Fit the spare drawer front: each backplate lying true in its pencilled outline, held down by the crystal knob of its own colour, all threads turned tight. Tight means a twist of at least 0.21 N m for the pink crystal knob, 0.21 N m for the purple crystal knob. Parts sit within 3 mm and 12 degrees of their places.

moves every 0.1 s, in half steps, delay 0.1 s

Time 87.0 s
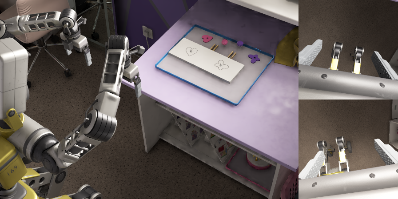C549 R461805523500600500578500437110e447769455 L406828591500600500578500437110e335785593

hold
B502500497
B508500490
B516500481
B524499471
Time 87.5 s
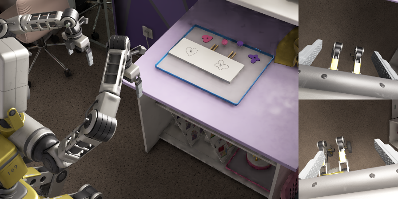C549 R464805523500600500576500435110e448769455 L411828592500600500576500435110e340785596

R502502499 B531499462
L502500499 B537499454
B543498446
R500500500 L502500499 B549497439
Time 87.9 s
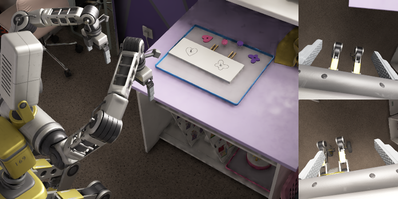C549 R477805518500600500566500425110e453769453 L434828594500600500567500425110e365785607

B554496433
R502500499 L502502499 B558496428
B561496424
B563496421
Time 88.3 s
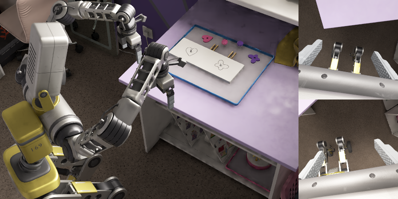C549 R498805507500600500549500413110e460769449 L473828591500600500549500413110e407785619

B564495419
R499500498 L501500498 B565495419
B564495421
B562495423
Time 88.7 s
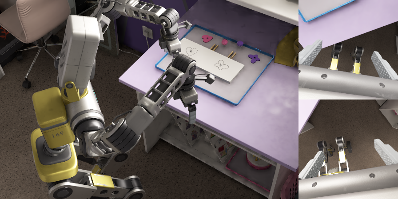C549 R518805490500600500526500403110e467769443 L514828577500600500526500404110e457785620

B560496426
B556497430
B552497435
L498498501 B547497441
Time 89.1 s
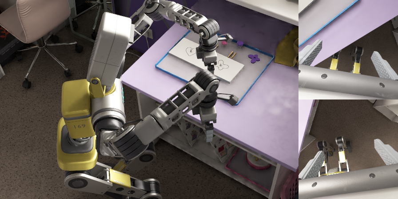C549 R532805471500600500505500400110e471769436 L546828557500600500505500400110e500785611

R500500500 B541498449
B534498457
B527499466
L498500501 B520500475
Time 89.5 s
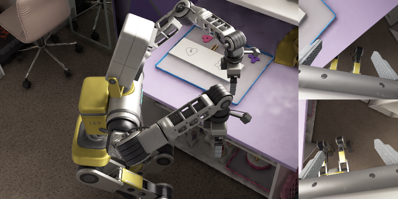C549 R538805457500600500491500400110e474769431 L564828541500600500492500400110e525785601

R501500502 L499500502 B512500484
L499500504
hold
R499498502
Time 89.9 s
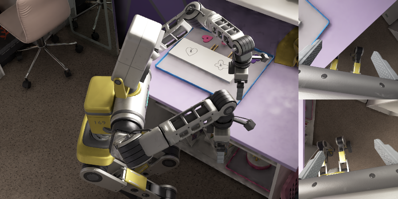C549 R539805455500600500489500401110e474769430 L567828538500600500489500401110e530785599

hold
hold
hold
L509510524500486500500
L519520551500472500500
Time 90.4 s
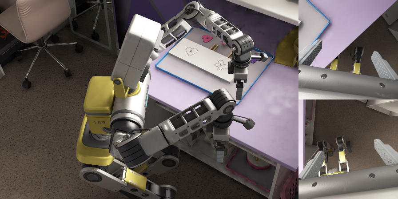C549 R539805455500600500489500401110e474769431 L567828538500600500490500401110e530785600

L528528573500458500500
L534534586500450500460
L535538592500446500460e488516558
L536538594500446500460e486516552
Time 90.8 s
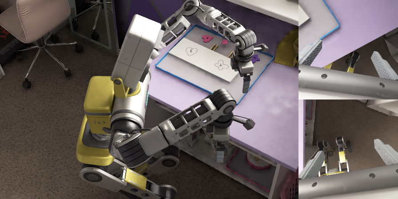C549 R539805455500600500489500401110e474769431 L573835555500600500523500403086e528789612

L536536594500446500488e487518548
L536536594500446500500
L536536594500446500500
L538538593502446499500
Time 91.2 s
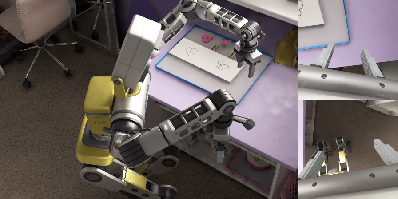C549 R539805455500600500489500401110e474769431 L581843575500600499560500420059e526794622

L538538593502446499500
L535536592500448500500
L536536594500448500500e494520521
L536536594500446500500e500516513
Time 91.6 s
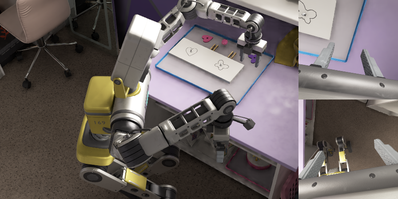C549 R539805455500600500489500401110e474769431 L589851596500600499587500450059e525799628

L535538592502446499500
L535538592502446499500
L534536588500450500500
L532532580499454498500
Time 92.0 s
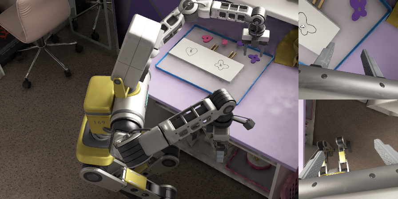C549 R539805455500600500489500401110e474769430 L597859616499600500599501489059e527804628

L525534563501464498500
L517536545502474499500
L512544526502484499500
L508550512500492500500
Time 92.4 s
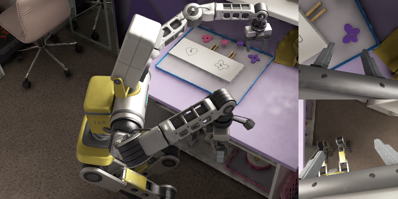C549 R539805455500600500489500401110e474769430 L602867628500600500599500514059e530810626

L502550506
L500544500
L500526500
hold
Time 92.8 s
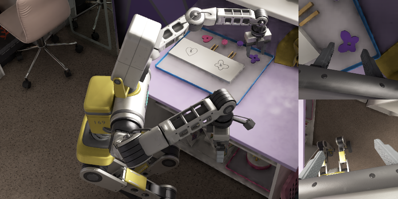C549 R539805455500600500489500401110e474769430 L602877629500600500599500516059e531815627

hold
hold
hold
L501510502502498499500
L499518504
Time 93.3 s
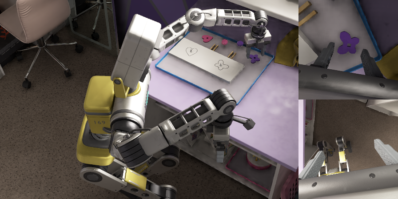C549 R539805455500600500489500401110e474769430 L602878630500600500599500516059e531815627

L499522504500498500500
L501520502
L500514500
L500506500
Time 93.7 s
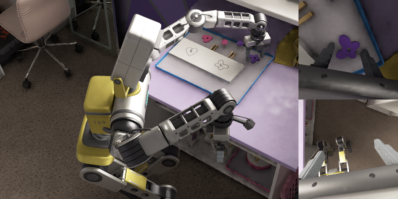C549 R539805455500600500489500401110e474769430 L602882630500600500598500517059e531817627

hold
L500500500500500500476
hold
hold
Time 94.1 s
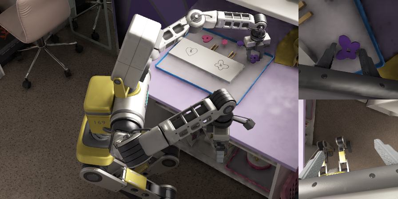C549 R539805455500600500489500401110e474769430 L602882630500600500598500517039e531817627

L500500500500500500495
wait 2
L500468500
L500432500500498500500
L496408499500490500500
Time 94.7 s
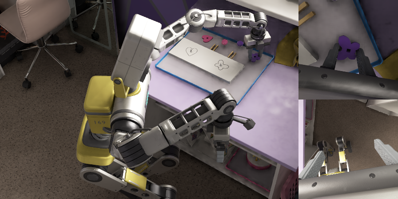C549 R539805455500600500489500401110e474769430 L602875630500600500598500518038e530814627

L491408497500476500500
L479438494500450500500
L469474493500428500500
L464496492500418500500
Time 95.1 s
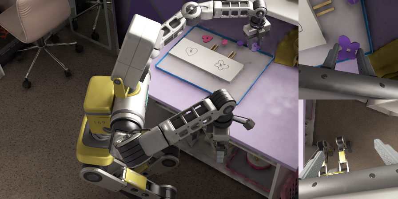C549 R539805455500600500489500401110e474769430 L598862629500600500587500550038e526807631

L466500489500414500500e468498534
L466500489498414501500e472502531
L466500491498414501500e471500529
L464500492500414500500
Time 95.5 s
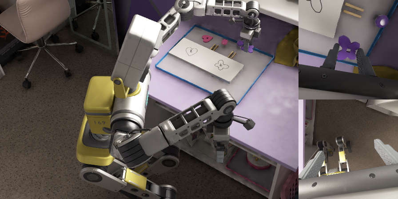C549 R539805455500600500489500401110e474769431 L591862627500600500540500592038e519806638

L464502490500414500500
L466500489500414500500e474508524
L466500489500416500500
L466500491499416502500
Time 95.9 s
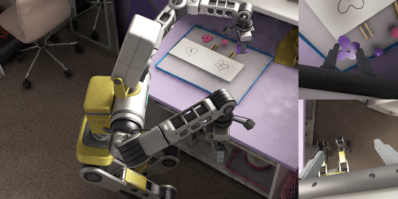C549 R539805455500600500489500401110e474769431 L583862625501600501477500597038e513807643

L466500491498414501500
L464500490500414500500
L464500490500414500500
L466500491500414500500
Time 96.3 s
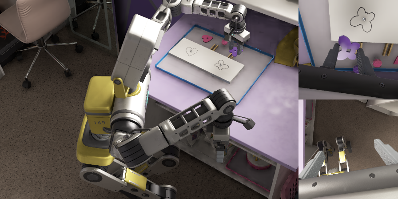C549 R539805455500600500489500401110e474769431 L575862623501600500424500565038e507808648

L466500491501414502500
L464500490499416502500
L466500489498416501500
L466500491500414500500
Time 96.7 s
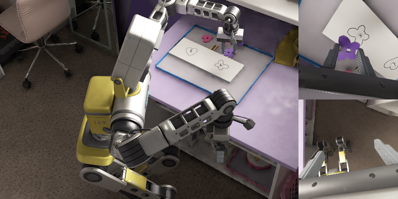C549 R539805455500600500489500401110e474769431 L568862621500600500400500507038e502810651

L466502491500416500500
L471512492500430500500
L477524494500446500500
L486534496500468500500
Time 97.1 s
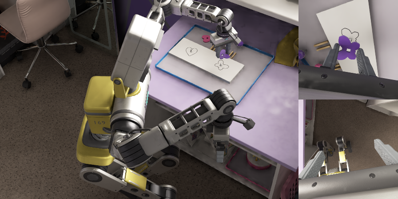C549 R539805455500600500489500401110e474769431 L561864619500600500410500456038e498813654

L496540499498486501500
L500540500
L500536500500498500500
L500520500
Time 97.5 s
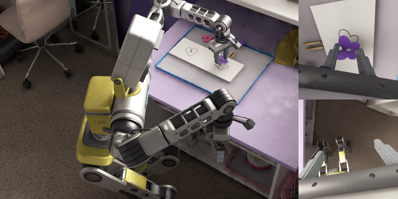C549 R539805455500600500489500401110e474769431 L561873619500600500414500450038e498815654

L500506500
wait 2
L502504499500498500500
L503510497
L503514497
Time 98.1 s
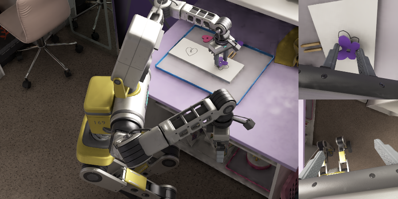C549 R539805455500600500489500401110e474769431 L561874619500600500414500449038e498815654

L502516499
L500518500
L500516500
L498510501
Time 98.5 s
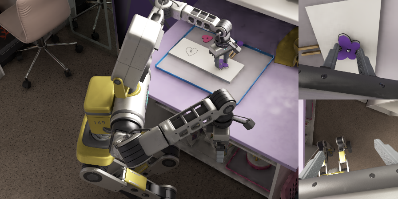C549 R539805455500600500489500401110e474769431 L561878618500600500414500449038e499816654

hold
L500506500
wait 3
L500504500500498500500
hold
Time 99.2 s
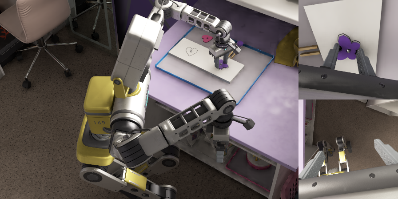C549 R539805455500600500489500401110e474769431 L561878618500600500414500449038e499816654

hold
L501504502
hold
hold
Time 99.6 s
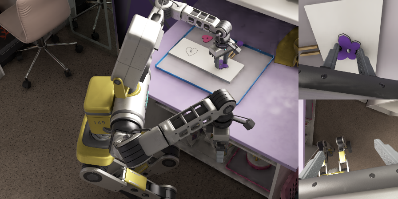C549 R539805455500600500489500401110e474769431 L561878619500600500415500448038e499816654

hold
hold
L500502500500502500511
hold
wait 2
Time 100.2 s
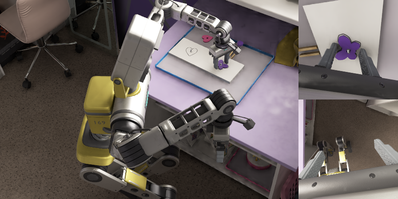C549 R539805455500600500489500401110e474769431 L561879619500600500414500449049e499816654

L500494500
L500472500
L502446501
L507424508
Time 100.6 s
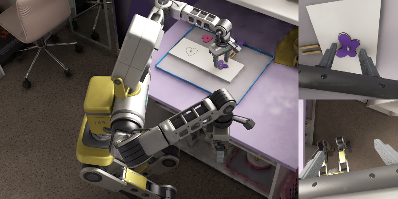C549 R539805455500600500489500401110e474769431 L561873619500600500414500449049e498815654

L516418520
L536444544
L553476566
L560496576e528484483
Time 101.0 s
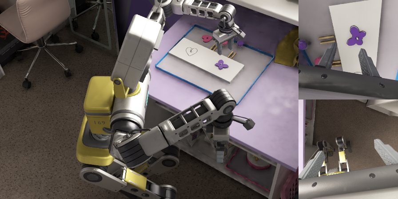C549 R539805455500600500489500401110e474769431 L568860628500600500414500449049e501812652

L563500577e533480478
L563500577e542486473
L560502576
L550510562
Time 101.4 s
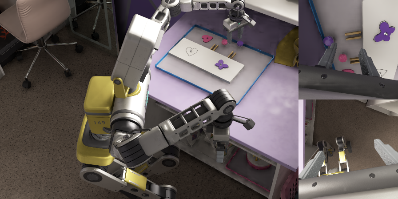C549 R539805455500600500489500401110e474769430 L582860644500600499414499449049e510809646

L539518547
L526532530
L513544517
L505548509
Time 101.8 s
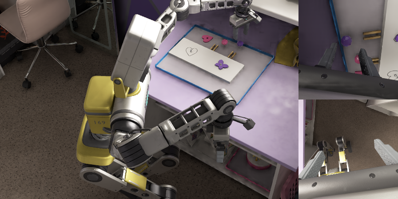C549 R539805455500600500489500401110e474769430 L587867651500600500414500449049e516812642

L503540503
L500524500
L500508500
hold
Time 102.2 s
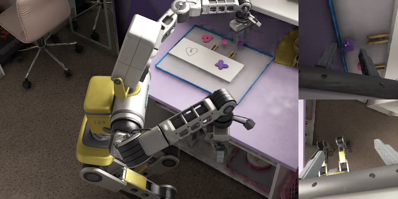C549 R539805455500600500489500401110e474769430 L588872652500600500414500449049e516814643

hold
L499500498500478500500
L501502498500456500500
L502510499500454500500
L500518500500466500500
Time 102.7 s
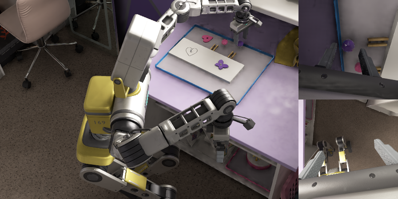C549 R539805455500600500489500401110e474769430 L588873652500600500426500433049e516814643

L500526500500480500500
L499528498
L499520498
L500508500500502500474
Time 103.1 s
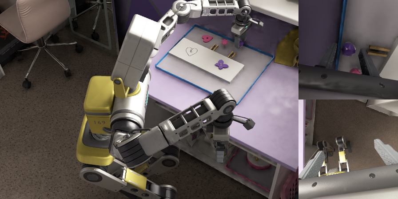C549 R539805455500600500489500401110e474769431 L588878651500600500435500424049e517816643

hold
L500500500500500500500
hold
hold
L500500500500500500492
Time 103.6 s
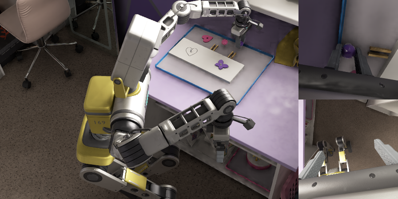C549 R539805455500600500489500401110e474769431 L588878652500600500435500424029e517816643

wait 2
L500470500
L500440500
L496416495
L490412486500502500500
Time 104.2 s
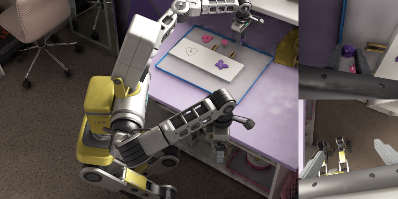C549 R539805455500600500489500401110e474769430 L588868651500600500435500424029e516812643

L470434461500504500500e470472517
L448466438501508502500e450480529
L438488424501510502500
L435498421498510501500
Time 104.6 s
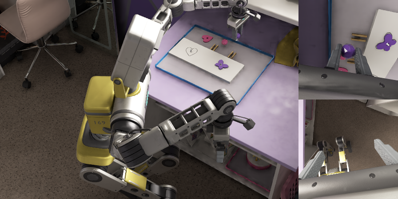C549 R539805455500600500489500401110e474769431 L578858639500600501431501427029e507808648

L434502419498510501500
L437502423498508501500
L450504438498506501500
L463508453499506502500
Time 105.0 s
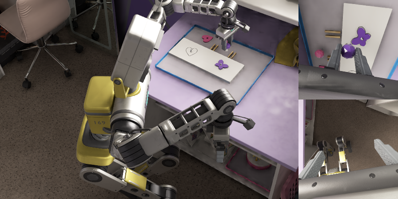C549 R539805455500600500489500401110e474769431 L565858624501600500427501432029e499811653

L476518468
L483526478
L490534488500502500500
L494538493
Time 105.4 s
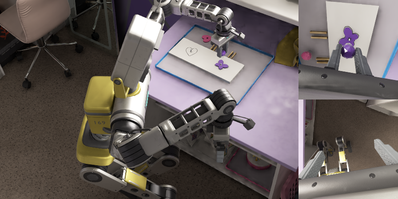C549 R539805455500600500489500401110e474769431 L561863619500600500425500433029e499813653

L498536499
L500530500
L500518500
hold
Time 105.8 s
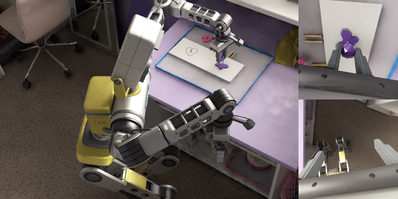C549 R539805455500600500489500401110e474769431 L561870618500600500425500434029e498815654

hold
L502500499
hold
L500506500
L500514500
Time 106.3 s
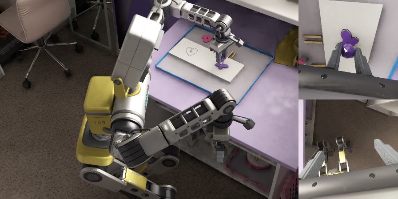C549 R539805455500600500489500401110e474769431 L561870618500600500425500434029e499815654

L500516500
L500512500
L500506500
hold
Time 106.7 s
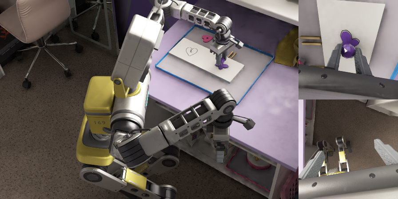C549 R539805455500600500489500401110e474769431 L561872618500600500425500434029e499815654

hold
L500502500500530500500
L500504500500560500500e498496501
L500504500500586500500
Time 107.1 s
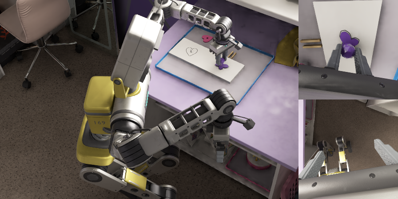C549 R539805455500600500489500401110e474769431 L561872618500600500413500451029e498815654

L500504500500602500500
L500504500501610502500
L500504500501612502500
L500504500500612500500e498498501
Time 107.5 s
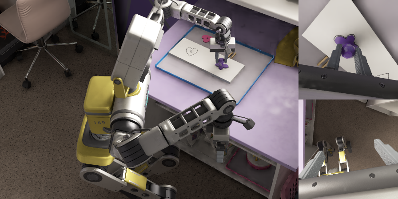C549 R539805455500600500489500401110e474769430 L561873618500600500404500527029e499816654

L500504500500612500500
L500504500501614502500
L500504500501612502500
L500504500501612502500
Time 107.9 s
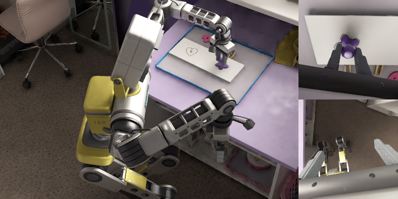C549 R539805455500600500489500401110e474769430 L561873618500600500455500589029e498816654

L500504500501612502500e498496501
L500504500500612500500
L500504500500612500500
L500504500501612502500
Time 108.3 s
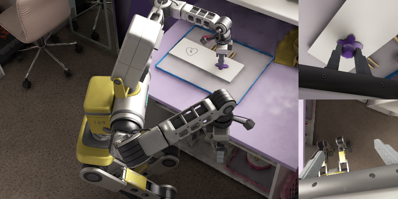C549 R539805455500600500489500401110e474769431 L561873618500600500536500593029e498816654

L500504500502612499500
L500504500500612500500e498498501
L500504500500612500500
L500504500500612500500
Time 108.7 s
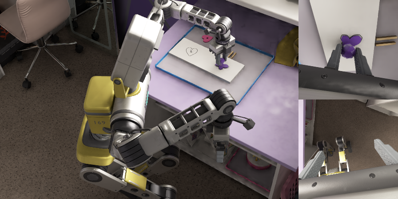C549 R539805455500600500489500401110e474769431 L561873618500600500593500537029e498816654

L500504500500614500500
L500504500500612500500
L500504500500612500500e498496501
L500504500500612500500
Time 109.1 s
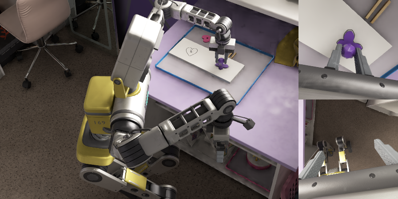C549 R539805455500600500489500401110e474769431 L561873618500600500590500456029e498817654

L500504500500612500500
L500504500500612500500
L500504500500610500500
L500504500500596500500
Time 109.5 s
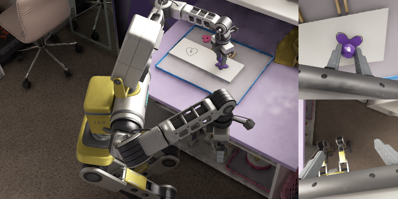C549 R539805455500600500489500401110e474769431 L561873618500600500529500404029e499817654

L500504500500574500500e498498501
L500504500500542500500
L500502500500516500500
hold
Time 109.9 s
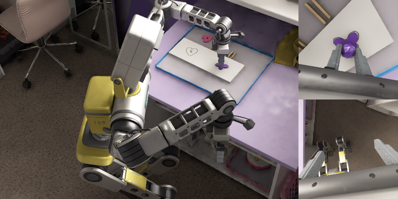C549 R539805455500600500489500401110e474769431 L561873618500600500494500400029e499817654

hold
L500504500500500500510
hold
L500500500500496500500
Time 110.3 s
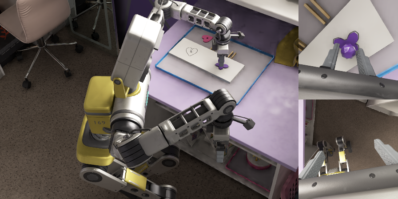C549 R539805455500600500489500401110e474769431 L561873618500600500494500400039e499817654

L500498500500470500500
L502498499500440500500
L501500502500414500500
L500500500500398500500e498496501
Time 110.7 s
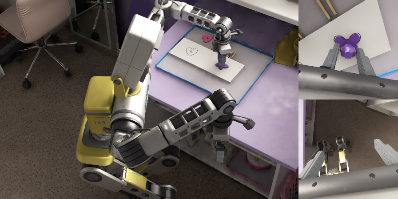C549 R539805455500600500489500401110e474769431 L561873618500600500533500406039e499817654

L500500500500392500500
L500500500500390500500
L500500500500388500500
L500500500500388500500e496496501
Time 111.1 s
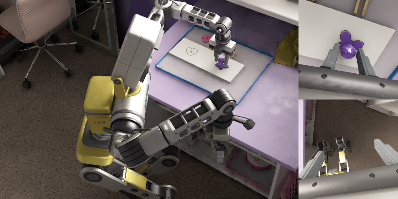C549 R539805455500600500489500401110e474769430 L561873618500600500592500460039e499817654

L500500500502390499500
L500498500502390499500
L500500500500390500500
L500500500499388498500e498498501
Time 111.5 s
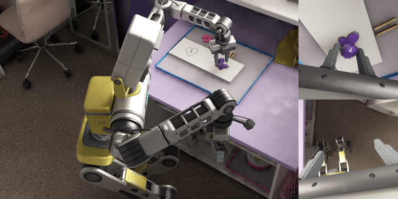C549 R539805455500600500489500401110e474769431 L561873618500600500592500540039e499817654

L500500500499388498500
L500500500500390500500
L500500500500390500500e503494497
L500500500500388500500
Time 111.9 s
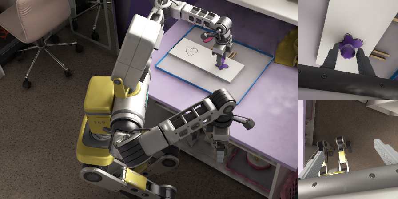C549 R539805455500600500489500401110e474769431 L561873618500600500532500595039e499816654

L500498500500388500500
L500500500500390500500
L500500500500390500500
L500500500500388500500e498494501
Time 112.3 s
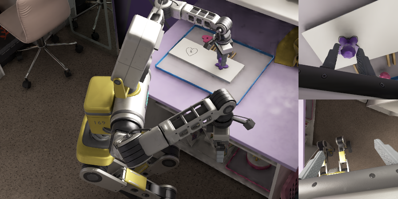C549 R539805455500600500489500401110e474770431 L561873618500600500452500588039e499816654

L500500500500388500500
L500500500500390500500
L500500500500390500500
L500500500500388500500e498498501
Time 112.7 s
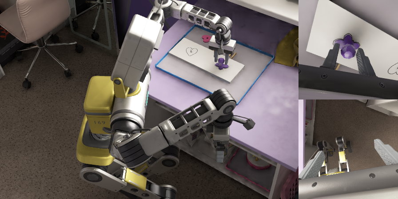C549 R539805455500600500489500401110e474769431 L561873618500600500403500523039e499816654

L500500500500388500500
L500500500500392500500
L500500500500406500500
L500500500500426500500e501492498
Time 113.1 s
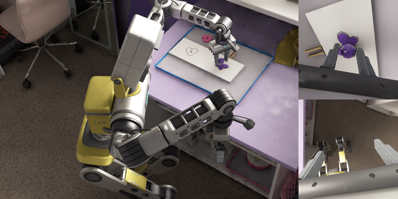C549 R539805455500600500489500401110e474769431 L561873618500600500415500448039e499816654

L500500500500458500500
L500498500500486500500
L500500500500498500500
hold
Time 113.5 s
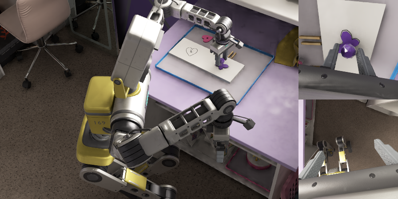C549 R539805455500600500489500401110e474770431 L561873618500600500426500433039e498814654

L500500500500500500486
hold
hold
L500500500500500500493
L500500500500506500500
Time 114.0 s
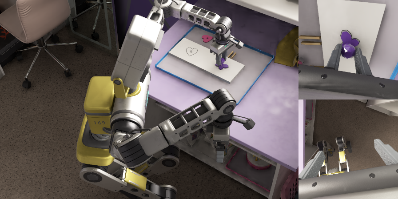C549 R539805455500600500489500401110e474769431 L561873618500600500426500433029e498814654

L500500500500532500500
L500500500500562500500
L500500500500588500500
L500500500500604500500
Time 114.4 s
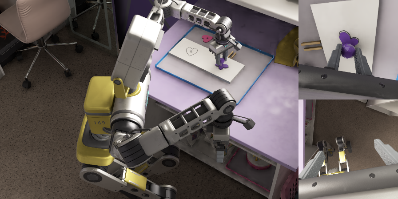C549 R539805455500600500489500401110e474770431 L561873618500600500409500459029e498815654

L500500500500610500500
L500500500500610500500e500498500
L500500500500610500500
L500500500500612500500
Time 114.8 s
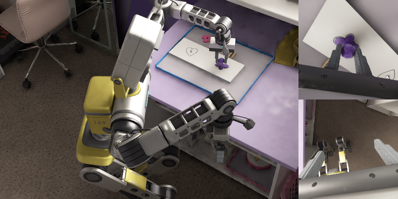C549 R539805455500600500489500401110e474769431 L561873618500600500408500538029e499815654

L500500500500612500500
L500500500500610500500e498498501
L500500500500610500500
L500500500500612500500
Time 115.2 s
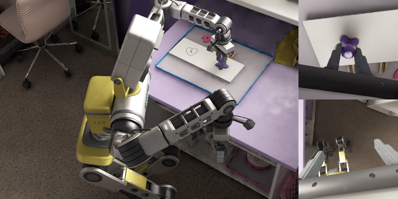C549 R539805455500600500489500401110e474769431 L561873618500600500466500594029e498816654

L500500500500612500500
L500500500500612500500e498498501
L500500500500610500500
L500500500500610500500
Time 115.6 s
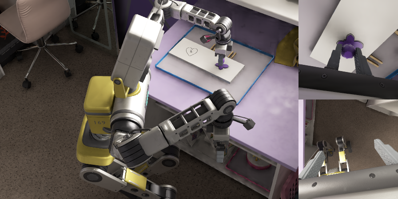C549 R539805455500600500489500401110e474769431 L561873618500600500547500588029e498816654

L500500500500612500500
L500500500500612500500
L500500500500612500500e498496501
L500502500500610500500
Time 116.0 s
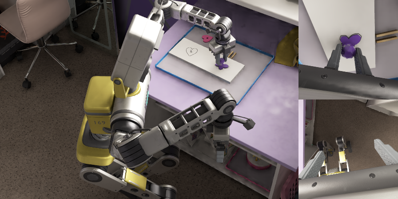C549 R539805455500600500489500401110e474769431 L561873618500600500597500525029e498816654

L500502500500610500500
L500502500500612500500
L500502500500612500500
L500502500500612500500e498498501
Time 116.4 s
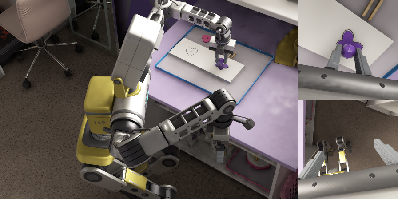C549 R539805455500600500489500401110e474769431 L561873618500600500584500445029e499817654

L500502500500610500500
L500502500500608500500
L500502500500596500500
L500502500500578500510
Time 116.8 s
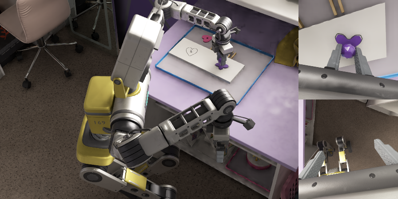C549 R539805455500600500489500401110e474769431 L561873618500600500519500402029e499817654

L500502500500546500509
L500502500500518500500
hold
hold
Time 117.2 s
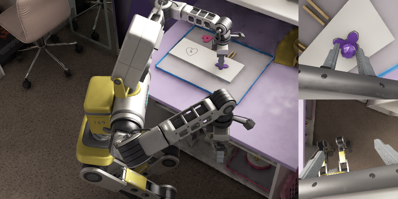C549 R539805455500600500489500401110e474769431 L561873618500600500489500401038e499818654

hold
L500500500500466500500e498494501
L500498500500432500500
L502498499500410500500
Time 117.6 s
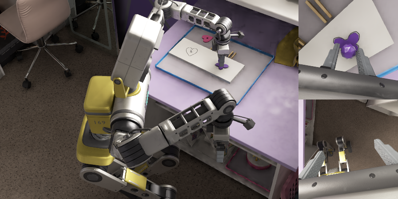C549 R539805455500600500489500401110e474769430 L561873618500600500514500401038e499817654

L500500500500396500500
L500500500500390500500e496496501
L500500500500390500500
L500500500500390500500
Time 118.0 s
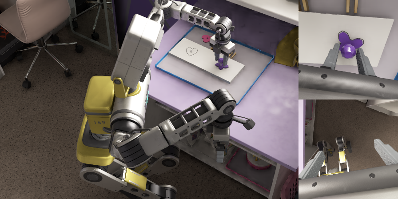C549 R539805455500600500489500401110e474769430 L561873618500600500581500441038e499816654

L500500500500388500500
L500500500500388500500e498498501
L500500500500388500500
L500500500500390500500
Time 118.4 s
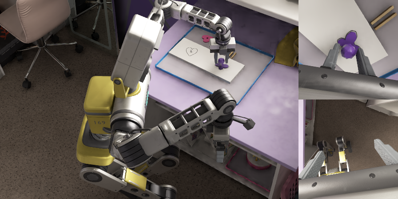C549 R539805455500600500489500401110e474769431 L561873618500600500598500520038e499816654

L500500500500390500500e498496501
L500500500500388500500
L500500500500388500500
L500500500500390500500
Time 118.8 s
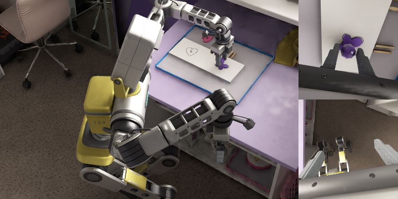C549 R539805455500600500489500401110e474769431 L561873618500600500551500586038e499816654

L500500500502390499500e498496501
L500500500502388499500
L500498500500388500500
L498500501500390500500e498498501
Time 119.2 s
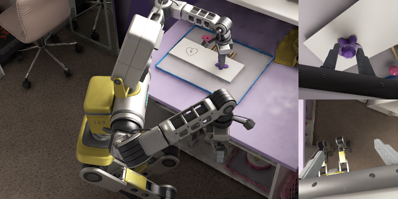C549 R539805455500600500489500401110e474769431 L561873618500600500471500596038e499816654

L500500500500390500500
L500500500500390500500
L500500500500388500500e498496501
L500500500500388500500
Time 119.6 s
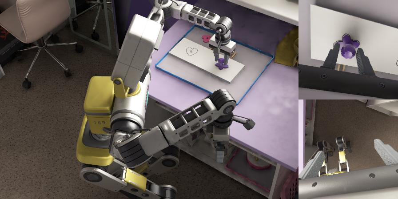C549 R539805455500600500489500401110e474769431 L561873618500600500410500544038e499815654

L502500499500390500500
L500500500500390500500
L500500500500390500500e496496501
L500500500500402500500
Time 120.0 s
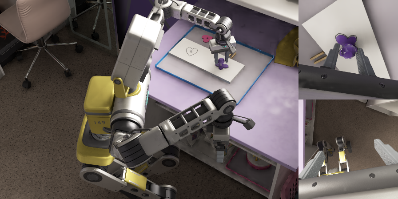C549 R539805455500600500489500401110e474769431 L561873618500600500407500464038e499815654

L500498500500420500500
L500500500500454500500
L500500500500484500500
hold
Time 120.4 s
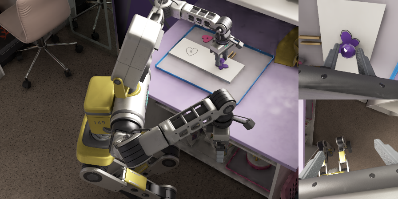C549 R539805455500600500489500401110e474769431 L561873618500600500427500431038e499815654

hold
L500500500500500500486
hold
hold
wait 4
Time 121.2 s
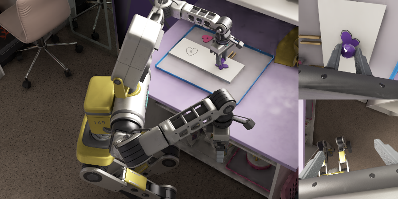C549 R539805455500600500489500401110e474769431 L561873618500600500427500431029e499815654

hold
L500500500500506500493
L500500500500532500504
L500500500500562500500
L500500500500588500500e498496501
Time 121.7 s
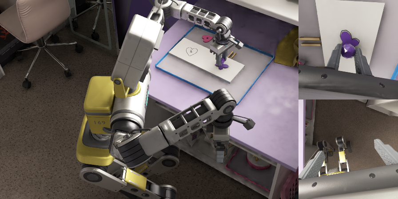C549 R539805455500600500489500401110e474769431 L561873618500600500417500444029e499815654

L500500500500604500500
L500500500500610500500
L500500500500610500500
L500502500500610500500
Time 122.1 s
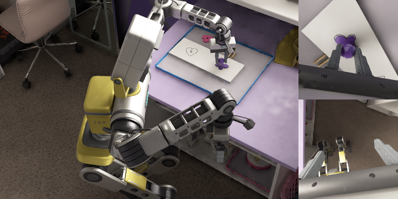C549 R539805455500600500489500401110e474769431 L561873618500600500402500517029e499816654

L500502500500612500500e498498501
L500502500500612500500
L500502500500612500500
L500502500500610500500
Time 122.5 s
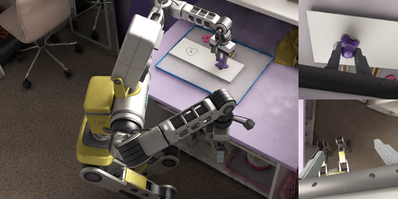C549 R539805455500600500489500401110e474769431 L561873618500600500446500584029e499816654

L500502500500610500500e498498501
L500502500500612500500
L500502500500612500500
L500502500500612500500
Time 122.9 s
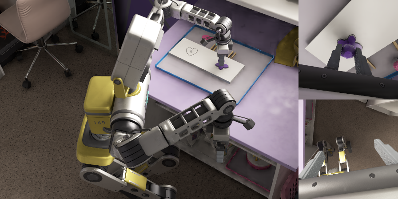C549 R539805455500600500489500401110e474769431 L561873618500600500526500597029e498816654

L500502500500610500500
L500502500500610500500e498498501
L500502500500612500500
L500502500500612500500
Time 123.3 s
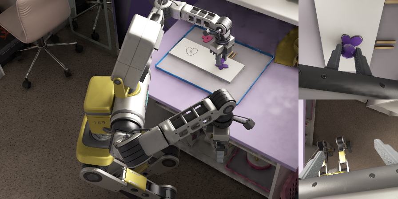C549 R539805455500600500489500401110e474769431 L561873618500600500589500546029e498816654

L500502500500610500500
L500502500500610500500
L500502500500612500500e500498500
L500502500500612500500
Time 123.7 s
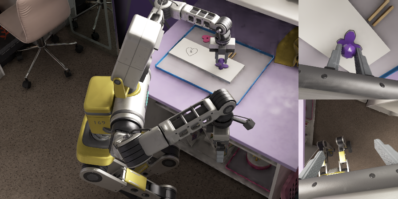C549 R539805455500600500489500401110e474769431 L561873618500600500594500466029e498817654

L500502500500612500500
L500502500500610500500
L500502500500608500500e498498501
L500502500500596500500
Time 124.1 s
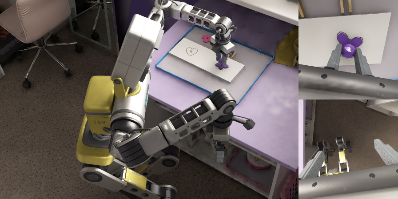C549 R539805455500600500489500401110e474769430 L561873618500600500538500408029e498817654

L500502500500578500510
L500502500500546500509
hold
L500500500500502500500
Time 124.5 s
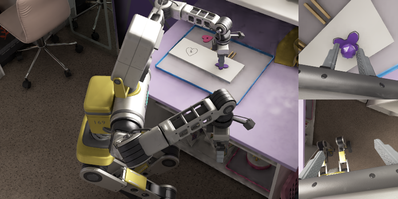C549 R539805455500600500489500401110e474769430 L561873618500600500492500400038e499817654

hold
hold
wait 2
L500500500500464500500
L500500500500428500500
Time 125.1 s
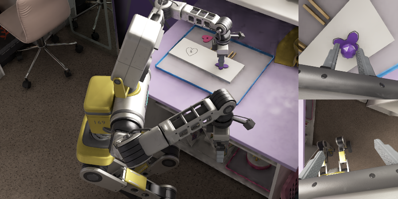C549 R539805455500600500489500401110e474769430 L561873618500600499502499400038e499817654

L500500500502406499500e498496501
L500500500502394499500
L502498499500390500500
L501500502500390500500
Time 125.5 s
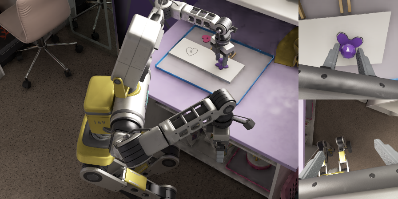C549 R539805455500600500489500401110e474769430 L561873618500600500570500429038e499817654

L500500500500390500500e496496501
L500500500499388498500
L500498500499388498500
L500500500500388500500
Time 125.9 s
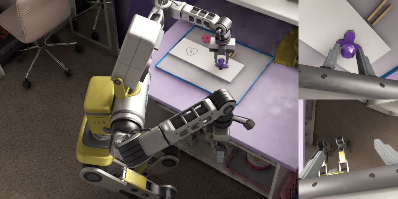C549 R539805455500600500489500401110e474769431 L561873618501600500600499504038e498817654

L500500500500390500500e503492497
L500500500500390500500
L500500500500388500500
L500500500500388500500
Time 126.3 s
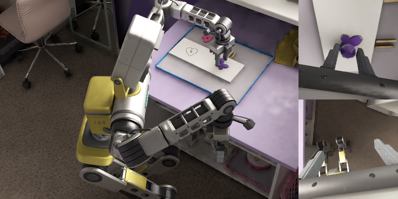C549 R539805455500600500489500401110e474769431 L561873618500600500565500576038e499816654

L500500500500390500500
L500500500500390500500e498496501
L500500500500388500500
L500500500500388500500
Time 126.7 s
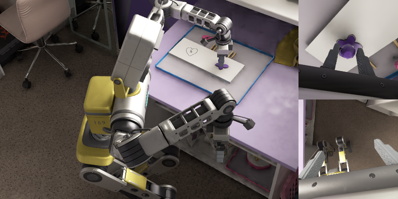C549 R539805455500600500489500401110e474769431 L561873618500600500487500599038e499816654

L500500500500390500500
L500500500500390500500e496494501
L500500500500390500500
L500500500500388500500
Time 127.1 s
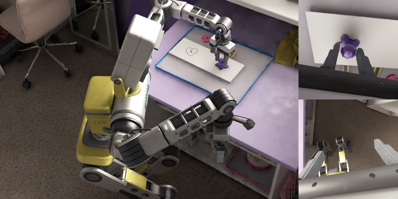C549 R539805455500600500489500401110e474769431 L561873618500600500418500558038e499815654

L500500500500388500500
L500500500500390500500
L500500500500390500500e501492498
L500500500500390500500
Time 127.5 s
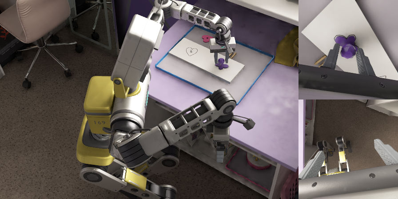C549 R539805455500600500489500401110e474769431 L561873618500600500402500479038e498815654

L500498500500398500500
L500500500500414500500
L500500500500450500500
L500500500500482500500
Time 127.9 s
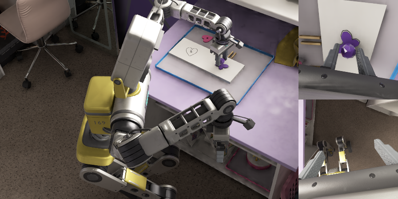C549 R539805455500600500489500401110e474770431 L561873618500600500432500427038e498815654

hold
hold
L500500500500502500486
hold
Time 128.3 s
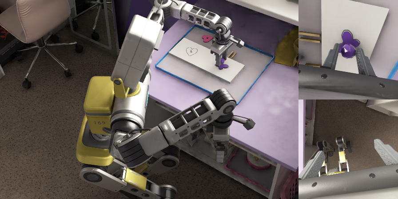C549 R539805455500600500489500401110e474770431 L561873618500600500432500426029e498815654

hold
hold
L500500500500504500493
L500500500500532500504
L500500500500562500500
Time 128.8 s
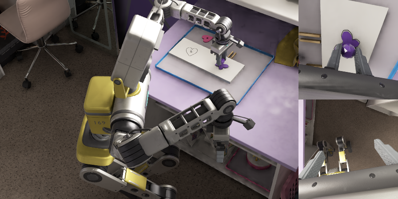C549 R539805455500600500489500401110e474770431 L561873618500600500426500433029e498815654

L500500500500588500500
L500500500500604500500e500498500
L500500500500610500500
L500500500500610500500
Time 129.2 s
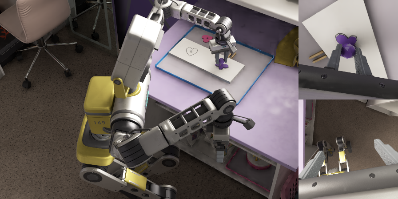C549 R539805455500600500489500401110e474769431 L561873618500600500400500500029e499815654

L500500500500610500500
L500500500500612500500e498496501
L500502500500612500500
L500502500500610500500
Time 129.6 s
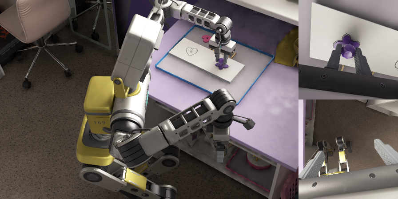C549 R539805455500600500489500401110e474769431 L561873618500600500432500574029e499815654

L500502500500610500500
L500502500500612500500
L500502500500612500500e498498501
L500502500500612500500
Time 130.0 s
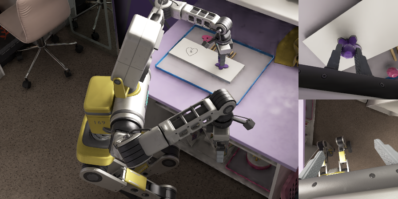C549 R539805455500600500489500401110e474769430 L561873618500600500508500600029e499816654

L500502500500612500500
L500502500500610500500
L500502500500610500500e498498501
L500502500500612500500
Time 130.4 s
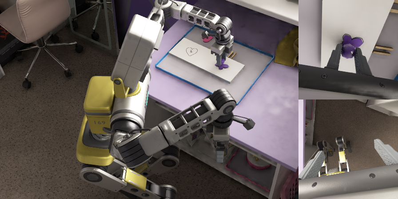C549 R539805455500600500489500401110e474769431 L561873618500600500579500561029e499816654

L500502500500612500500
L500502500500610500500
L500502500500610500500
L500502500500612500500e498496501
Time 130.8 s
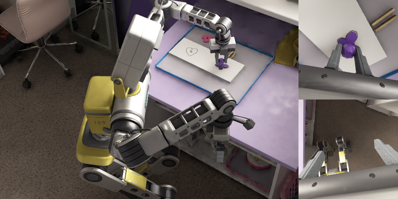C549 R539805455500600500489500401110e474769431 L561873618500600500599500483029e499817654

L500502500500612500500
L500502500500612500500
L500502500500610500500
L500502500500608500500
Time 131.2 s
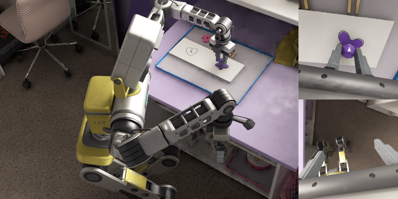C549 R539805455500600500489500401110e474769430 L561873618500600500554500416029e498817654

L500502500500598500500
L500502500500578500510e498498501
L500502500500546500509
hold
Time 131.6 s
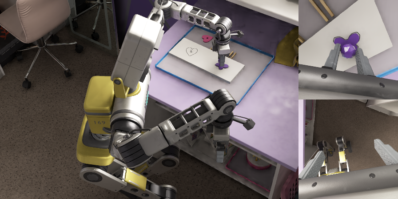C549 R539805455500600500489500401110e474769430 L561873618500600500500500400038e498817654

hold
hold
hold
L500500500500466500500
L500500500500430500500
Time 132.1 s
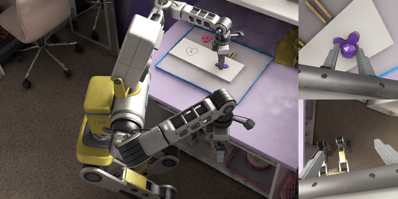C549 R539805455500600500489500401110e474769431 L561873618500600500509500400038e498817654

L500500500500406500500
L500500500500396500500e498496501
L500500500500390500500
L500500500500388500500
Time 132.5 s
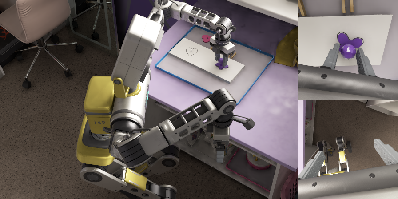C549 R539805455500600500489500401110e474769431 L561873618500600500574500433038e498817654

L500500500500388500500
L500500500500390500500e498496501
L500500500500390500500
L500498500500390500500
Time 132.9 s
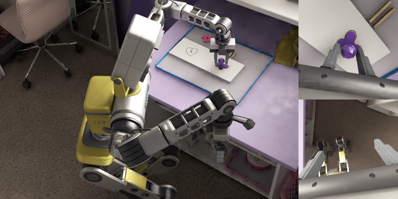C549 R539805455500600500489500401110e474769430 L561873618500600500600500510038e499816654

L500500500500388500500
L501500502500388500500e496496501
L501500502500390500500
L500500500500390500500
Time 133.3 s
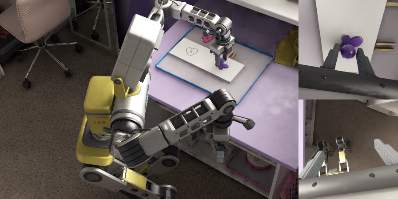C549 R539805455500600500489500401110e474769431 L561873619500600500560500580038e499816654

L499500498500388500500
L500500500500388500500e498496501
L500500500500390500500
L500500500502390499500
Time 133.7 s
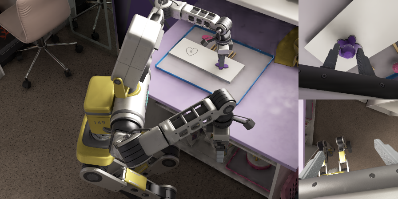C549 R539805455500600500489500401110e474769431 L561873618500600500481500598038e499816654

L500500500500388500500
L500500500500388500500e501492498
L500500500500390500500
L500498500500390500500
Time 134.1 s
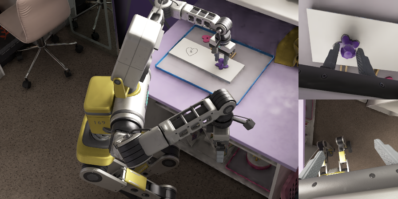C549 R539805455500600500489500401110e474770431 L561873618500600500415500553038e499815654

L500500500500388500500
L500500500500388500500
L500500500500390500500e498496501
L500500500500396500500
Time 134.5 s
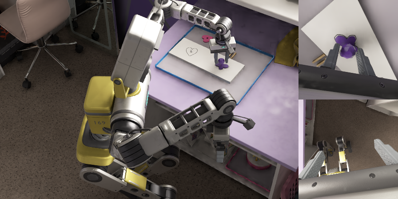C549 R539805455500600500489500401110e474769431 L561873618500600500404500473038e498815654

L500500500500428500500
L500500500500462500500
L500500500500478500500
L500500500500482500500
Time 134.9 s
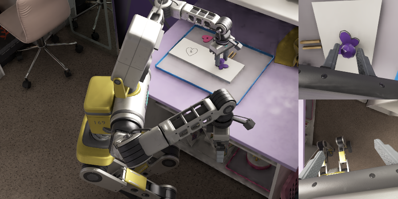C549 R539805455500600500489500401110e474769431 L561873618500600500421500438038e498815654

L500500500500482500500
L500500500500482500500
L500500500500484500500
L501502496500484500500e502470493
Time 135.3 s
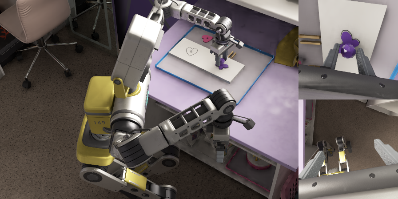C549 R539805455500600500489500401110e474769431 L561873618500600500430500429038e498815654

L499502498500484500500e500442487
L501496502500488500500
hold
L499502502
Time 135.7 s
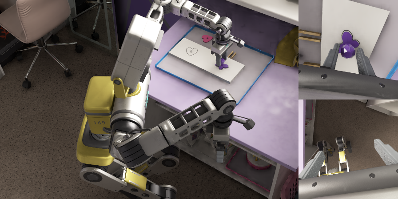C549 R539805455500600500489500401110e474769431 L561873618500600500436500423038e499808652

hold
L500500500500500500486
hold
hold
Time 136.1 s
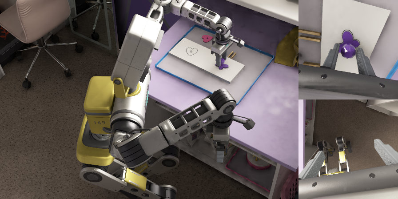C549 R539805455500600500489500401110e474769431 L561873618500600500436500423029e498808652

hold
L500500500500506500500
L500500500500532500493e499516504
L500500500500562500504e500534508
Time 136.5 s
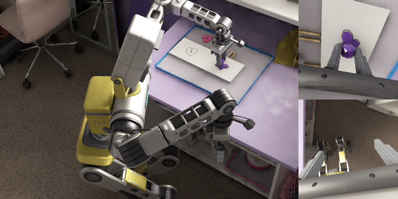C549 R539805455500600500489500401110e474769431 L561873618500600500429500430029e498809653

L500500500500588500500e500538508
L500500500500604500500e500532506
L500500500500610500500
L500500500500610500500
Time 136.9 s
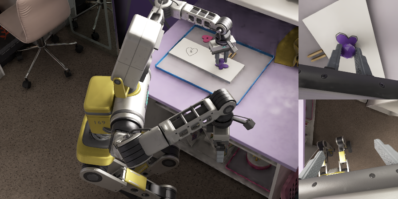C549 R539805455500600500489500401110e474769430 L561873618500600500400500495029e499816654

L500500500500610500500
L500500500500612500500
L500500500500612500500
L500500500500610500500e498498501
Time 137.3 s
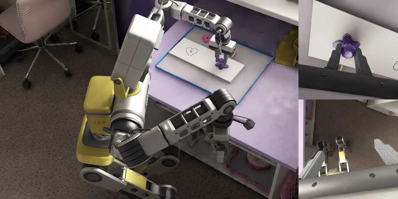C549 R539805455500600500489500401110e474769430 L561873618500600500429500570029e499817654

L500500500500610500500
L500500500500612500500
L500500500500612500500
L500500500500612500500e498498501
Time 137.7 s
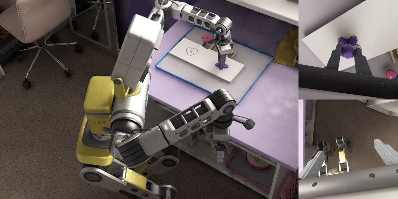C549 R539805455500600500489500401110e474769431 L561873618500600500504500600029e499817654

L500500500500610500500
L500500500500610500500
L500500500500612500500
L500500500500612500500
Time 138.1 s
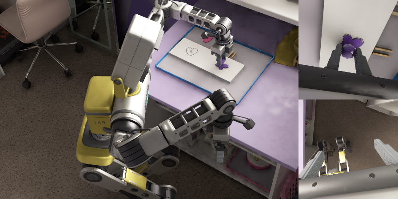C549 R539805455500600500489500401110e474769431 L561873618500600500576500565029e499817654

L500502500500612500500e498498501
L500502500500610500500
L500502500500610500500
L500502500500612500500
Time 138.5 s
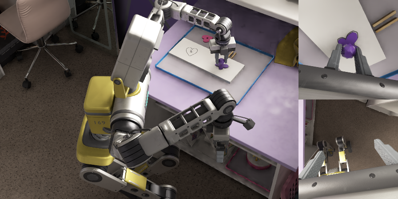C549 R539805455500600500489500401110e474769431 L561873618500600500599500488029e498818654

L500502500500612500500e498496501
L500502500500612500500
L500502500500612500500
L500502500500608500500
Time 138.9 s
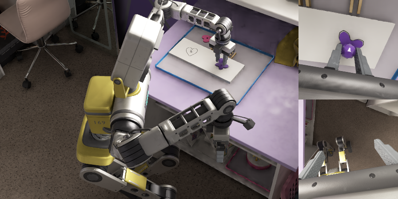C549 R539805455500600500489500401110e474769431 L561873618500600500557500418029e498818654

L500502500500596500500
L500502500500578500510
L500502500500546500509
hold
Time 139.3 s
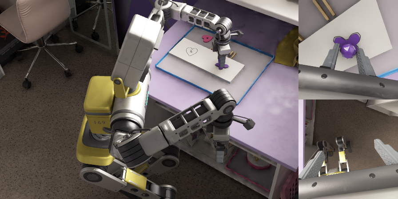C549 R539805455500600500489500401110e474769431 L561874618500600500505500400038e499818654

hold
hold
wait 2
L500500500500478500500
L500500500500452500500e498494501
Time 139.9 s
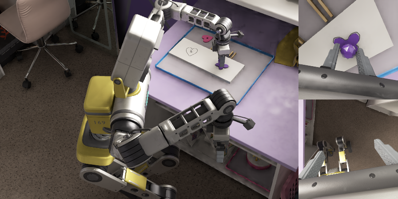C549 R539805455500600500489500401110e474769431 L561874618500600500506500400038e499818654

L500500500500424500500
L500498500500404500500
L500500500500394500500
L500500500500392500500
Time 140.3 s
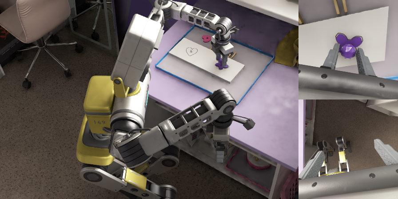C549 R539805455500600500489500401110e474769430 L561873618500600500562500421038e498818654

L500500500500392500500e501492498
L500500500500392500500
L500498500500392500500
L500500500500392500500
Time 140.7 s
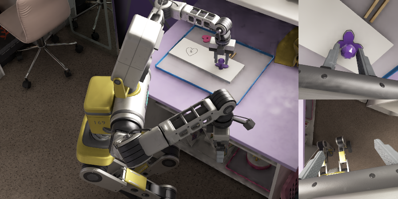C549 R539805455500600500489500401110e474769431 L561873618500600500600500491038e499817654

L500500500500392500500
L500500500500392500500
L501500502500392500500e498496501
L501500502500392500500
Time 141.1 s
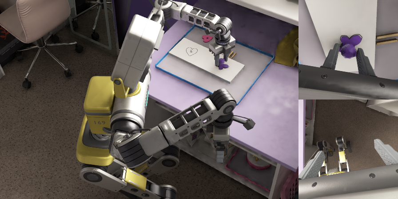C549 R539805455500600500489500401110e474769431 L561873618500600500576500565038e499817654

L500500500500392500500
L500500500500392500500
L500500500500392500500e498496501
L500500500500392500500
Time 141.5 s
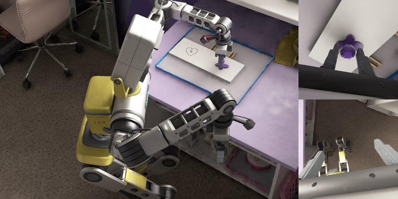C549 R539805455500600500489500401110e474769431 L561873619500600500505500600038e498817654

L499500498500392500500
L500500500500392500500
L500500500500392500500e503494497
L500500500500392500500
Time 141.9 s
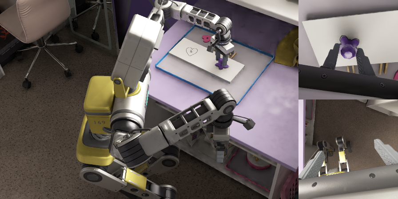C549 R539805455500600500489500401110e474769430 L561873618500600500431500572038e498817654

L500498500500392500500
L500500500501396502500
L500500500500414500500
L500500500500438500500
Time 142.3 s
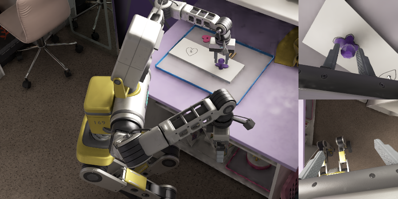C549 R539805455500600500489500401110e474769431 L561873618500600500400500504038e499817654

L500500500500466500500
L500500500
hold
hold
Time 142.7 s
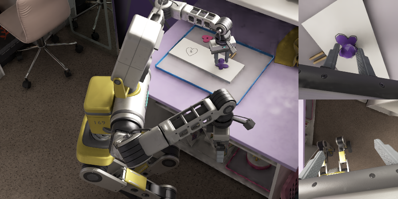C549 R539805455500600500489500401110e474769431 L561873618500600500402500482038e499817654

hold
L500500500500500500482
hold
hold
hold
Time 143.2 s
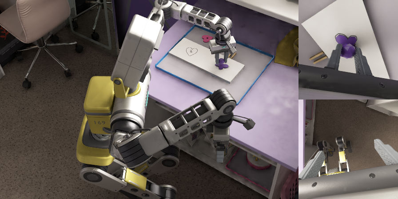C549 R539805455500600500489500401110e474769431 L561873618500600500402500482029e499817654

L500500500500506500500
L500500500500530500500
L500500500500560500500e498496501
L500502500500586500500
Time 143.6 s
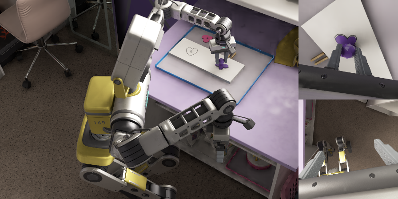C549 R539805455500600500489500401110e474769431 L561873618500600500400500497029e499817654

L500502500500602500500
L500502500500610500500
L500502500500612500500e498498501
L500502500500610500500
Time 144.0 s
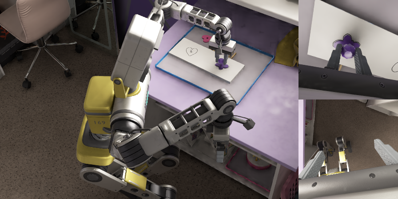C549 R539805455500600500489500401110e474769431 L561873618500600500426500567029e499817654

L500502500500610500500
L500502500500612500500
L500504500500612500500
L500504500500610500500e498498501
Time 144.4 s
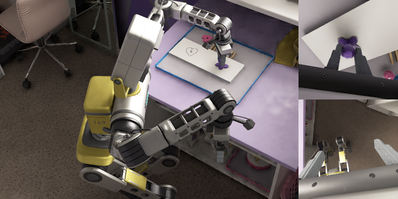C549 R539805455500600500489500401110e474769431 L561873618500600500500500600029e499817654

L500504500500610500500
L500504500500612500500
L500504500500612500500
L500506500500612500500e498496501
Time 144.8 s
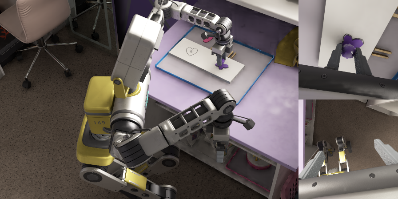C549 R539805455500600500489500401110e474769431 L561873618500600500573500568029e499818654

L500506500500612500500
L500506500500610500500
L500506500500610500500
L500506500500612500500
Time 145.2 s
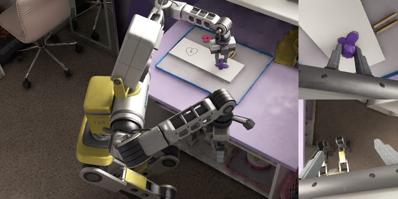C549 R539805455500600500489500401110e474769431 L561873618500600500600500492029e499817654

L500506500500608500500
L500506500500592500500
L500506500500576500500e498498501
L500506500500570500500
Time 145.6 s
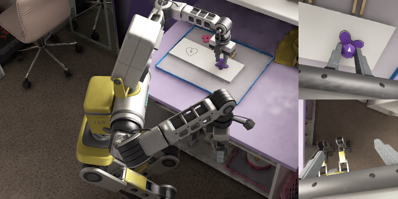C549 R539805455500600500489500401110e474769431 L561873618500600500569500427029e499818654

L500506500500564500500
L500506500500540500500
L500506500500516500500
L500506500500506500500
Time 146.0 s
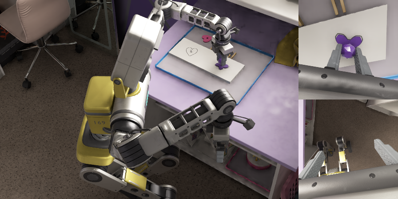C549 R539805455500600500489500401110e474769431 L561873618500600500539500408029e499818654

hold
hold
L500504500
L500502500500504500515
hold
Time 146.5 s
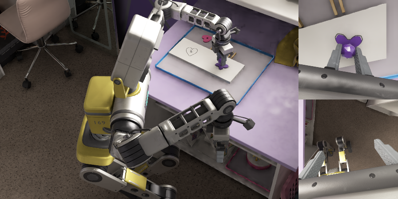C549 R539805455500600500489500401110e474769431 L561874618500600500538500408043e499818654

hold
hold
L500494500
L500470500
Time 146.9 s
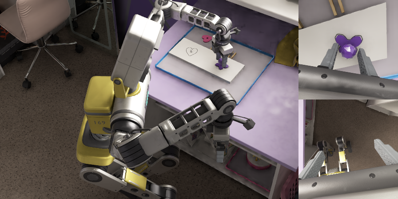C549 R539805455500600500489500401110e474769431 L561873618500600500537500407044e499818654

L501442502500498500500
L498420509500488500500
L495416518500474500525e492478500
L490444536500452500500
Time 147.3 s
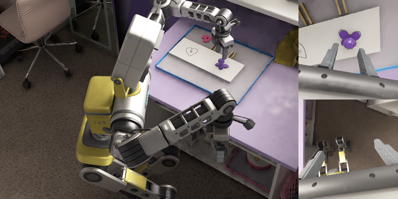C549 R539805455500600500489500401110e474769431 L561858620500600500546500411046e498815654

L489480553500432500500
L487500562500422500500
L485500563500420500500
L485500561500422500500
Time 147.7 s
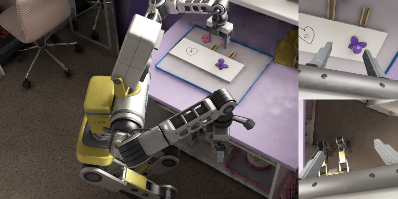C549 R539805455500600500489500401110e474769430 L558855633500600500586499448069e492818657

L487500560500422500500
L487502560501422502500
L487500560501422502500
L487500560502422499500
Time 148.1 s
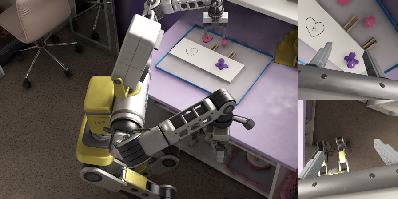C549 R539805455500600500489500401110e474769430 L555855646500600499600500505069e487821658

L484500559502420499500
L485500561500420500500
L487502560500422500500
L487502560500424500500
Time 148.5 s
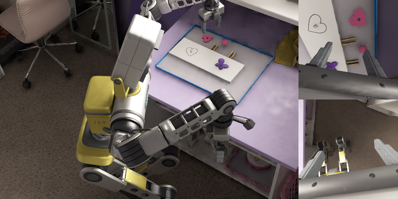C549 R539805455500600500489500401110e474769430 L552855659500600500580500560069e483824659

L485504556500426500500
L488520545502440499500
L494538529502460499500
L498548515500480500500
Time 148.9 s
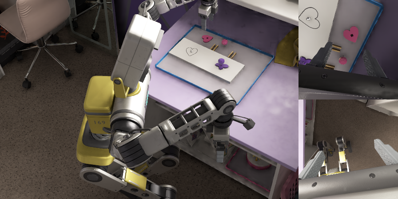C549 R539805455500600500489500401110e474769430 L549860669500600500546500589069e481825660

L500554506
L500556500
L500554500
L500548500e493512498
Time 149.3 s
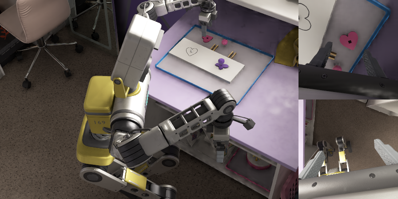C549 R539805455500600500489500401110e474769430 L549871670500600500543500590069e478827660

L500542500e496510499
L500524500e498506499
hold
hold
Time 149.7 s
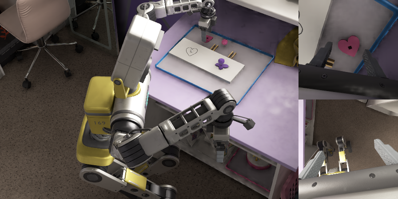C549 R539805455500600500489500401110e474770431 L549877670500600500544500590069e478829660

L500510500500504500500
L502522499500508500500
L502524499500510500500
L502518499500508500500
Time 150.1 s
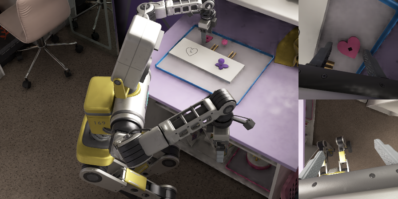C549 R539805455500600500489500401110e474770431 L549881670500600500548500588069e478829660

L502510499
L500504500500502500500
hold
hold
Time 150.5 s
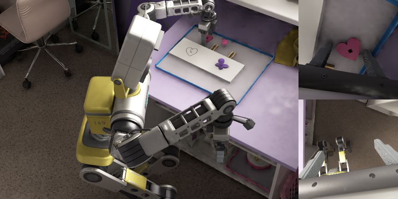C549 R539805455500600500489500401110e474770431 L549882670500600500550500587069e478829660

L500500500500500500475
hold
hold
hold
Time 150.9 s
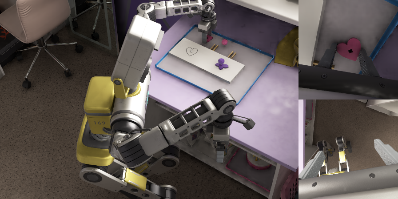C549 R539805455500600500489500401110e474770431 L549882670500600500550500587049e478829660

hold
L500500500500500500492
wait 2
L499470498
L499442496500504500500
L490438488500528500500
L482450480501554502500
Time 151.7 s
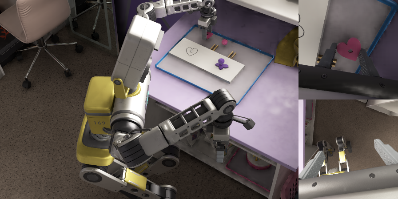C549 R539805455500600500489500401110e474770431 L549873668501600500557500582049e478828660

L474472474501568502500
L470492469500576500500
L470500469500578500500
L472500469498578501500e475518499
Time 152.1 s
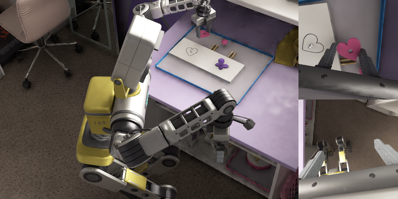C549 R539805455500600500489500401110e474770431 L543869662501600501592499540049e472830661

L472502469499578502500e481518499
L472500469500580500500e477516499
L470500469500580500500e479514498
L470500469498578501500
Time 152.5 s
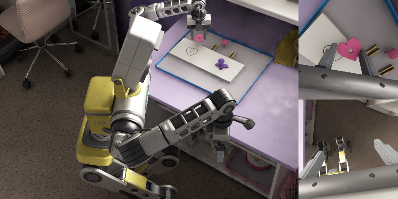C549 R539805455500600500489500401110e474770431 L536869656501600500598499481049e467834660

L472502469499578502500
L472500469500580500500
L473502471500576500500e475490499
L476506474500568500500
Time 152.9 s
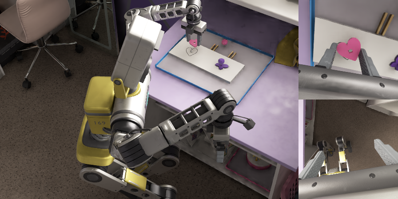C549 R539805455500600500489500401110e474770431 L530869649501600500572500430049e462835660

L484516482500546500500
L493524492500522500500
L498520499
hold
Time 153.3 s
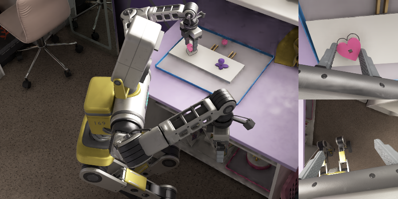C549 R539805455500600500489500401110e474770431 L528873646500600500554500416049e459834660

hold
hold
L498504499
L498510499
L500516500
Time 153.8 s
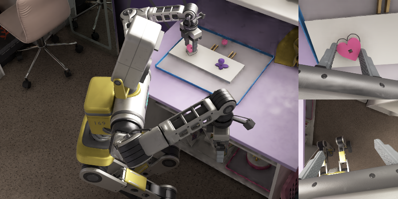C549 R539805455500600500489500401110e474770431 L528874646500600500555500416049e458834660

L500518500498502501500
L500518500
L500516500500500500500
hold
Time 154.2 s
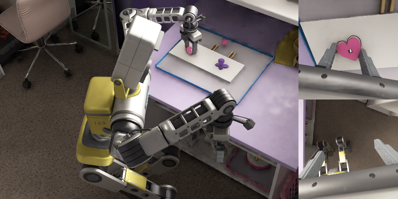C549 R539805455500600500489500401110e474770431 L528878646500600500554500416049e458834660

L500502500
hold
hold
L500500500500500500510
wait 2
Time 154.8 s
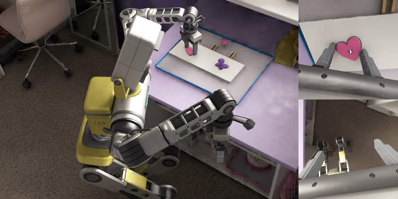C549 R539805455500600500489500401110e474770431 L528878646500600500554500416059e458834660

hold
L500484500
L500454500
L504428501500492500500
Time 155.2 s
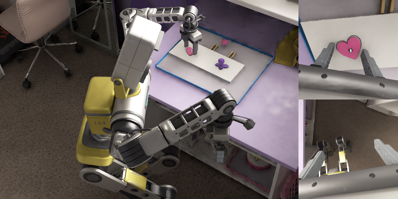C549 R539805455500600500489500401110e474770431 L528874646500600500554500416059e458834660

L514416504500476500500e531478505
L527432507500456500489e542470506
L542468508500436500500
L549494511500422500500
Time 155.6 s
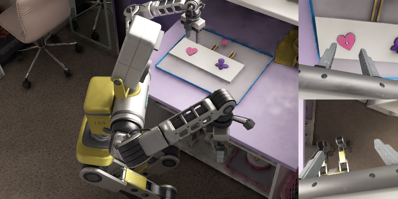C549 R539805455500600500489500401110e474770431 L533860648500600500577500437048e466829661

L551500512500418500500
L551500510500418500500
L551500510500418500500
L551500512502416499500
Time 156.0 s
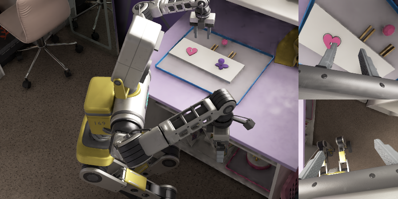C549 R539805455500600500489500401110e474770431 L544860650500600499600500493048e476827660

L551500512502416499500
L550500512500418500500
L550500512499418498500
L549500511502418499500e542488488
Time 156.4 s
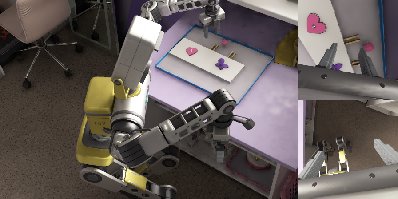C549 R539805455500600500489500401110e474770431 L555860653500600500585500553048e486825659

L551500510502418499500e544486485
L551504510502418499500e544488485
L550508512500420500500
L538520510499436498500
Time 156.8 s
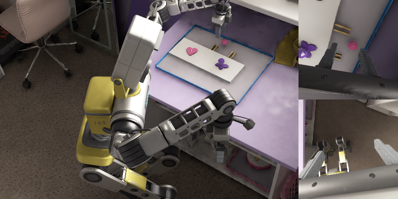C549 R539805455500600500489500401110e474770431 L566861655499600500539500592048e497823655

L523540506501462498500
L509552503502482499500
L504550501
L500536500
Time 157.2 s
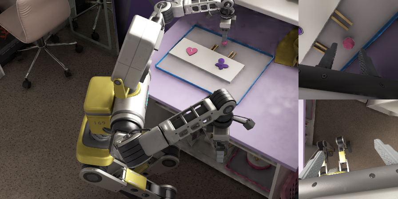C549 R539805455500600500489500401110e474770431 L570871656500600500521500598048e498824655

hold
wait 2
L500500500
L500502500
L500514500500498500500
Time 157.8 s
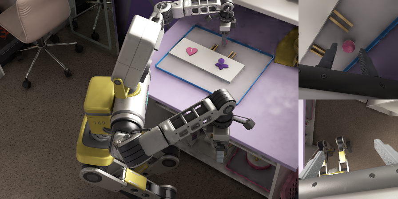C549 R539805455500600500489500401110e474770431 L570873656500600500521500598048e498825655

L500524500500496500500
L501528502500494500500
L501524502
L500514500500498500500
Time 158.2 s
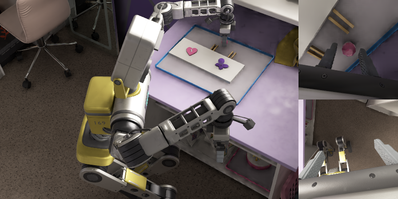C549 R539805455500600500489500401110e474770431 L570878656500600501518499598048e498826655

L500506500
hold
L500502500
L500500500500500500475
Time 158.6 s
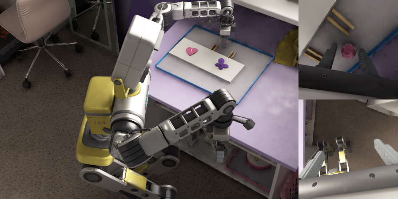C549 R539805455500600500489500401110e474770431 L570879656500600501518499598048e498826655

L500500500
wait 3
L500500500500500500492
hold
hold
L500468500
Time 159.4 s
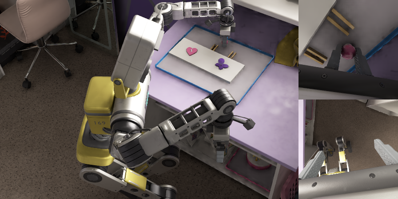C549 R539805455500600500489500401110e474770431 L570879656500600500518500598029e498826655

L498434501500498500500
L495410497500490500500
L488408495500476500500
L475436493500452500500
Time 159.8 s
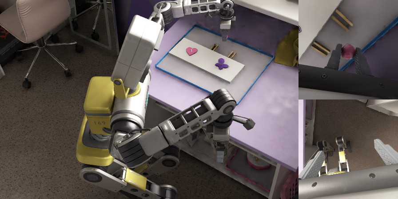C549 R539805455500600500489500401110e474770431 L569864656500600500512500599029e498823655

L462474490500430500500
L457496490498418501500
L457500490498416501500
L457500490498416501500
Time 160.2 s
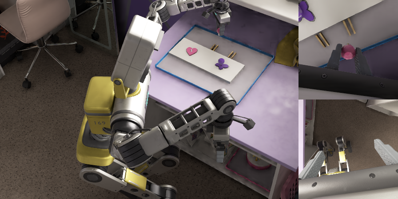C549 R539805455500600500489500401110e474770431 L561859654501600500461500592029e490824658

L457500490500416500500
L457500488501416502500
L457500488499416502500
L457500490498414501500
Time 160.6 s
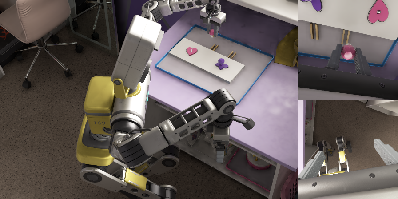C549 R539805455500600500489500401110e474770431 L551859651500600500414500551029e482825660

L457500490500414500500
L457500488500416500500
Re500500500 L457500488500416500500e465512502
L457500490500416500500e467516501
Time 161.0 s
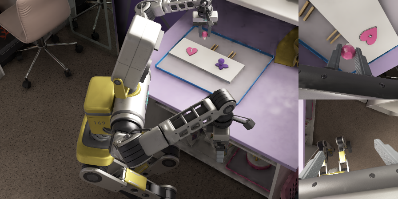C549 R539805455500600500489500401110e474770431 L542859649500600500400500490029e474827661

L459500489498416501500
L457500490498416501500
L459502489500418500500
L466512491501432502500
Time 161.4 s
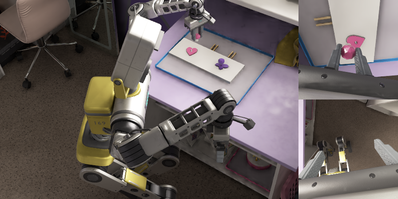C549 R539805455500600500489500401110e474770431 L533859646501600500425500434029e465829661

L475524493499452502500e466494499
L486534496498472501500e470488498
L493538498500488500500
L498538501500496500500
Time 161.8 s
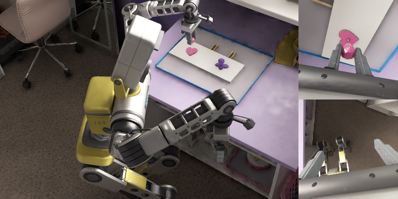C549 R539805455500600500489500401110e474770431 L528864645500600500450500414029e460827660

L500534500
L500520500
L500508500
hold
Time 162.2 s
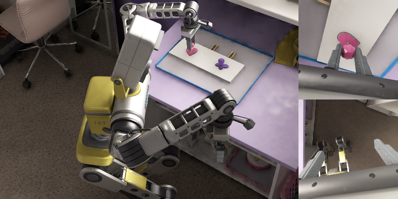C549 R539805455500600500489500401110e474770431 L528870645500600500450500413029e459827660

hold
L500506500
L502512499
L500514500
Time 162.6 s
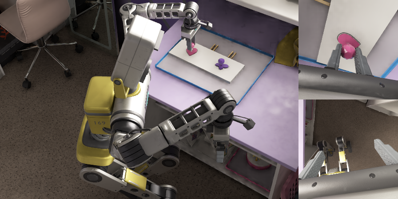C549 R539805455500600500489500401110e474770431 L528872645500600500450500413029e459827660

L500512500
L500508500
hold
hold
L500502500500528500500
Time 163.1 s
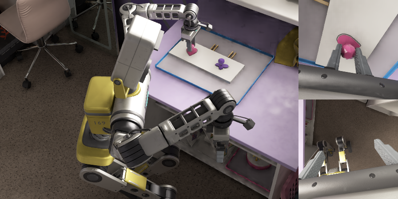C549 R539805455500600500489500401110e474770431 L528873645500600500450500413029e458827660

L500502500500560500500
L500502500500586500500
L500502500500604500500e500502500
L500502500500610500500
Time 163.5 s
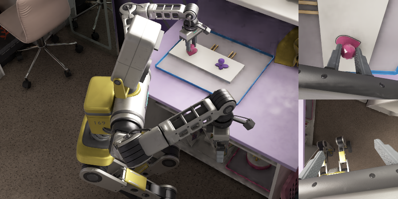C549 R539805455500600500489500401110e474770431 L528873645500600500416500446029e458827660

L500502500500612500500
Re500498500 L500502500500612500500e500504500
L500502500500612500500
L500502500500612500500
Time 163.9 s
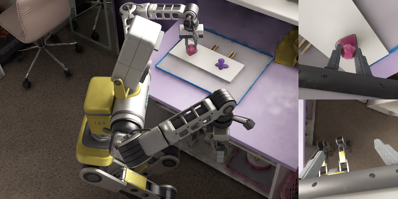C549 R539805455500600500489500401110e474770431 L528873645500600500403500526029e458827660

L500502500500612500500e499502498
L500502500500612500500
L500502500500610500500
Re500498500 L500502500500610500500e500504500
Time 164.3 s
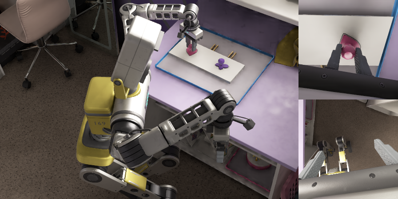C549 R539805455500600500489500401110e474770431 L528873645500600500454500589029e458827660

L500504500500612500500
L500502500500612500500
L500502500500610500500
Re500498500 L500502500500610500500e500504500
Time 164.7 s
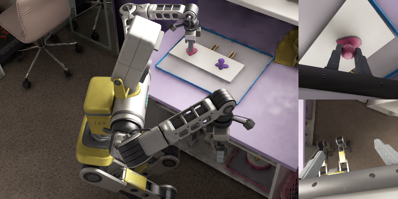C549 R539805455500600500489500401110e474770431 L528873645500600500535500594029e458827660

L500502500500612500500
L500502500500612500500
L500502500500612500500e499504498
L501502502500610500500
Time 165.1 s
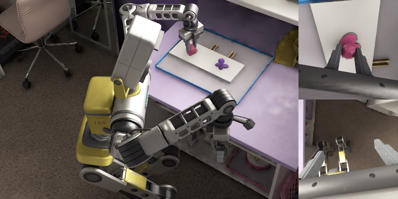C549 R539805455500600500489500401110e474770431 L528873645500600500593500537029e458828660

L501502502500610500500
L501502502500612500500
L500502500500612500500e499504498
L500502500500610500500
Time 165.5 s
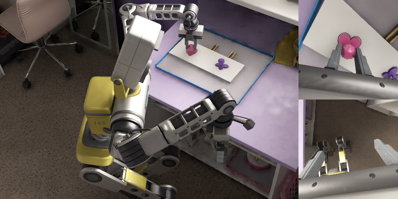C549 R539805455500600500489500401110e474770431 L528873645500600500590500457029e458828660

L501502502500608500500
L501502502500594500500
L501502502500574500500e502504499
L500502500500542500500
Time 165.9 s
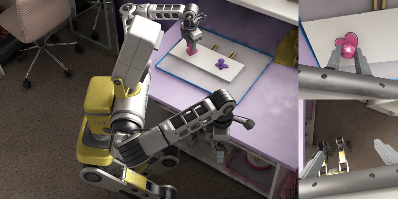C549 R539805455500600500489500401110e474770431 L528873645500600499538499407029e458828660

hold
hold
hold
L500502500500500500510
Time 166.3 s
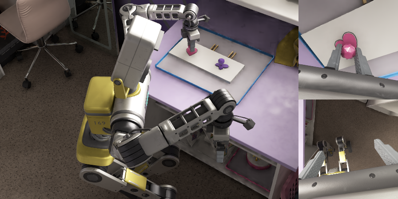C549 R539805455500600500489500401110e474770431 L528873645500600500526500403029e458828660

hold
hold
hold
L500500500500484500500
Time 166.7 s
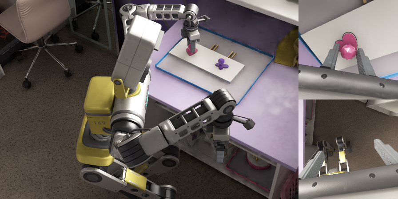C549 R539805455500600500489500401110e474770431 L528874645500600500526500403039e458828660

L501500502500456500500
L500500500500428500500
L500500500500406500500
L500500500500394500500e501506498
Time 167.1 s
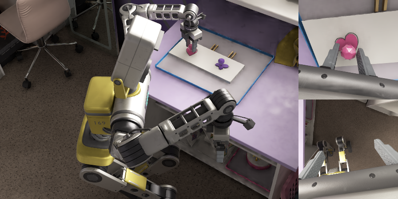C549 R539805455500600500489500401110e474770431 L528874645500600500568500427039e458827660

L500500500500388500500
L500500500500388500500
L500500500500390500500
L500500500500390500500e504500499
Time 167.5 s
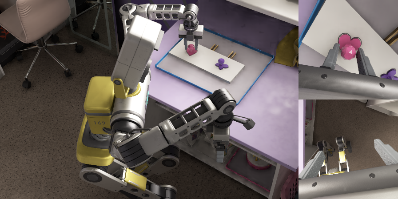C549 R539805455500600500489500401110e474770431 L528874645500600500600500501039e458827660

L500500500500388500500
L500498500500388500500
L500500500500390500500e499500498
L500500500500390500500
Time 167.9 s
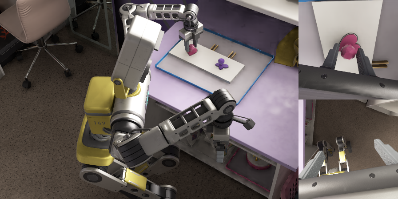C549 R539805455500600500489500401110e474770431 L528873645500600500567500575039e458827660

L500500500500388500500
L500500500500388500500e501500498
L500500500500390500500
L500500500500390500500e501502498
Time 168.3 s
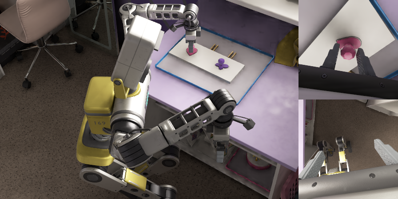C549 R539805455500600500489500401110e474770431 L528873645500600500490500599039e458827660

L500500500500388500500
L500500500500388500500
L500500500500390500500e502500499
L500500500500390500500
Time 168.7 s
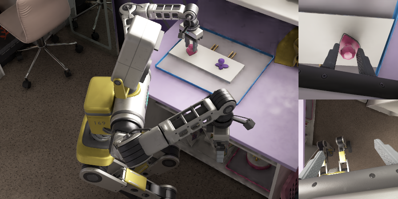C549 R539805455500600500489500401110e474770431 L528873645500600500420500560039e458827660

Re500500500 L502498499500390500500e502504501
L500498500500388500500
L500500500500388500500
L500500500501390502500e502498501
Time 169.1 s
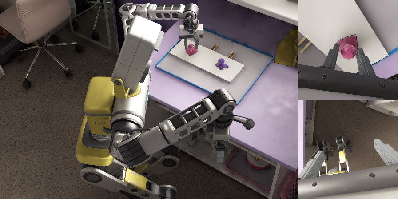C549 R539805455500600500489500401110e474770431 L528873645500600500402500481039e458827660

L500500500500390500500
L500500500500398500500
L500500500500414500500e501502502
L500500500500442500500
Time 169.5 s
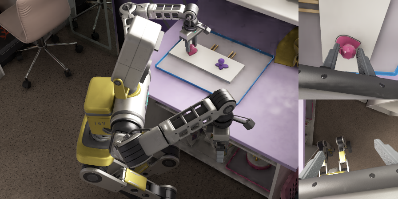C549 R539805455500600500489500401110e474770431 L528873645500600500441500419039e458827660

L500500500500474500500
hold
hold
L500500500500500500486
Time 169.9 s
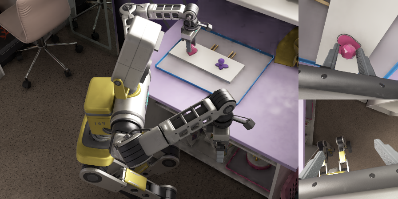C549 R539805455500600500489500401110e474770431 L528873645500600500450500413039e458827660

hold
hold
L500500500500500500493
L500500500500506500500
L500500500500532500500
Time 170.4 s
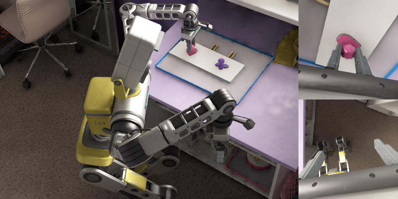C549 R539805455500600500489500401110e474770431 L528873645500600500450500413029e458827660

L500500500500562500500
Re500498500 L500500500500588500500e500504500
L500500500500602500500
L500500500500610500500
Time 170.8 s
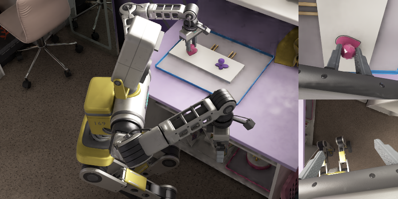C549 R539805455500600500489500401110e474770431 L528873645500600500414500449029e458827660

Re500498500 L500500500500612500500e502502499
L500500500500610500500
L500502500500610500500
L500502500500612500500e502500499
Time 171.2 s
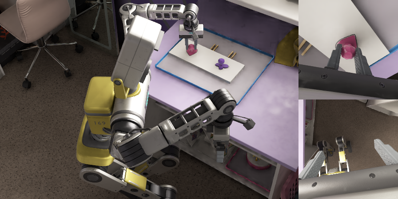C549 R539805455500600500489500401110e474770431 L528873645500600500404500528029e458827660

L500502500500612500500
L500502500500612500500
Re500498500 L500502500500610500500e502504499
L500502500500610500500
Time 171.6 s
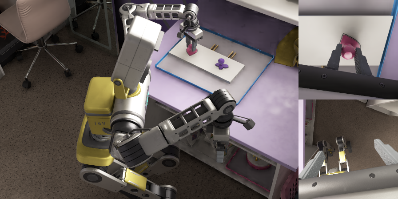C549 R539805455500600500489500401110e474770431 L528873645500600500456500590029e458827660

L500502500500612500500
L500502500500612500500e501502498
L500502500500612500500
L500502500500612500500
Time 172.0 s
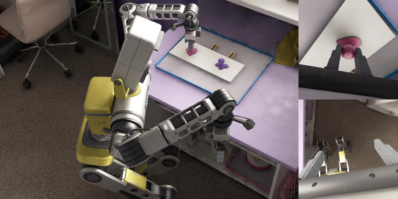C549 R539805455500600500489500401110e474770431 L528873645500600500537500593029e458827660

Re500498500 L500502500500610500500e500504500
L500502500500610500500
L500502500500612500500
L500502500500612500500
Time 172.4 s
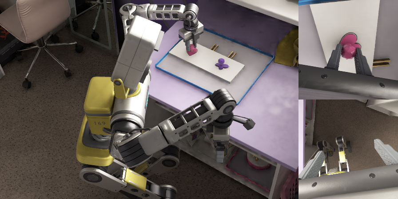C549 R539805455500600500489500401110e474770431 L528873645500600500593500536029e458827660

L500502500500612500500e501504498
L500502500500610500500
L500502500500610500500
L500502500500612500500
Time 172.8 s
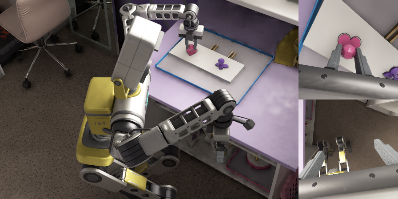C549 R539805455500600500489500401110e474770431 L528873645500600500589500455029e458828660

Re500498500 L500502500500610500500e500504500
L500502500500596500500
L500502500500578500510
L500502500500546500500
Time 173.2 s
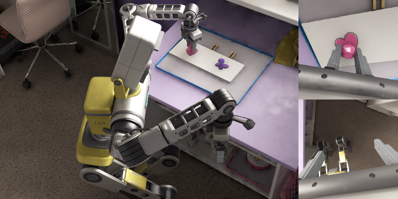C549 R539805455500600500489500401110e474770431 L528873645500600500535500406029e458828660

hold
L500500500500502500500
hold
hold
L500500500500468500500
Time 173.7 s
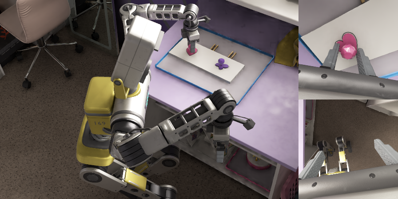C549 R539805455500600500489500401110e474770431 L528874645500600500522500402039e458828660

L500500500500434500500e501504498
L500500500500410500500
L500500500500396500500
L500500500500390500500
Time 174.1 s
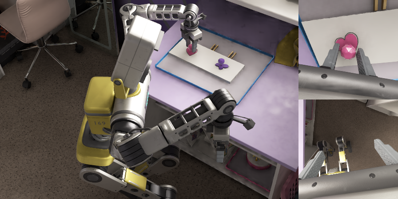C549 R539805455500600500489500401110e474770431 L528874645500600500567500426039e458828660

L500500500500388500500e499502498
L500500500500388500500
L500500500500390500500
Re500498500 L500500500500390500500e500502500
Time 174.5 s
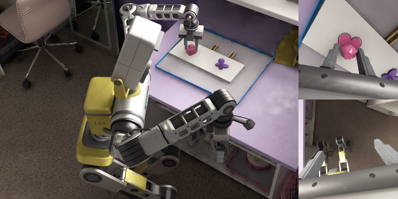C549 R539805455500600500489500401110e474770431 L528874645500600500600500500039e458827660

L500500500500388500500
L500500500502388499500
L500500500502390499500e499500498
L500500500500390500500
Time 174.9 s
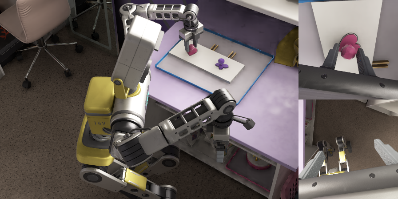C549 R539805455500600500489500401110e474770431 L528874645500600500568500574039e458827660

L500498500500388500500
Re500498500 L500498500500388500500e500502500
L500500500500390500500
L501500502500390500500
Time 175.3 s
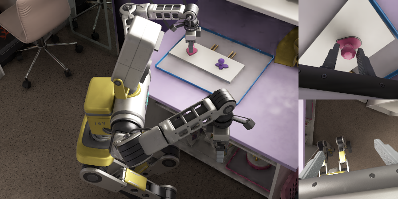C549 R539805455500600500489500401110e474770431 L528873645500600500491500600039e458827660

Re500498500 L500500500500388500500e500502500
L500500500500388500500
L500500500500390500500
L500500500500390500500
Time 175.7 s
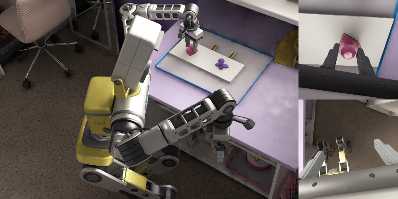C549 R539805455500600500489500401110e474769431 L528873645500600500421500561039e458827660

L500500500500388500500e501500502
L500500500500388500500
L500500500500390500500e501502502
L500500500500390500500
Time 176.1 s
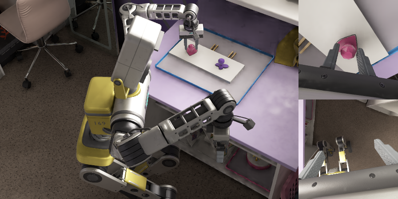C549 R539805455500600500489500401110e474770431 L528873645500600500402500482039e458827660

L500500500500392500500
Re500498500 L500500500500402500500e502502499
L500500500500420500500
L502500499500454500500
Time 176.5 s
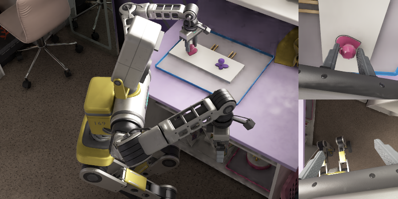C549 R539805455500600500489500401110e474769431 L528873645500600500441500420039e458827660

L500500500500484500500
hold
hold
L500500500500500500485
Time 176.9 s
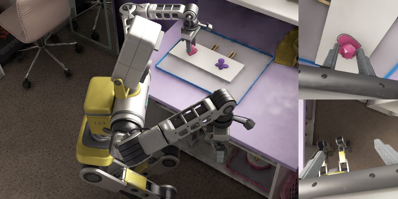C549 R539805455500600500489500401110e474769431 L528873645500600500452500412039e458827660

hold
L500500500
hold
L500500500500506500493
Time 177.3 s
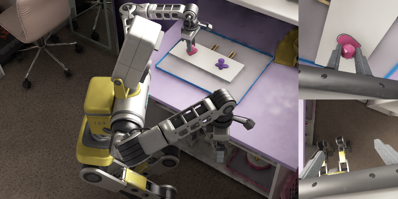C549 R539805455500600500489500401110e474770431 L528873645500600500452500412029e458827660

L500500500500532500504
L500500500500562500500
L500500500500588500500e502504501
L500500500501604502500
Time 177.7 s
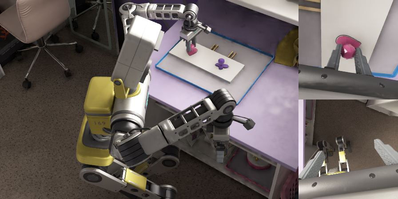C549 R539805455500600500489500401110e474770432 L528873645500600500421500439029e458827660

L500500500500610500500
L500500500500610500500
Re500498500 L500500500500610500500e502504501
L500500500500612500500
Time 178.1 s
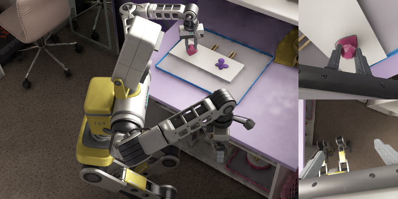C549 R539805455500600500489500401110e474770432 L528873645500600500401500517029e458827660

L500500500500612500500
Re500498500 L500500500500610500500e500504500
L500500500500610500500
L500500500500612500500
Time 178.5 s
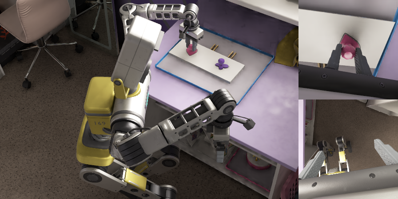C549 R539805455500600500489500401110e474769432 L528873645500600500446500584029e458828660

L500502500500612500500
Re500498500 L500502500500612500500e500504500
Re504504493 L500502500500612500500
L500502500500610500500
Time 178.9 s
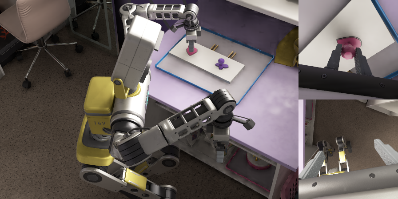C549 R539805455500600500489500401110e474770431 L528873645500600500526500597029e458828660

L500502500500610500500
L500502500500612500500e499504498
L500502500500612500500
L500502500500612500500
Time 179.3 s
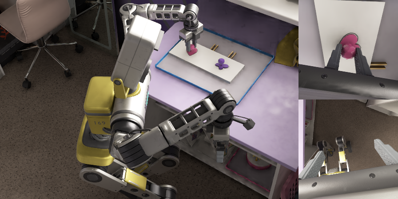C549 R539805455500600500489500401110e474770431 L528873645500600500589500546029e458828660

L500502500500610500500
L500502500500610500500e501506498
L500502500500612500500
L500502500500612500500
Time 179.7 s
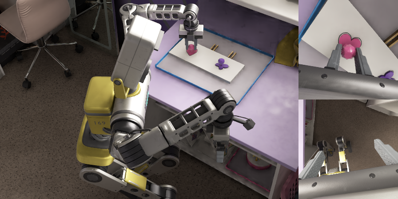C549 R539805455500600500489500401110e474770431 L528874645500600500594500466029e458828660

L500502500500612500500
L500502500500608500500e499504498
L500502500500596500500
L500502500500578500510
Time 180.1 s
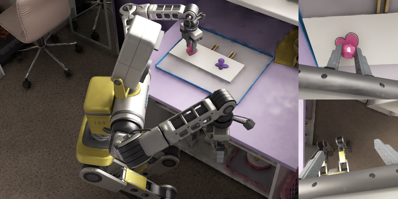C549 R539805455500600500489500401110e474770431 L528874645500600500542500409029e458828660

L500502500500546500509
L500500500500516500500
L500500500
hold
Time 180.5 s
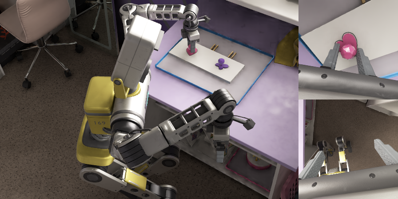C549 R539805455500600500489500401110e474770431 L528874645500600500523500403038e458828660

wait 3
L500500500500464500500
L500500500500426500500e502502499
L500500500500404500500
L500500500500396500500
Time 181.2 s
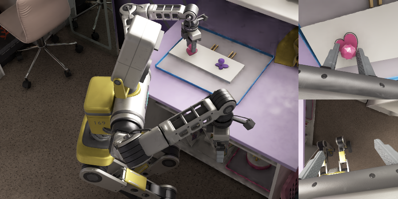C549 R539805455500600500489500401110e474770431 L528874645500600500556500417038e458828660

L500500500500390500500e499502498
L500498500500388500500
L500498500500388500500
L500500500500390500500e498502499
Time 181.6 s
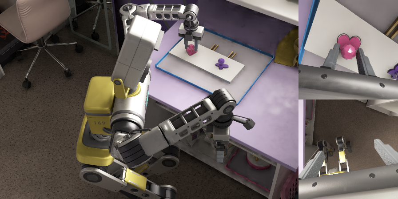C549 R539805455500600500489500401110e474770431 L528874645500600500599500484038e458827660

L500500500500390500500
L500500500500388500500
L500500500500388500500
L500500500500390500500e499502498
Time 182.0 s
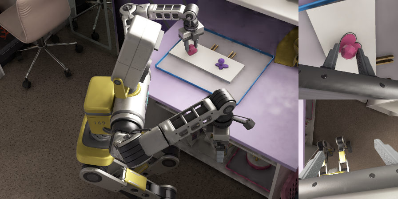C549 R539805455500600500489500401110e474770431 L528874645500600500578500562038e458827660

L500500500502390499500
L500500500502390499500
L500500500500388500500e499500498
L500500500500388500500
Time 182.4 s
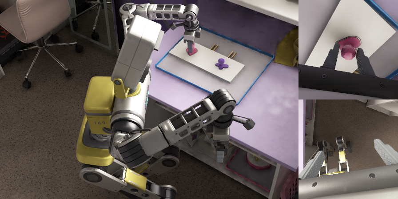C549 R539805455500600500489500401110e474770431 L528874645500600500508500600038e458827660

L500500500500390500500
L502500499500390500500e499502498
L500500500500388500500
L500500500500388500500
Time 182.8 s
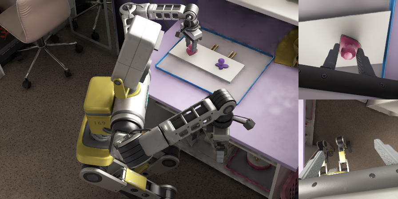C549 R539805455500600500489500401110e474770431 L528874645500600500431500573038e458827660

Re500498500 L500500500500390500500e500502500
L500500500500390500500
L500500500500388500500
L500500500500388500500e501500502
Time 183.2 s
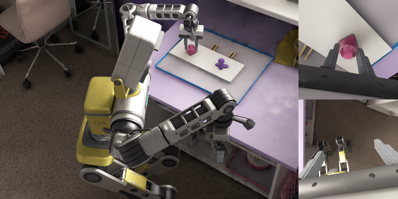C549 R539805455500600500489500401110e474770431 L528874645500600500400500498038e458827660

L500498500500390500500
L500500500500392500500
L500500500500398500500e501500502
L500500500500414500500
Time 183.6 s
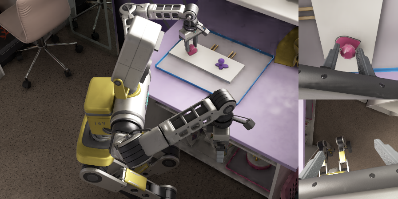C549 R539805455500600500489500401110e474770431 L528874645500600500433500426038e458827660

L500500500500448500500
hold
hold
hold
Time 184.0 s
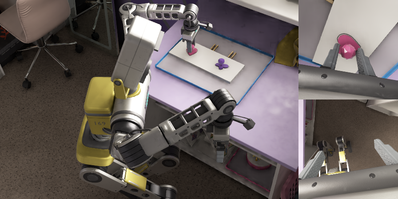C549 R539805455500600500489500401110e474770431 L528874645500600500459500409038e458827660

L500500500500500500486
hold
hold
hold
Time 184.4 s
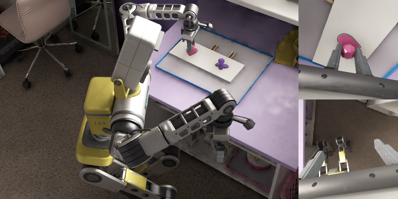C549 R539805455500600500489500401110e474770431 L528874645500600500459500409029e458827660

L500500500500518500493
L500500500500548500504
Re500498500 L500500500500576500500e502506499
L500500500500596500500
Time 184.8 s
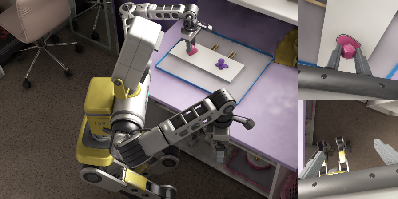C549 R539805455500600500489500401110e474770431 L528874645500600500432500426029e458827660

L500500500500608500500
L500500500500610500500
L500500500500610500500e501502502
L500500500500612500500
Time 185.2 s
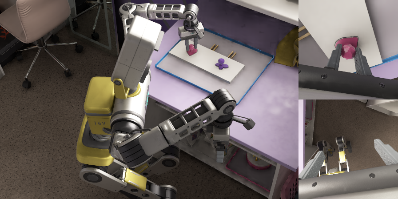C549 R539805455500600500489500401110e474770431 L528874645500600500400500498029e458827660

L500500500500612500500
Re500498500 L500500500500610500500e502504499
L500500500500610500500
L500500500500612500500
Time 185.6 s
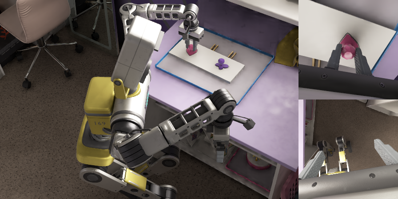C549 R539805455500600500489500401110e474770431 L528874645500600500431500572029e458827660

L500500500500612500500
Re500498500 L500500500500612500500e500504500
L500502500500612500500
L500502500500610500500
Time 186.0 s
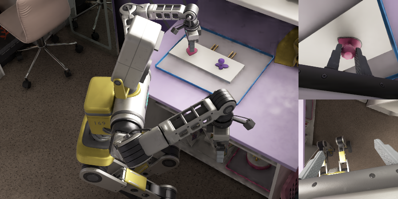C549 R539805455500600500489500401110e474770431 L528874645500600500508500600029e458827660

L500502500500610500500e499502498
L500502500500612500500
L500502500500612500500
Re500498500 L500502500500612500500e500504500
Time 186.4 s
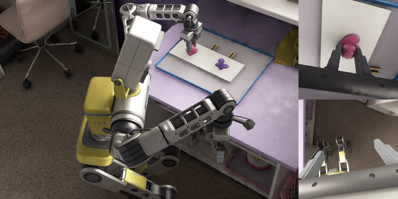C549 R539805455500600500489500401110e474770431 L528874645500600500579500562029e458827660

L500502500500610500500
L500502500500610500500
L500502500500612500500
L500502500500612500500e499502498
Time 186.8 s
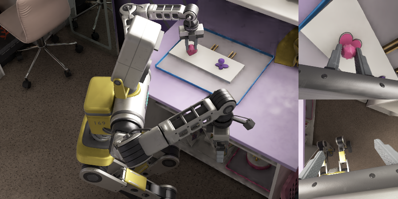C549 R539805455500600500489500401110e474770431 L528874645500600500599500484029e458827660

L500502500500612500500
L500502500500610500500
Re500498500 L500502500500602500500e500504500
L500502500500590500500
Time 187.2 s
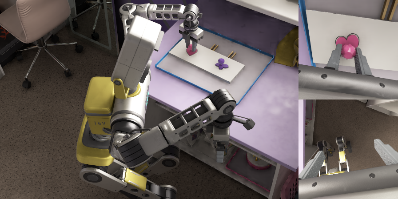C549 R539805455500600500489500401110e474770431 L528874645500600500557500418029e458828660

L500502500500564500510
L500502500500530500509
hold
hold
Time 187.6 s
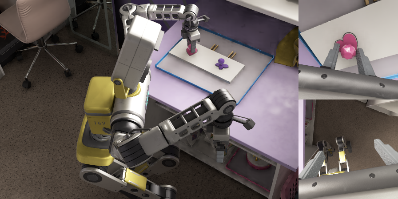C549 R539805455500600500489500401110e474770431 L528874645500600500531500405038e458828660

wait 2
L500500500500468500500
L500500500500434500500
L500500500500410500500e499504498
L500500500500396500500
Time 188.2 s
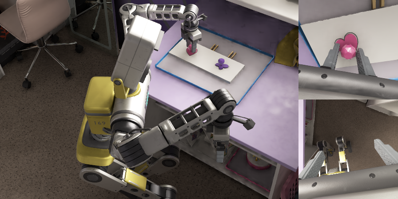C549 R539805455500600500489500401110e474770431 L528874645500600500559500419038e458828660

L500500500500390500500
L500498500500390500500e502500499
L502498499500390500500
L502500499500388500500
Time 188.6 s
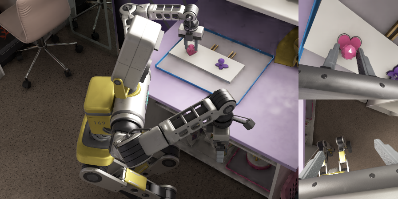C549 R539805455500600500489500401110e474770431 L528874645500600500599500488038e458828660

L500500500500388500500e498500499
L500500500500390500500
L500500500500390500500
Re500498500 L500500500500388500500e498504501
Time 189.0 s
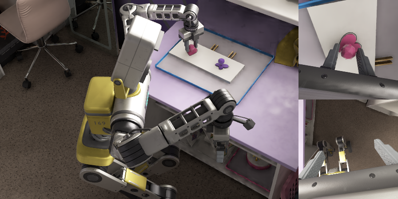C549 R539805455500600500489500401110e474770431 L528874645500600500576500565038e458827660

L500500500502388499500
L500500500502390499500
L500500500500390500500
L500500500500388500500e498502499
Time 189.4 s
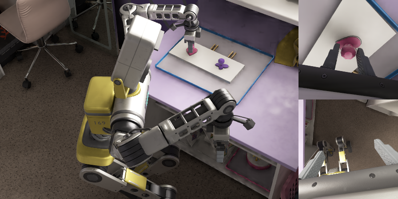C549 R539805455500600500489500401110e474770431 L528874645500600500503500600038e458827660

L500500500500388500500
L500500500500390500500
Re500498500 L500500500500390500500e500502500
L500500500500390500500
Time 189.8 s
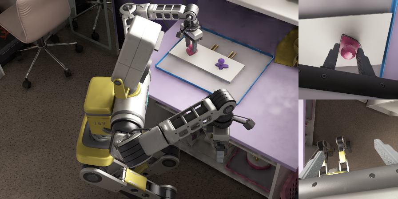C549 R539805455500600500489500401110e474770431 L528874645500600500428500570038e458827660

L500500500500388500500
L500500500500388500500e500500500
L500500500500390500500
L500498500500390500500
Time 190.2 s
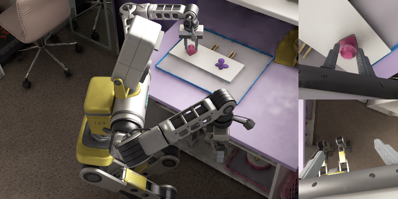C549 R539805455500600500489500401110e474770431 L528874645500600500400500494038e458827660

Re500498500 L500500500500388500500e500502500
L500500500500390500500
L500500500500404500500
L500500500500422500500
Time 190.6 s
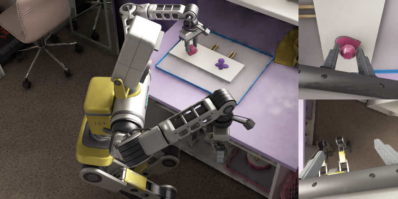C549 R539805455500600500489500401110e474770431 L528874645500600500436500423038e458827660

L500500500500454500500
hold
hold
hold
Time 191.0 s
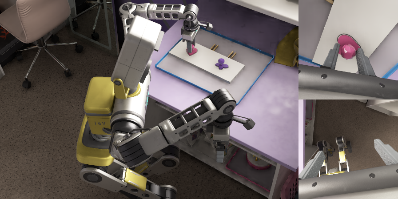C549 R539805455500600500489500401110e474770431 L528874645500600500460500409038e458826660

L500500500500500500486
hold
hold
hold
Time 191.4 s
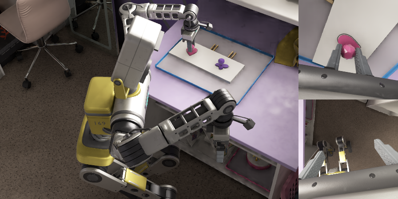C549 R539805455500600500489500401110e474770431 L528874645500600500460500409029e458826660

L500500500500518500493
Re500498500 L500500500500548500504e502506499
L500500500500576500500
L500500500500596500500
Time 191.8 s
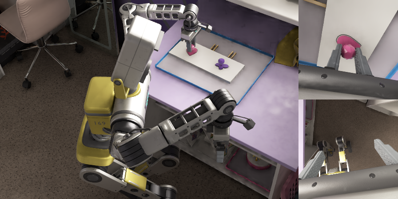C549 R539805455500600500489500401110e474770431 L528874645500600500432500426029e458827660

L500500500500606500500
Re500498500 L500500500500610500500e502504499
L500500500500612500500
L500500500500612500500
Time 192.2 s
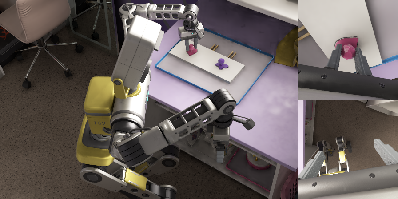C549 R539805455500600500489500401110e474769431 L528874645500600500400500498029e458827660

L500500500500612500500e501502498
L500500500500612500500
L500500500500610500500
L500500500500610500500e500502500
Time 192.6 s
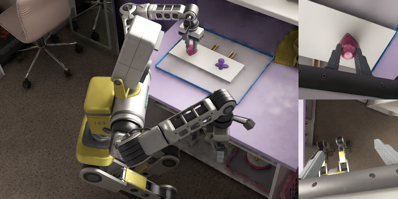C549 R539805455500600500489500401110e474770431 L528874645500600500431500573029e458827660

L500500500500612500500
L500502500500612500500
Re500498500 L500502500500610500500e500502500
L500502500500610500500
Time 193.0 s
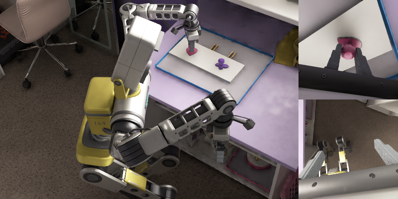C549 R539805455500600500489500401110e474770431 L528874645500600500507500600029e458827660

L500502500500612500500
Re500498500 L500502500500612500500e500504500
L500502500500612500500
L500502500500612500500
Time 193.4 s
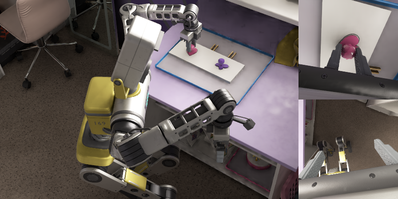C549 R539805455500600500489500401110e474769431 L528874645500600500579500562029e458828660

L500502500500610500500
Re500498500 L500502500500610500500e500504500
L500502500500612500500
L500502500500612500500
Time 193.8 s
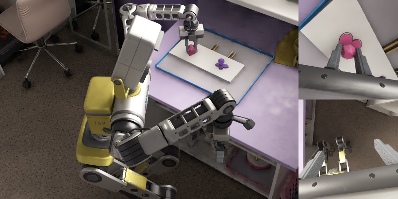C549 R539805455500600500489500401110e474769431 L528874645500600500599500484029e458828660

L500502500500610500500e498502499
L500502500500610500500
L500502500500604500500
L500502500500590500500
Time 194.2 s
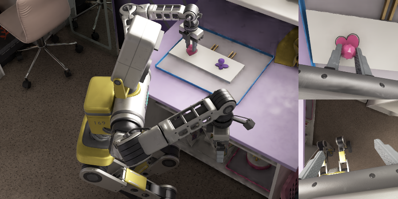C549 R539805455500600500489500401110e474769431 L528874645500600500557500418029e458827660

L500502500500562500510e499508498
L500502500500530500509
hold
hold
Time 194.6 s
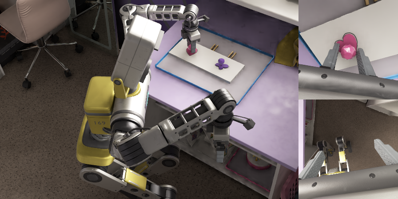C549 R539805455500600500489500401110e474769431 L528874645500600500531500405038e458828660

hold
hold
L500500500500466500500
L500500500500430500500
L500500500500406500500
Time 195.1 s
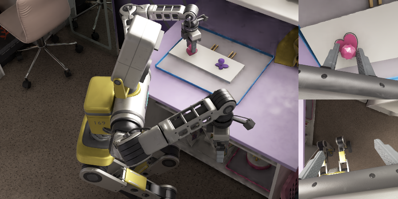C549 R539805455500600500489500401110e474769431 L528874645500600500554500416038e458828660

L500500500500396500500
L500500500500390500500e502500499
L500500500500388500500
L500498500500390500500
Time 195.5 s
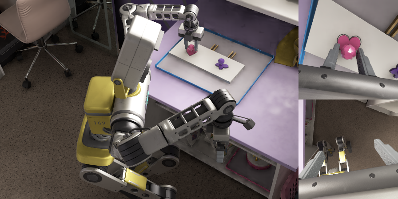C549 R539805455500600500489500401110e474769431 L528874645500600500598500480038e458827660

L500498500499390498500e499502498
L502500499499388498500
L500500500500388500500
Re500498500 L500500500500390500500e502502499
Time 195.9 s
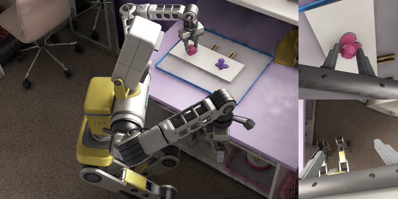C549 R539805455500600500489500401110e474770432 L528874645500600500581500559038e458827660

L500500500500390500500
L500500500500388500500
L500500500500388500500e499500498
L500500500500390500500
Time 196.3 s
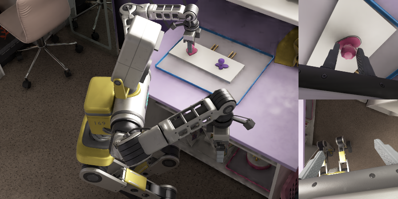C549 R539805455500600500489500401110e474770432 L528874645500600500511500599038e458827660

L500500500500390500500
Re500498500 L500500500500388500500e500502500
L500500500500388500500
L500500500500390500500
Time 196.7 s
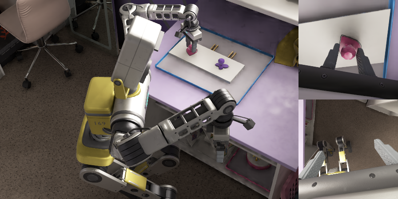C549 R539805455500600500489500401110e474769432 L528874645500600500434500575038e458827660

L500500500500390500500e502500499
Re502502493 L500500500500388500500
L500500500500390500500e502500501
L500500500500402500500
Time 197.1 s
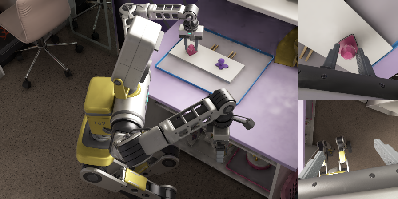C549 R539805455500600500489500401110e474770431 L528874645500600500400500503038e458827660

L500500500500418500500
L500498500500452500500
L500500500500484500500
hold
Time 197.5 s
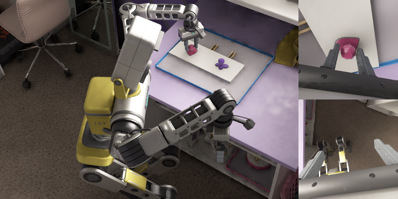C549 R539805455500600500489500401110e474770431 L528874645500600500407500464038e458827660

hold
L500500500500500500482
hold
hold
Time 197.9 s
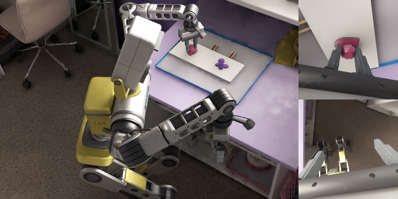C549 R539805455500600500489500401110e474770431 L528874645500600500407500464029e458827660

hold
L500500500500512500500
L500500500500534500500
Re500498500 L500500500500562500500e502506499
L500500500500588500500
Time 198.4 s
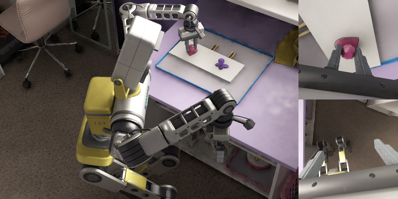C549 R539805455500600500489500401110e474770431 L528874645500600500402500481029e458827660

L500502500500602500500
L500502500500608500500e502500501
L500502500500608500500
L500502500500608500500
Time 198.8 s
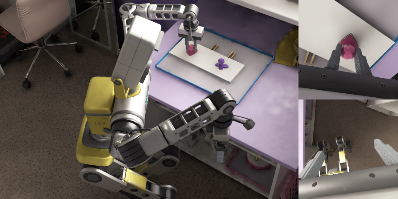C549 R539805455500600500489500401110e474770431 L528874645500600500416500554029e458827660

Re500498500 L500502500500610500500e502504499
L500502500500610500500
L500504500500608500500
L500504500500608500500
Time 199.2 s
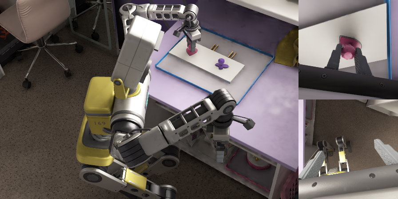C549 R539805455500600500489500401110e474770431 L528874645500600500481500598029e458827660

Re500498500 L500504500500610500500e500504500
L500504500500610500500
L500504500500610500500
L500504500500608500500e499502498
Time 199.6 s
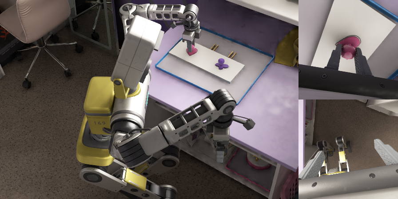C549 R539805455500600500489500401110e474770431 L528874645500600500559500581029e458827660

L500506500500608500500
L500506500500610500500
L500506500500610500500e499502498
L500506500500608500500
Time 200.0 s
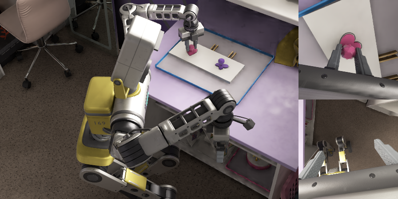C549 R539805455500600500489500401110e474770431 L528874645500600500599500513029e458827660

L500506500500600500500
L500506500500584500500
L500506500500572500500e499504498
L500506500500568500500
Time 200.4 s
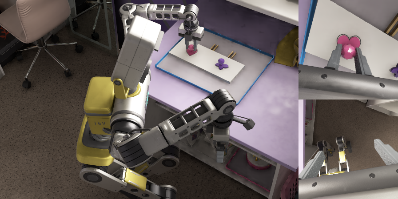C549 R539805455500600500489500401110e474770431 L528874645500600500585500447029e458828660

L500506500500552500500
L500506500500528500500
hold
hold
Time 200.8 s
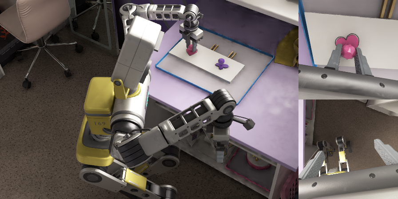C549 R539805455500600500489500401110e474770431 L528874645500600500566500425029e458828660

L500506500500516500500
L500506500500526500500
L500506500500520500500
hold
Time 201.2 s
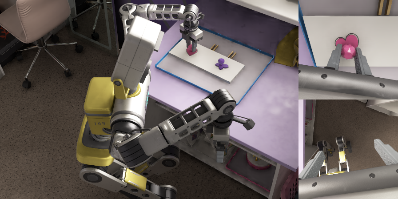C549 R539805455500600500489500401110e474770431 L528874645500600500559500419029e458827660

hold
L500504500
L500502500501504502515
hold
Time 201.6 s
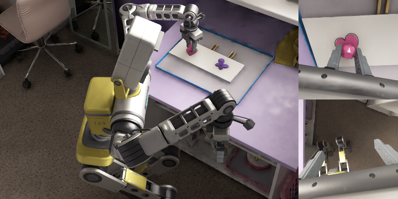C549 R539805455500600500489500401110e474770431 L528874645500600500557500418043e458827660

L500500500
hold
L500494500
L500476500
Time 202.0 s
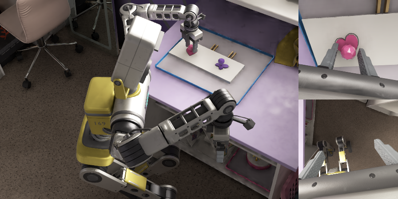C549 R539805455500600500489500401110e474770431 L528874645500600500556500417044e458827660

L498452499
L491430490
L484420482500500500536
L476422474e503494503
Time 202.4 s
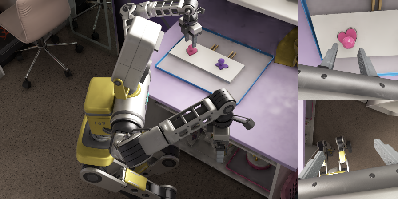C549 R539805455500600500489500401110e474770431 L526860643500600500556500417059e460827660

Re499496496 L468430470e496482499
L471448473e493478498
L480466481e496486499
L491482490498500501500e496490499
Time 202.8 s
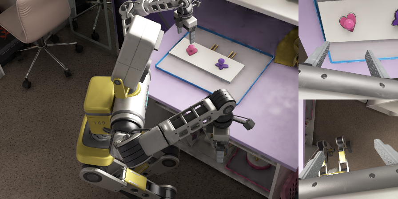C549 R539805455500600500489500401110e474770431 L521848638500600501556500417080e459824660

L497494497e500498500
hold
hold
hold
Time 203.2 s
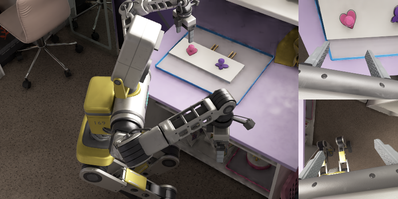C549 R539805455500600500489500401110e474770431 L520847637500600500556500417080e459823660

hold
hold
hold
hold
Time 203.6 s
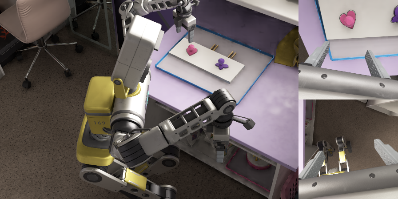C549 R539805455500600500489500401110e474770431 L520847637500600500556500417080e459823660

hold
hold
hold
hold
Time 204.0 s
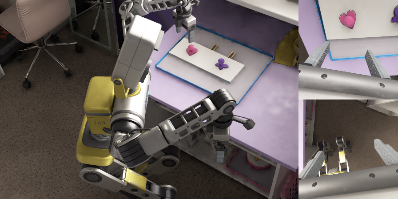C549 R539805455500600500489500401110e474770431 L520847637500600500556500417080e459823660

done
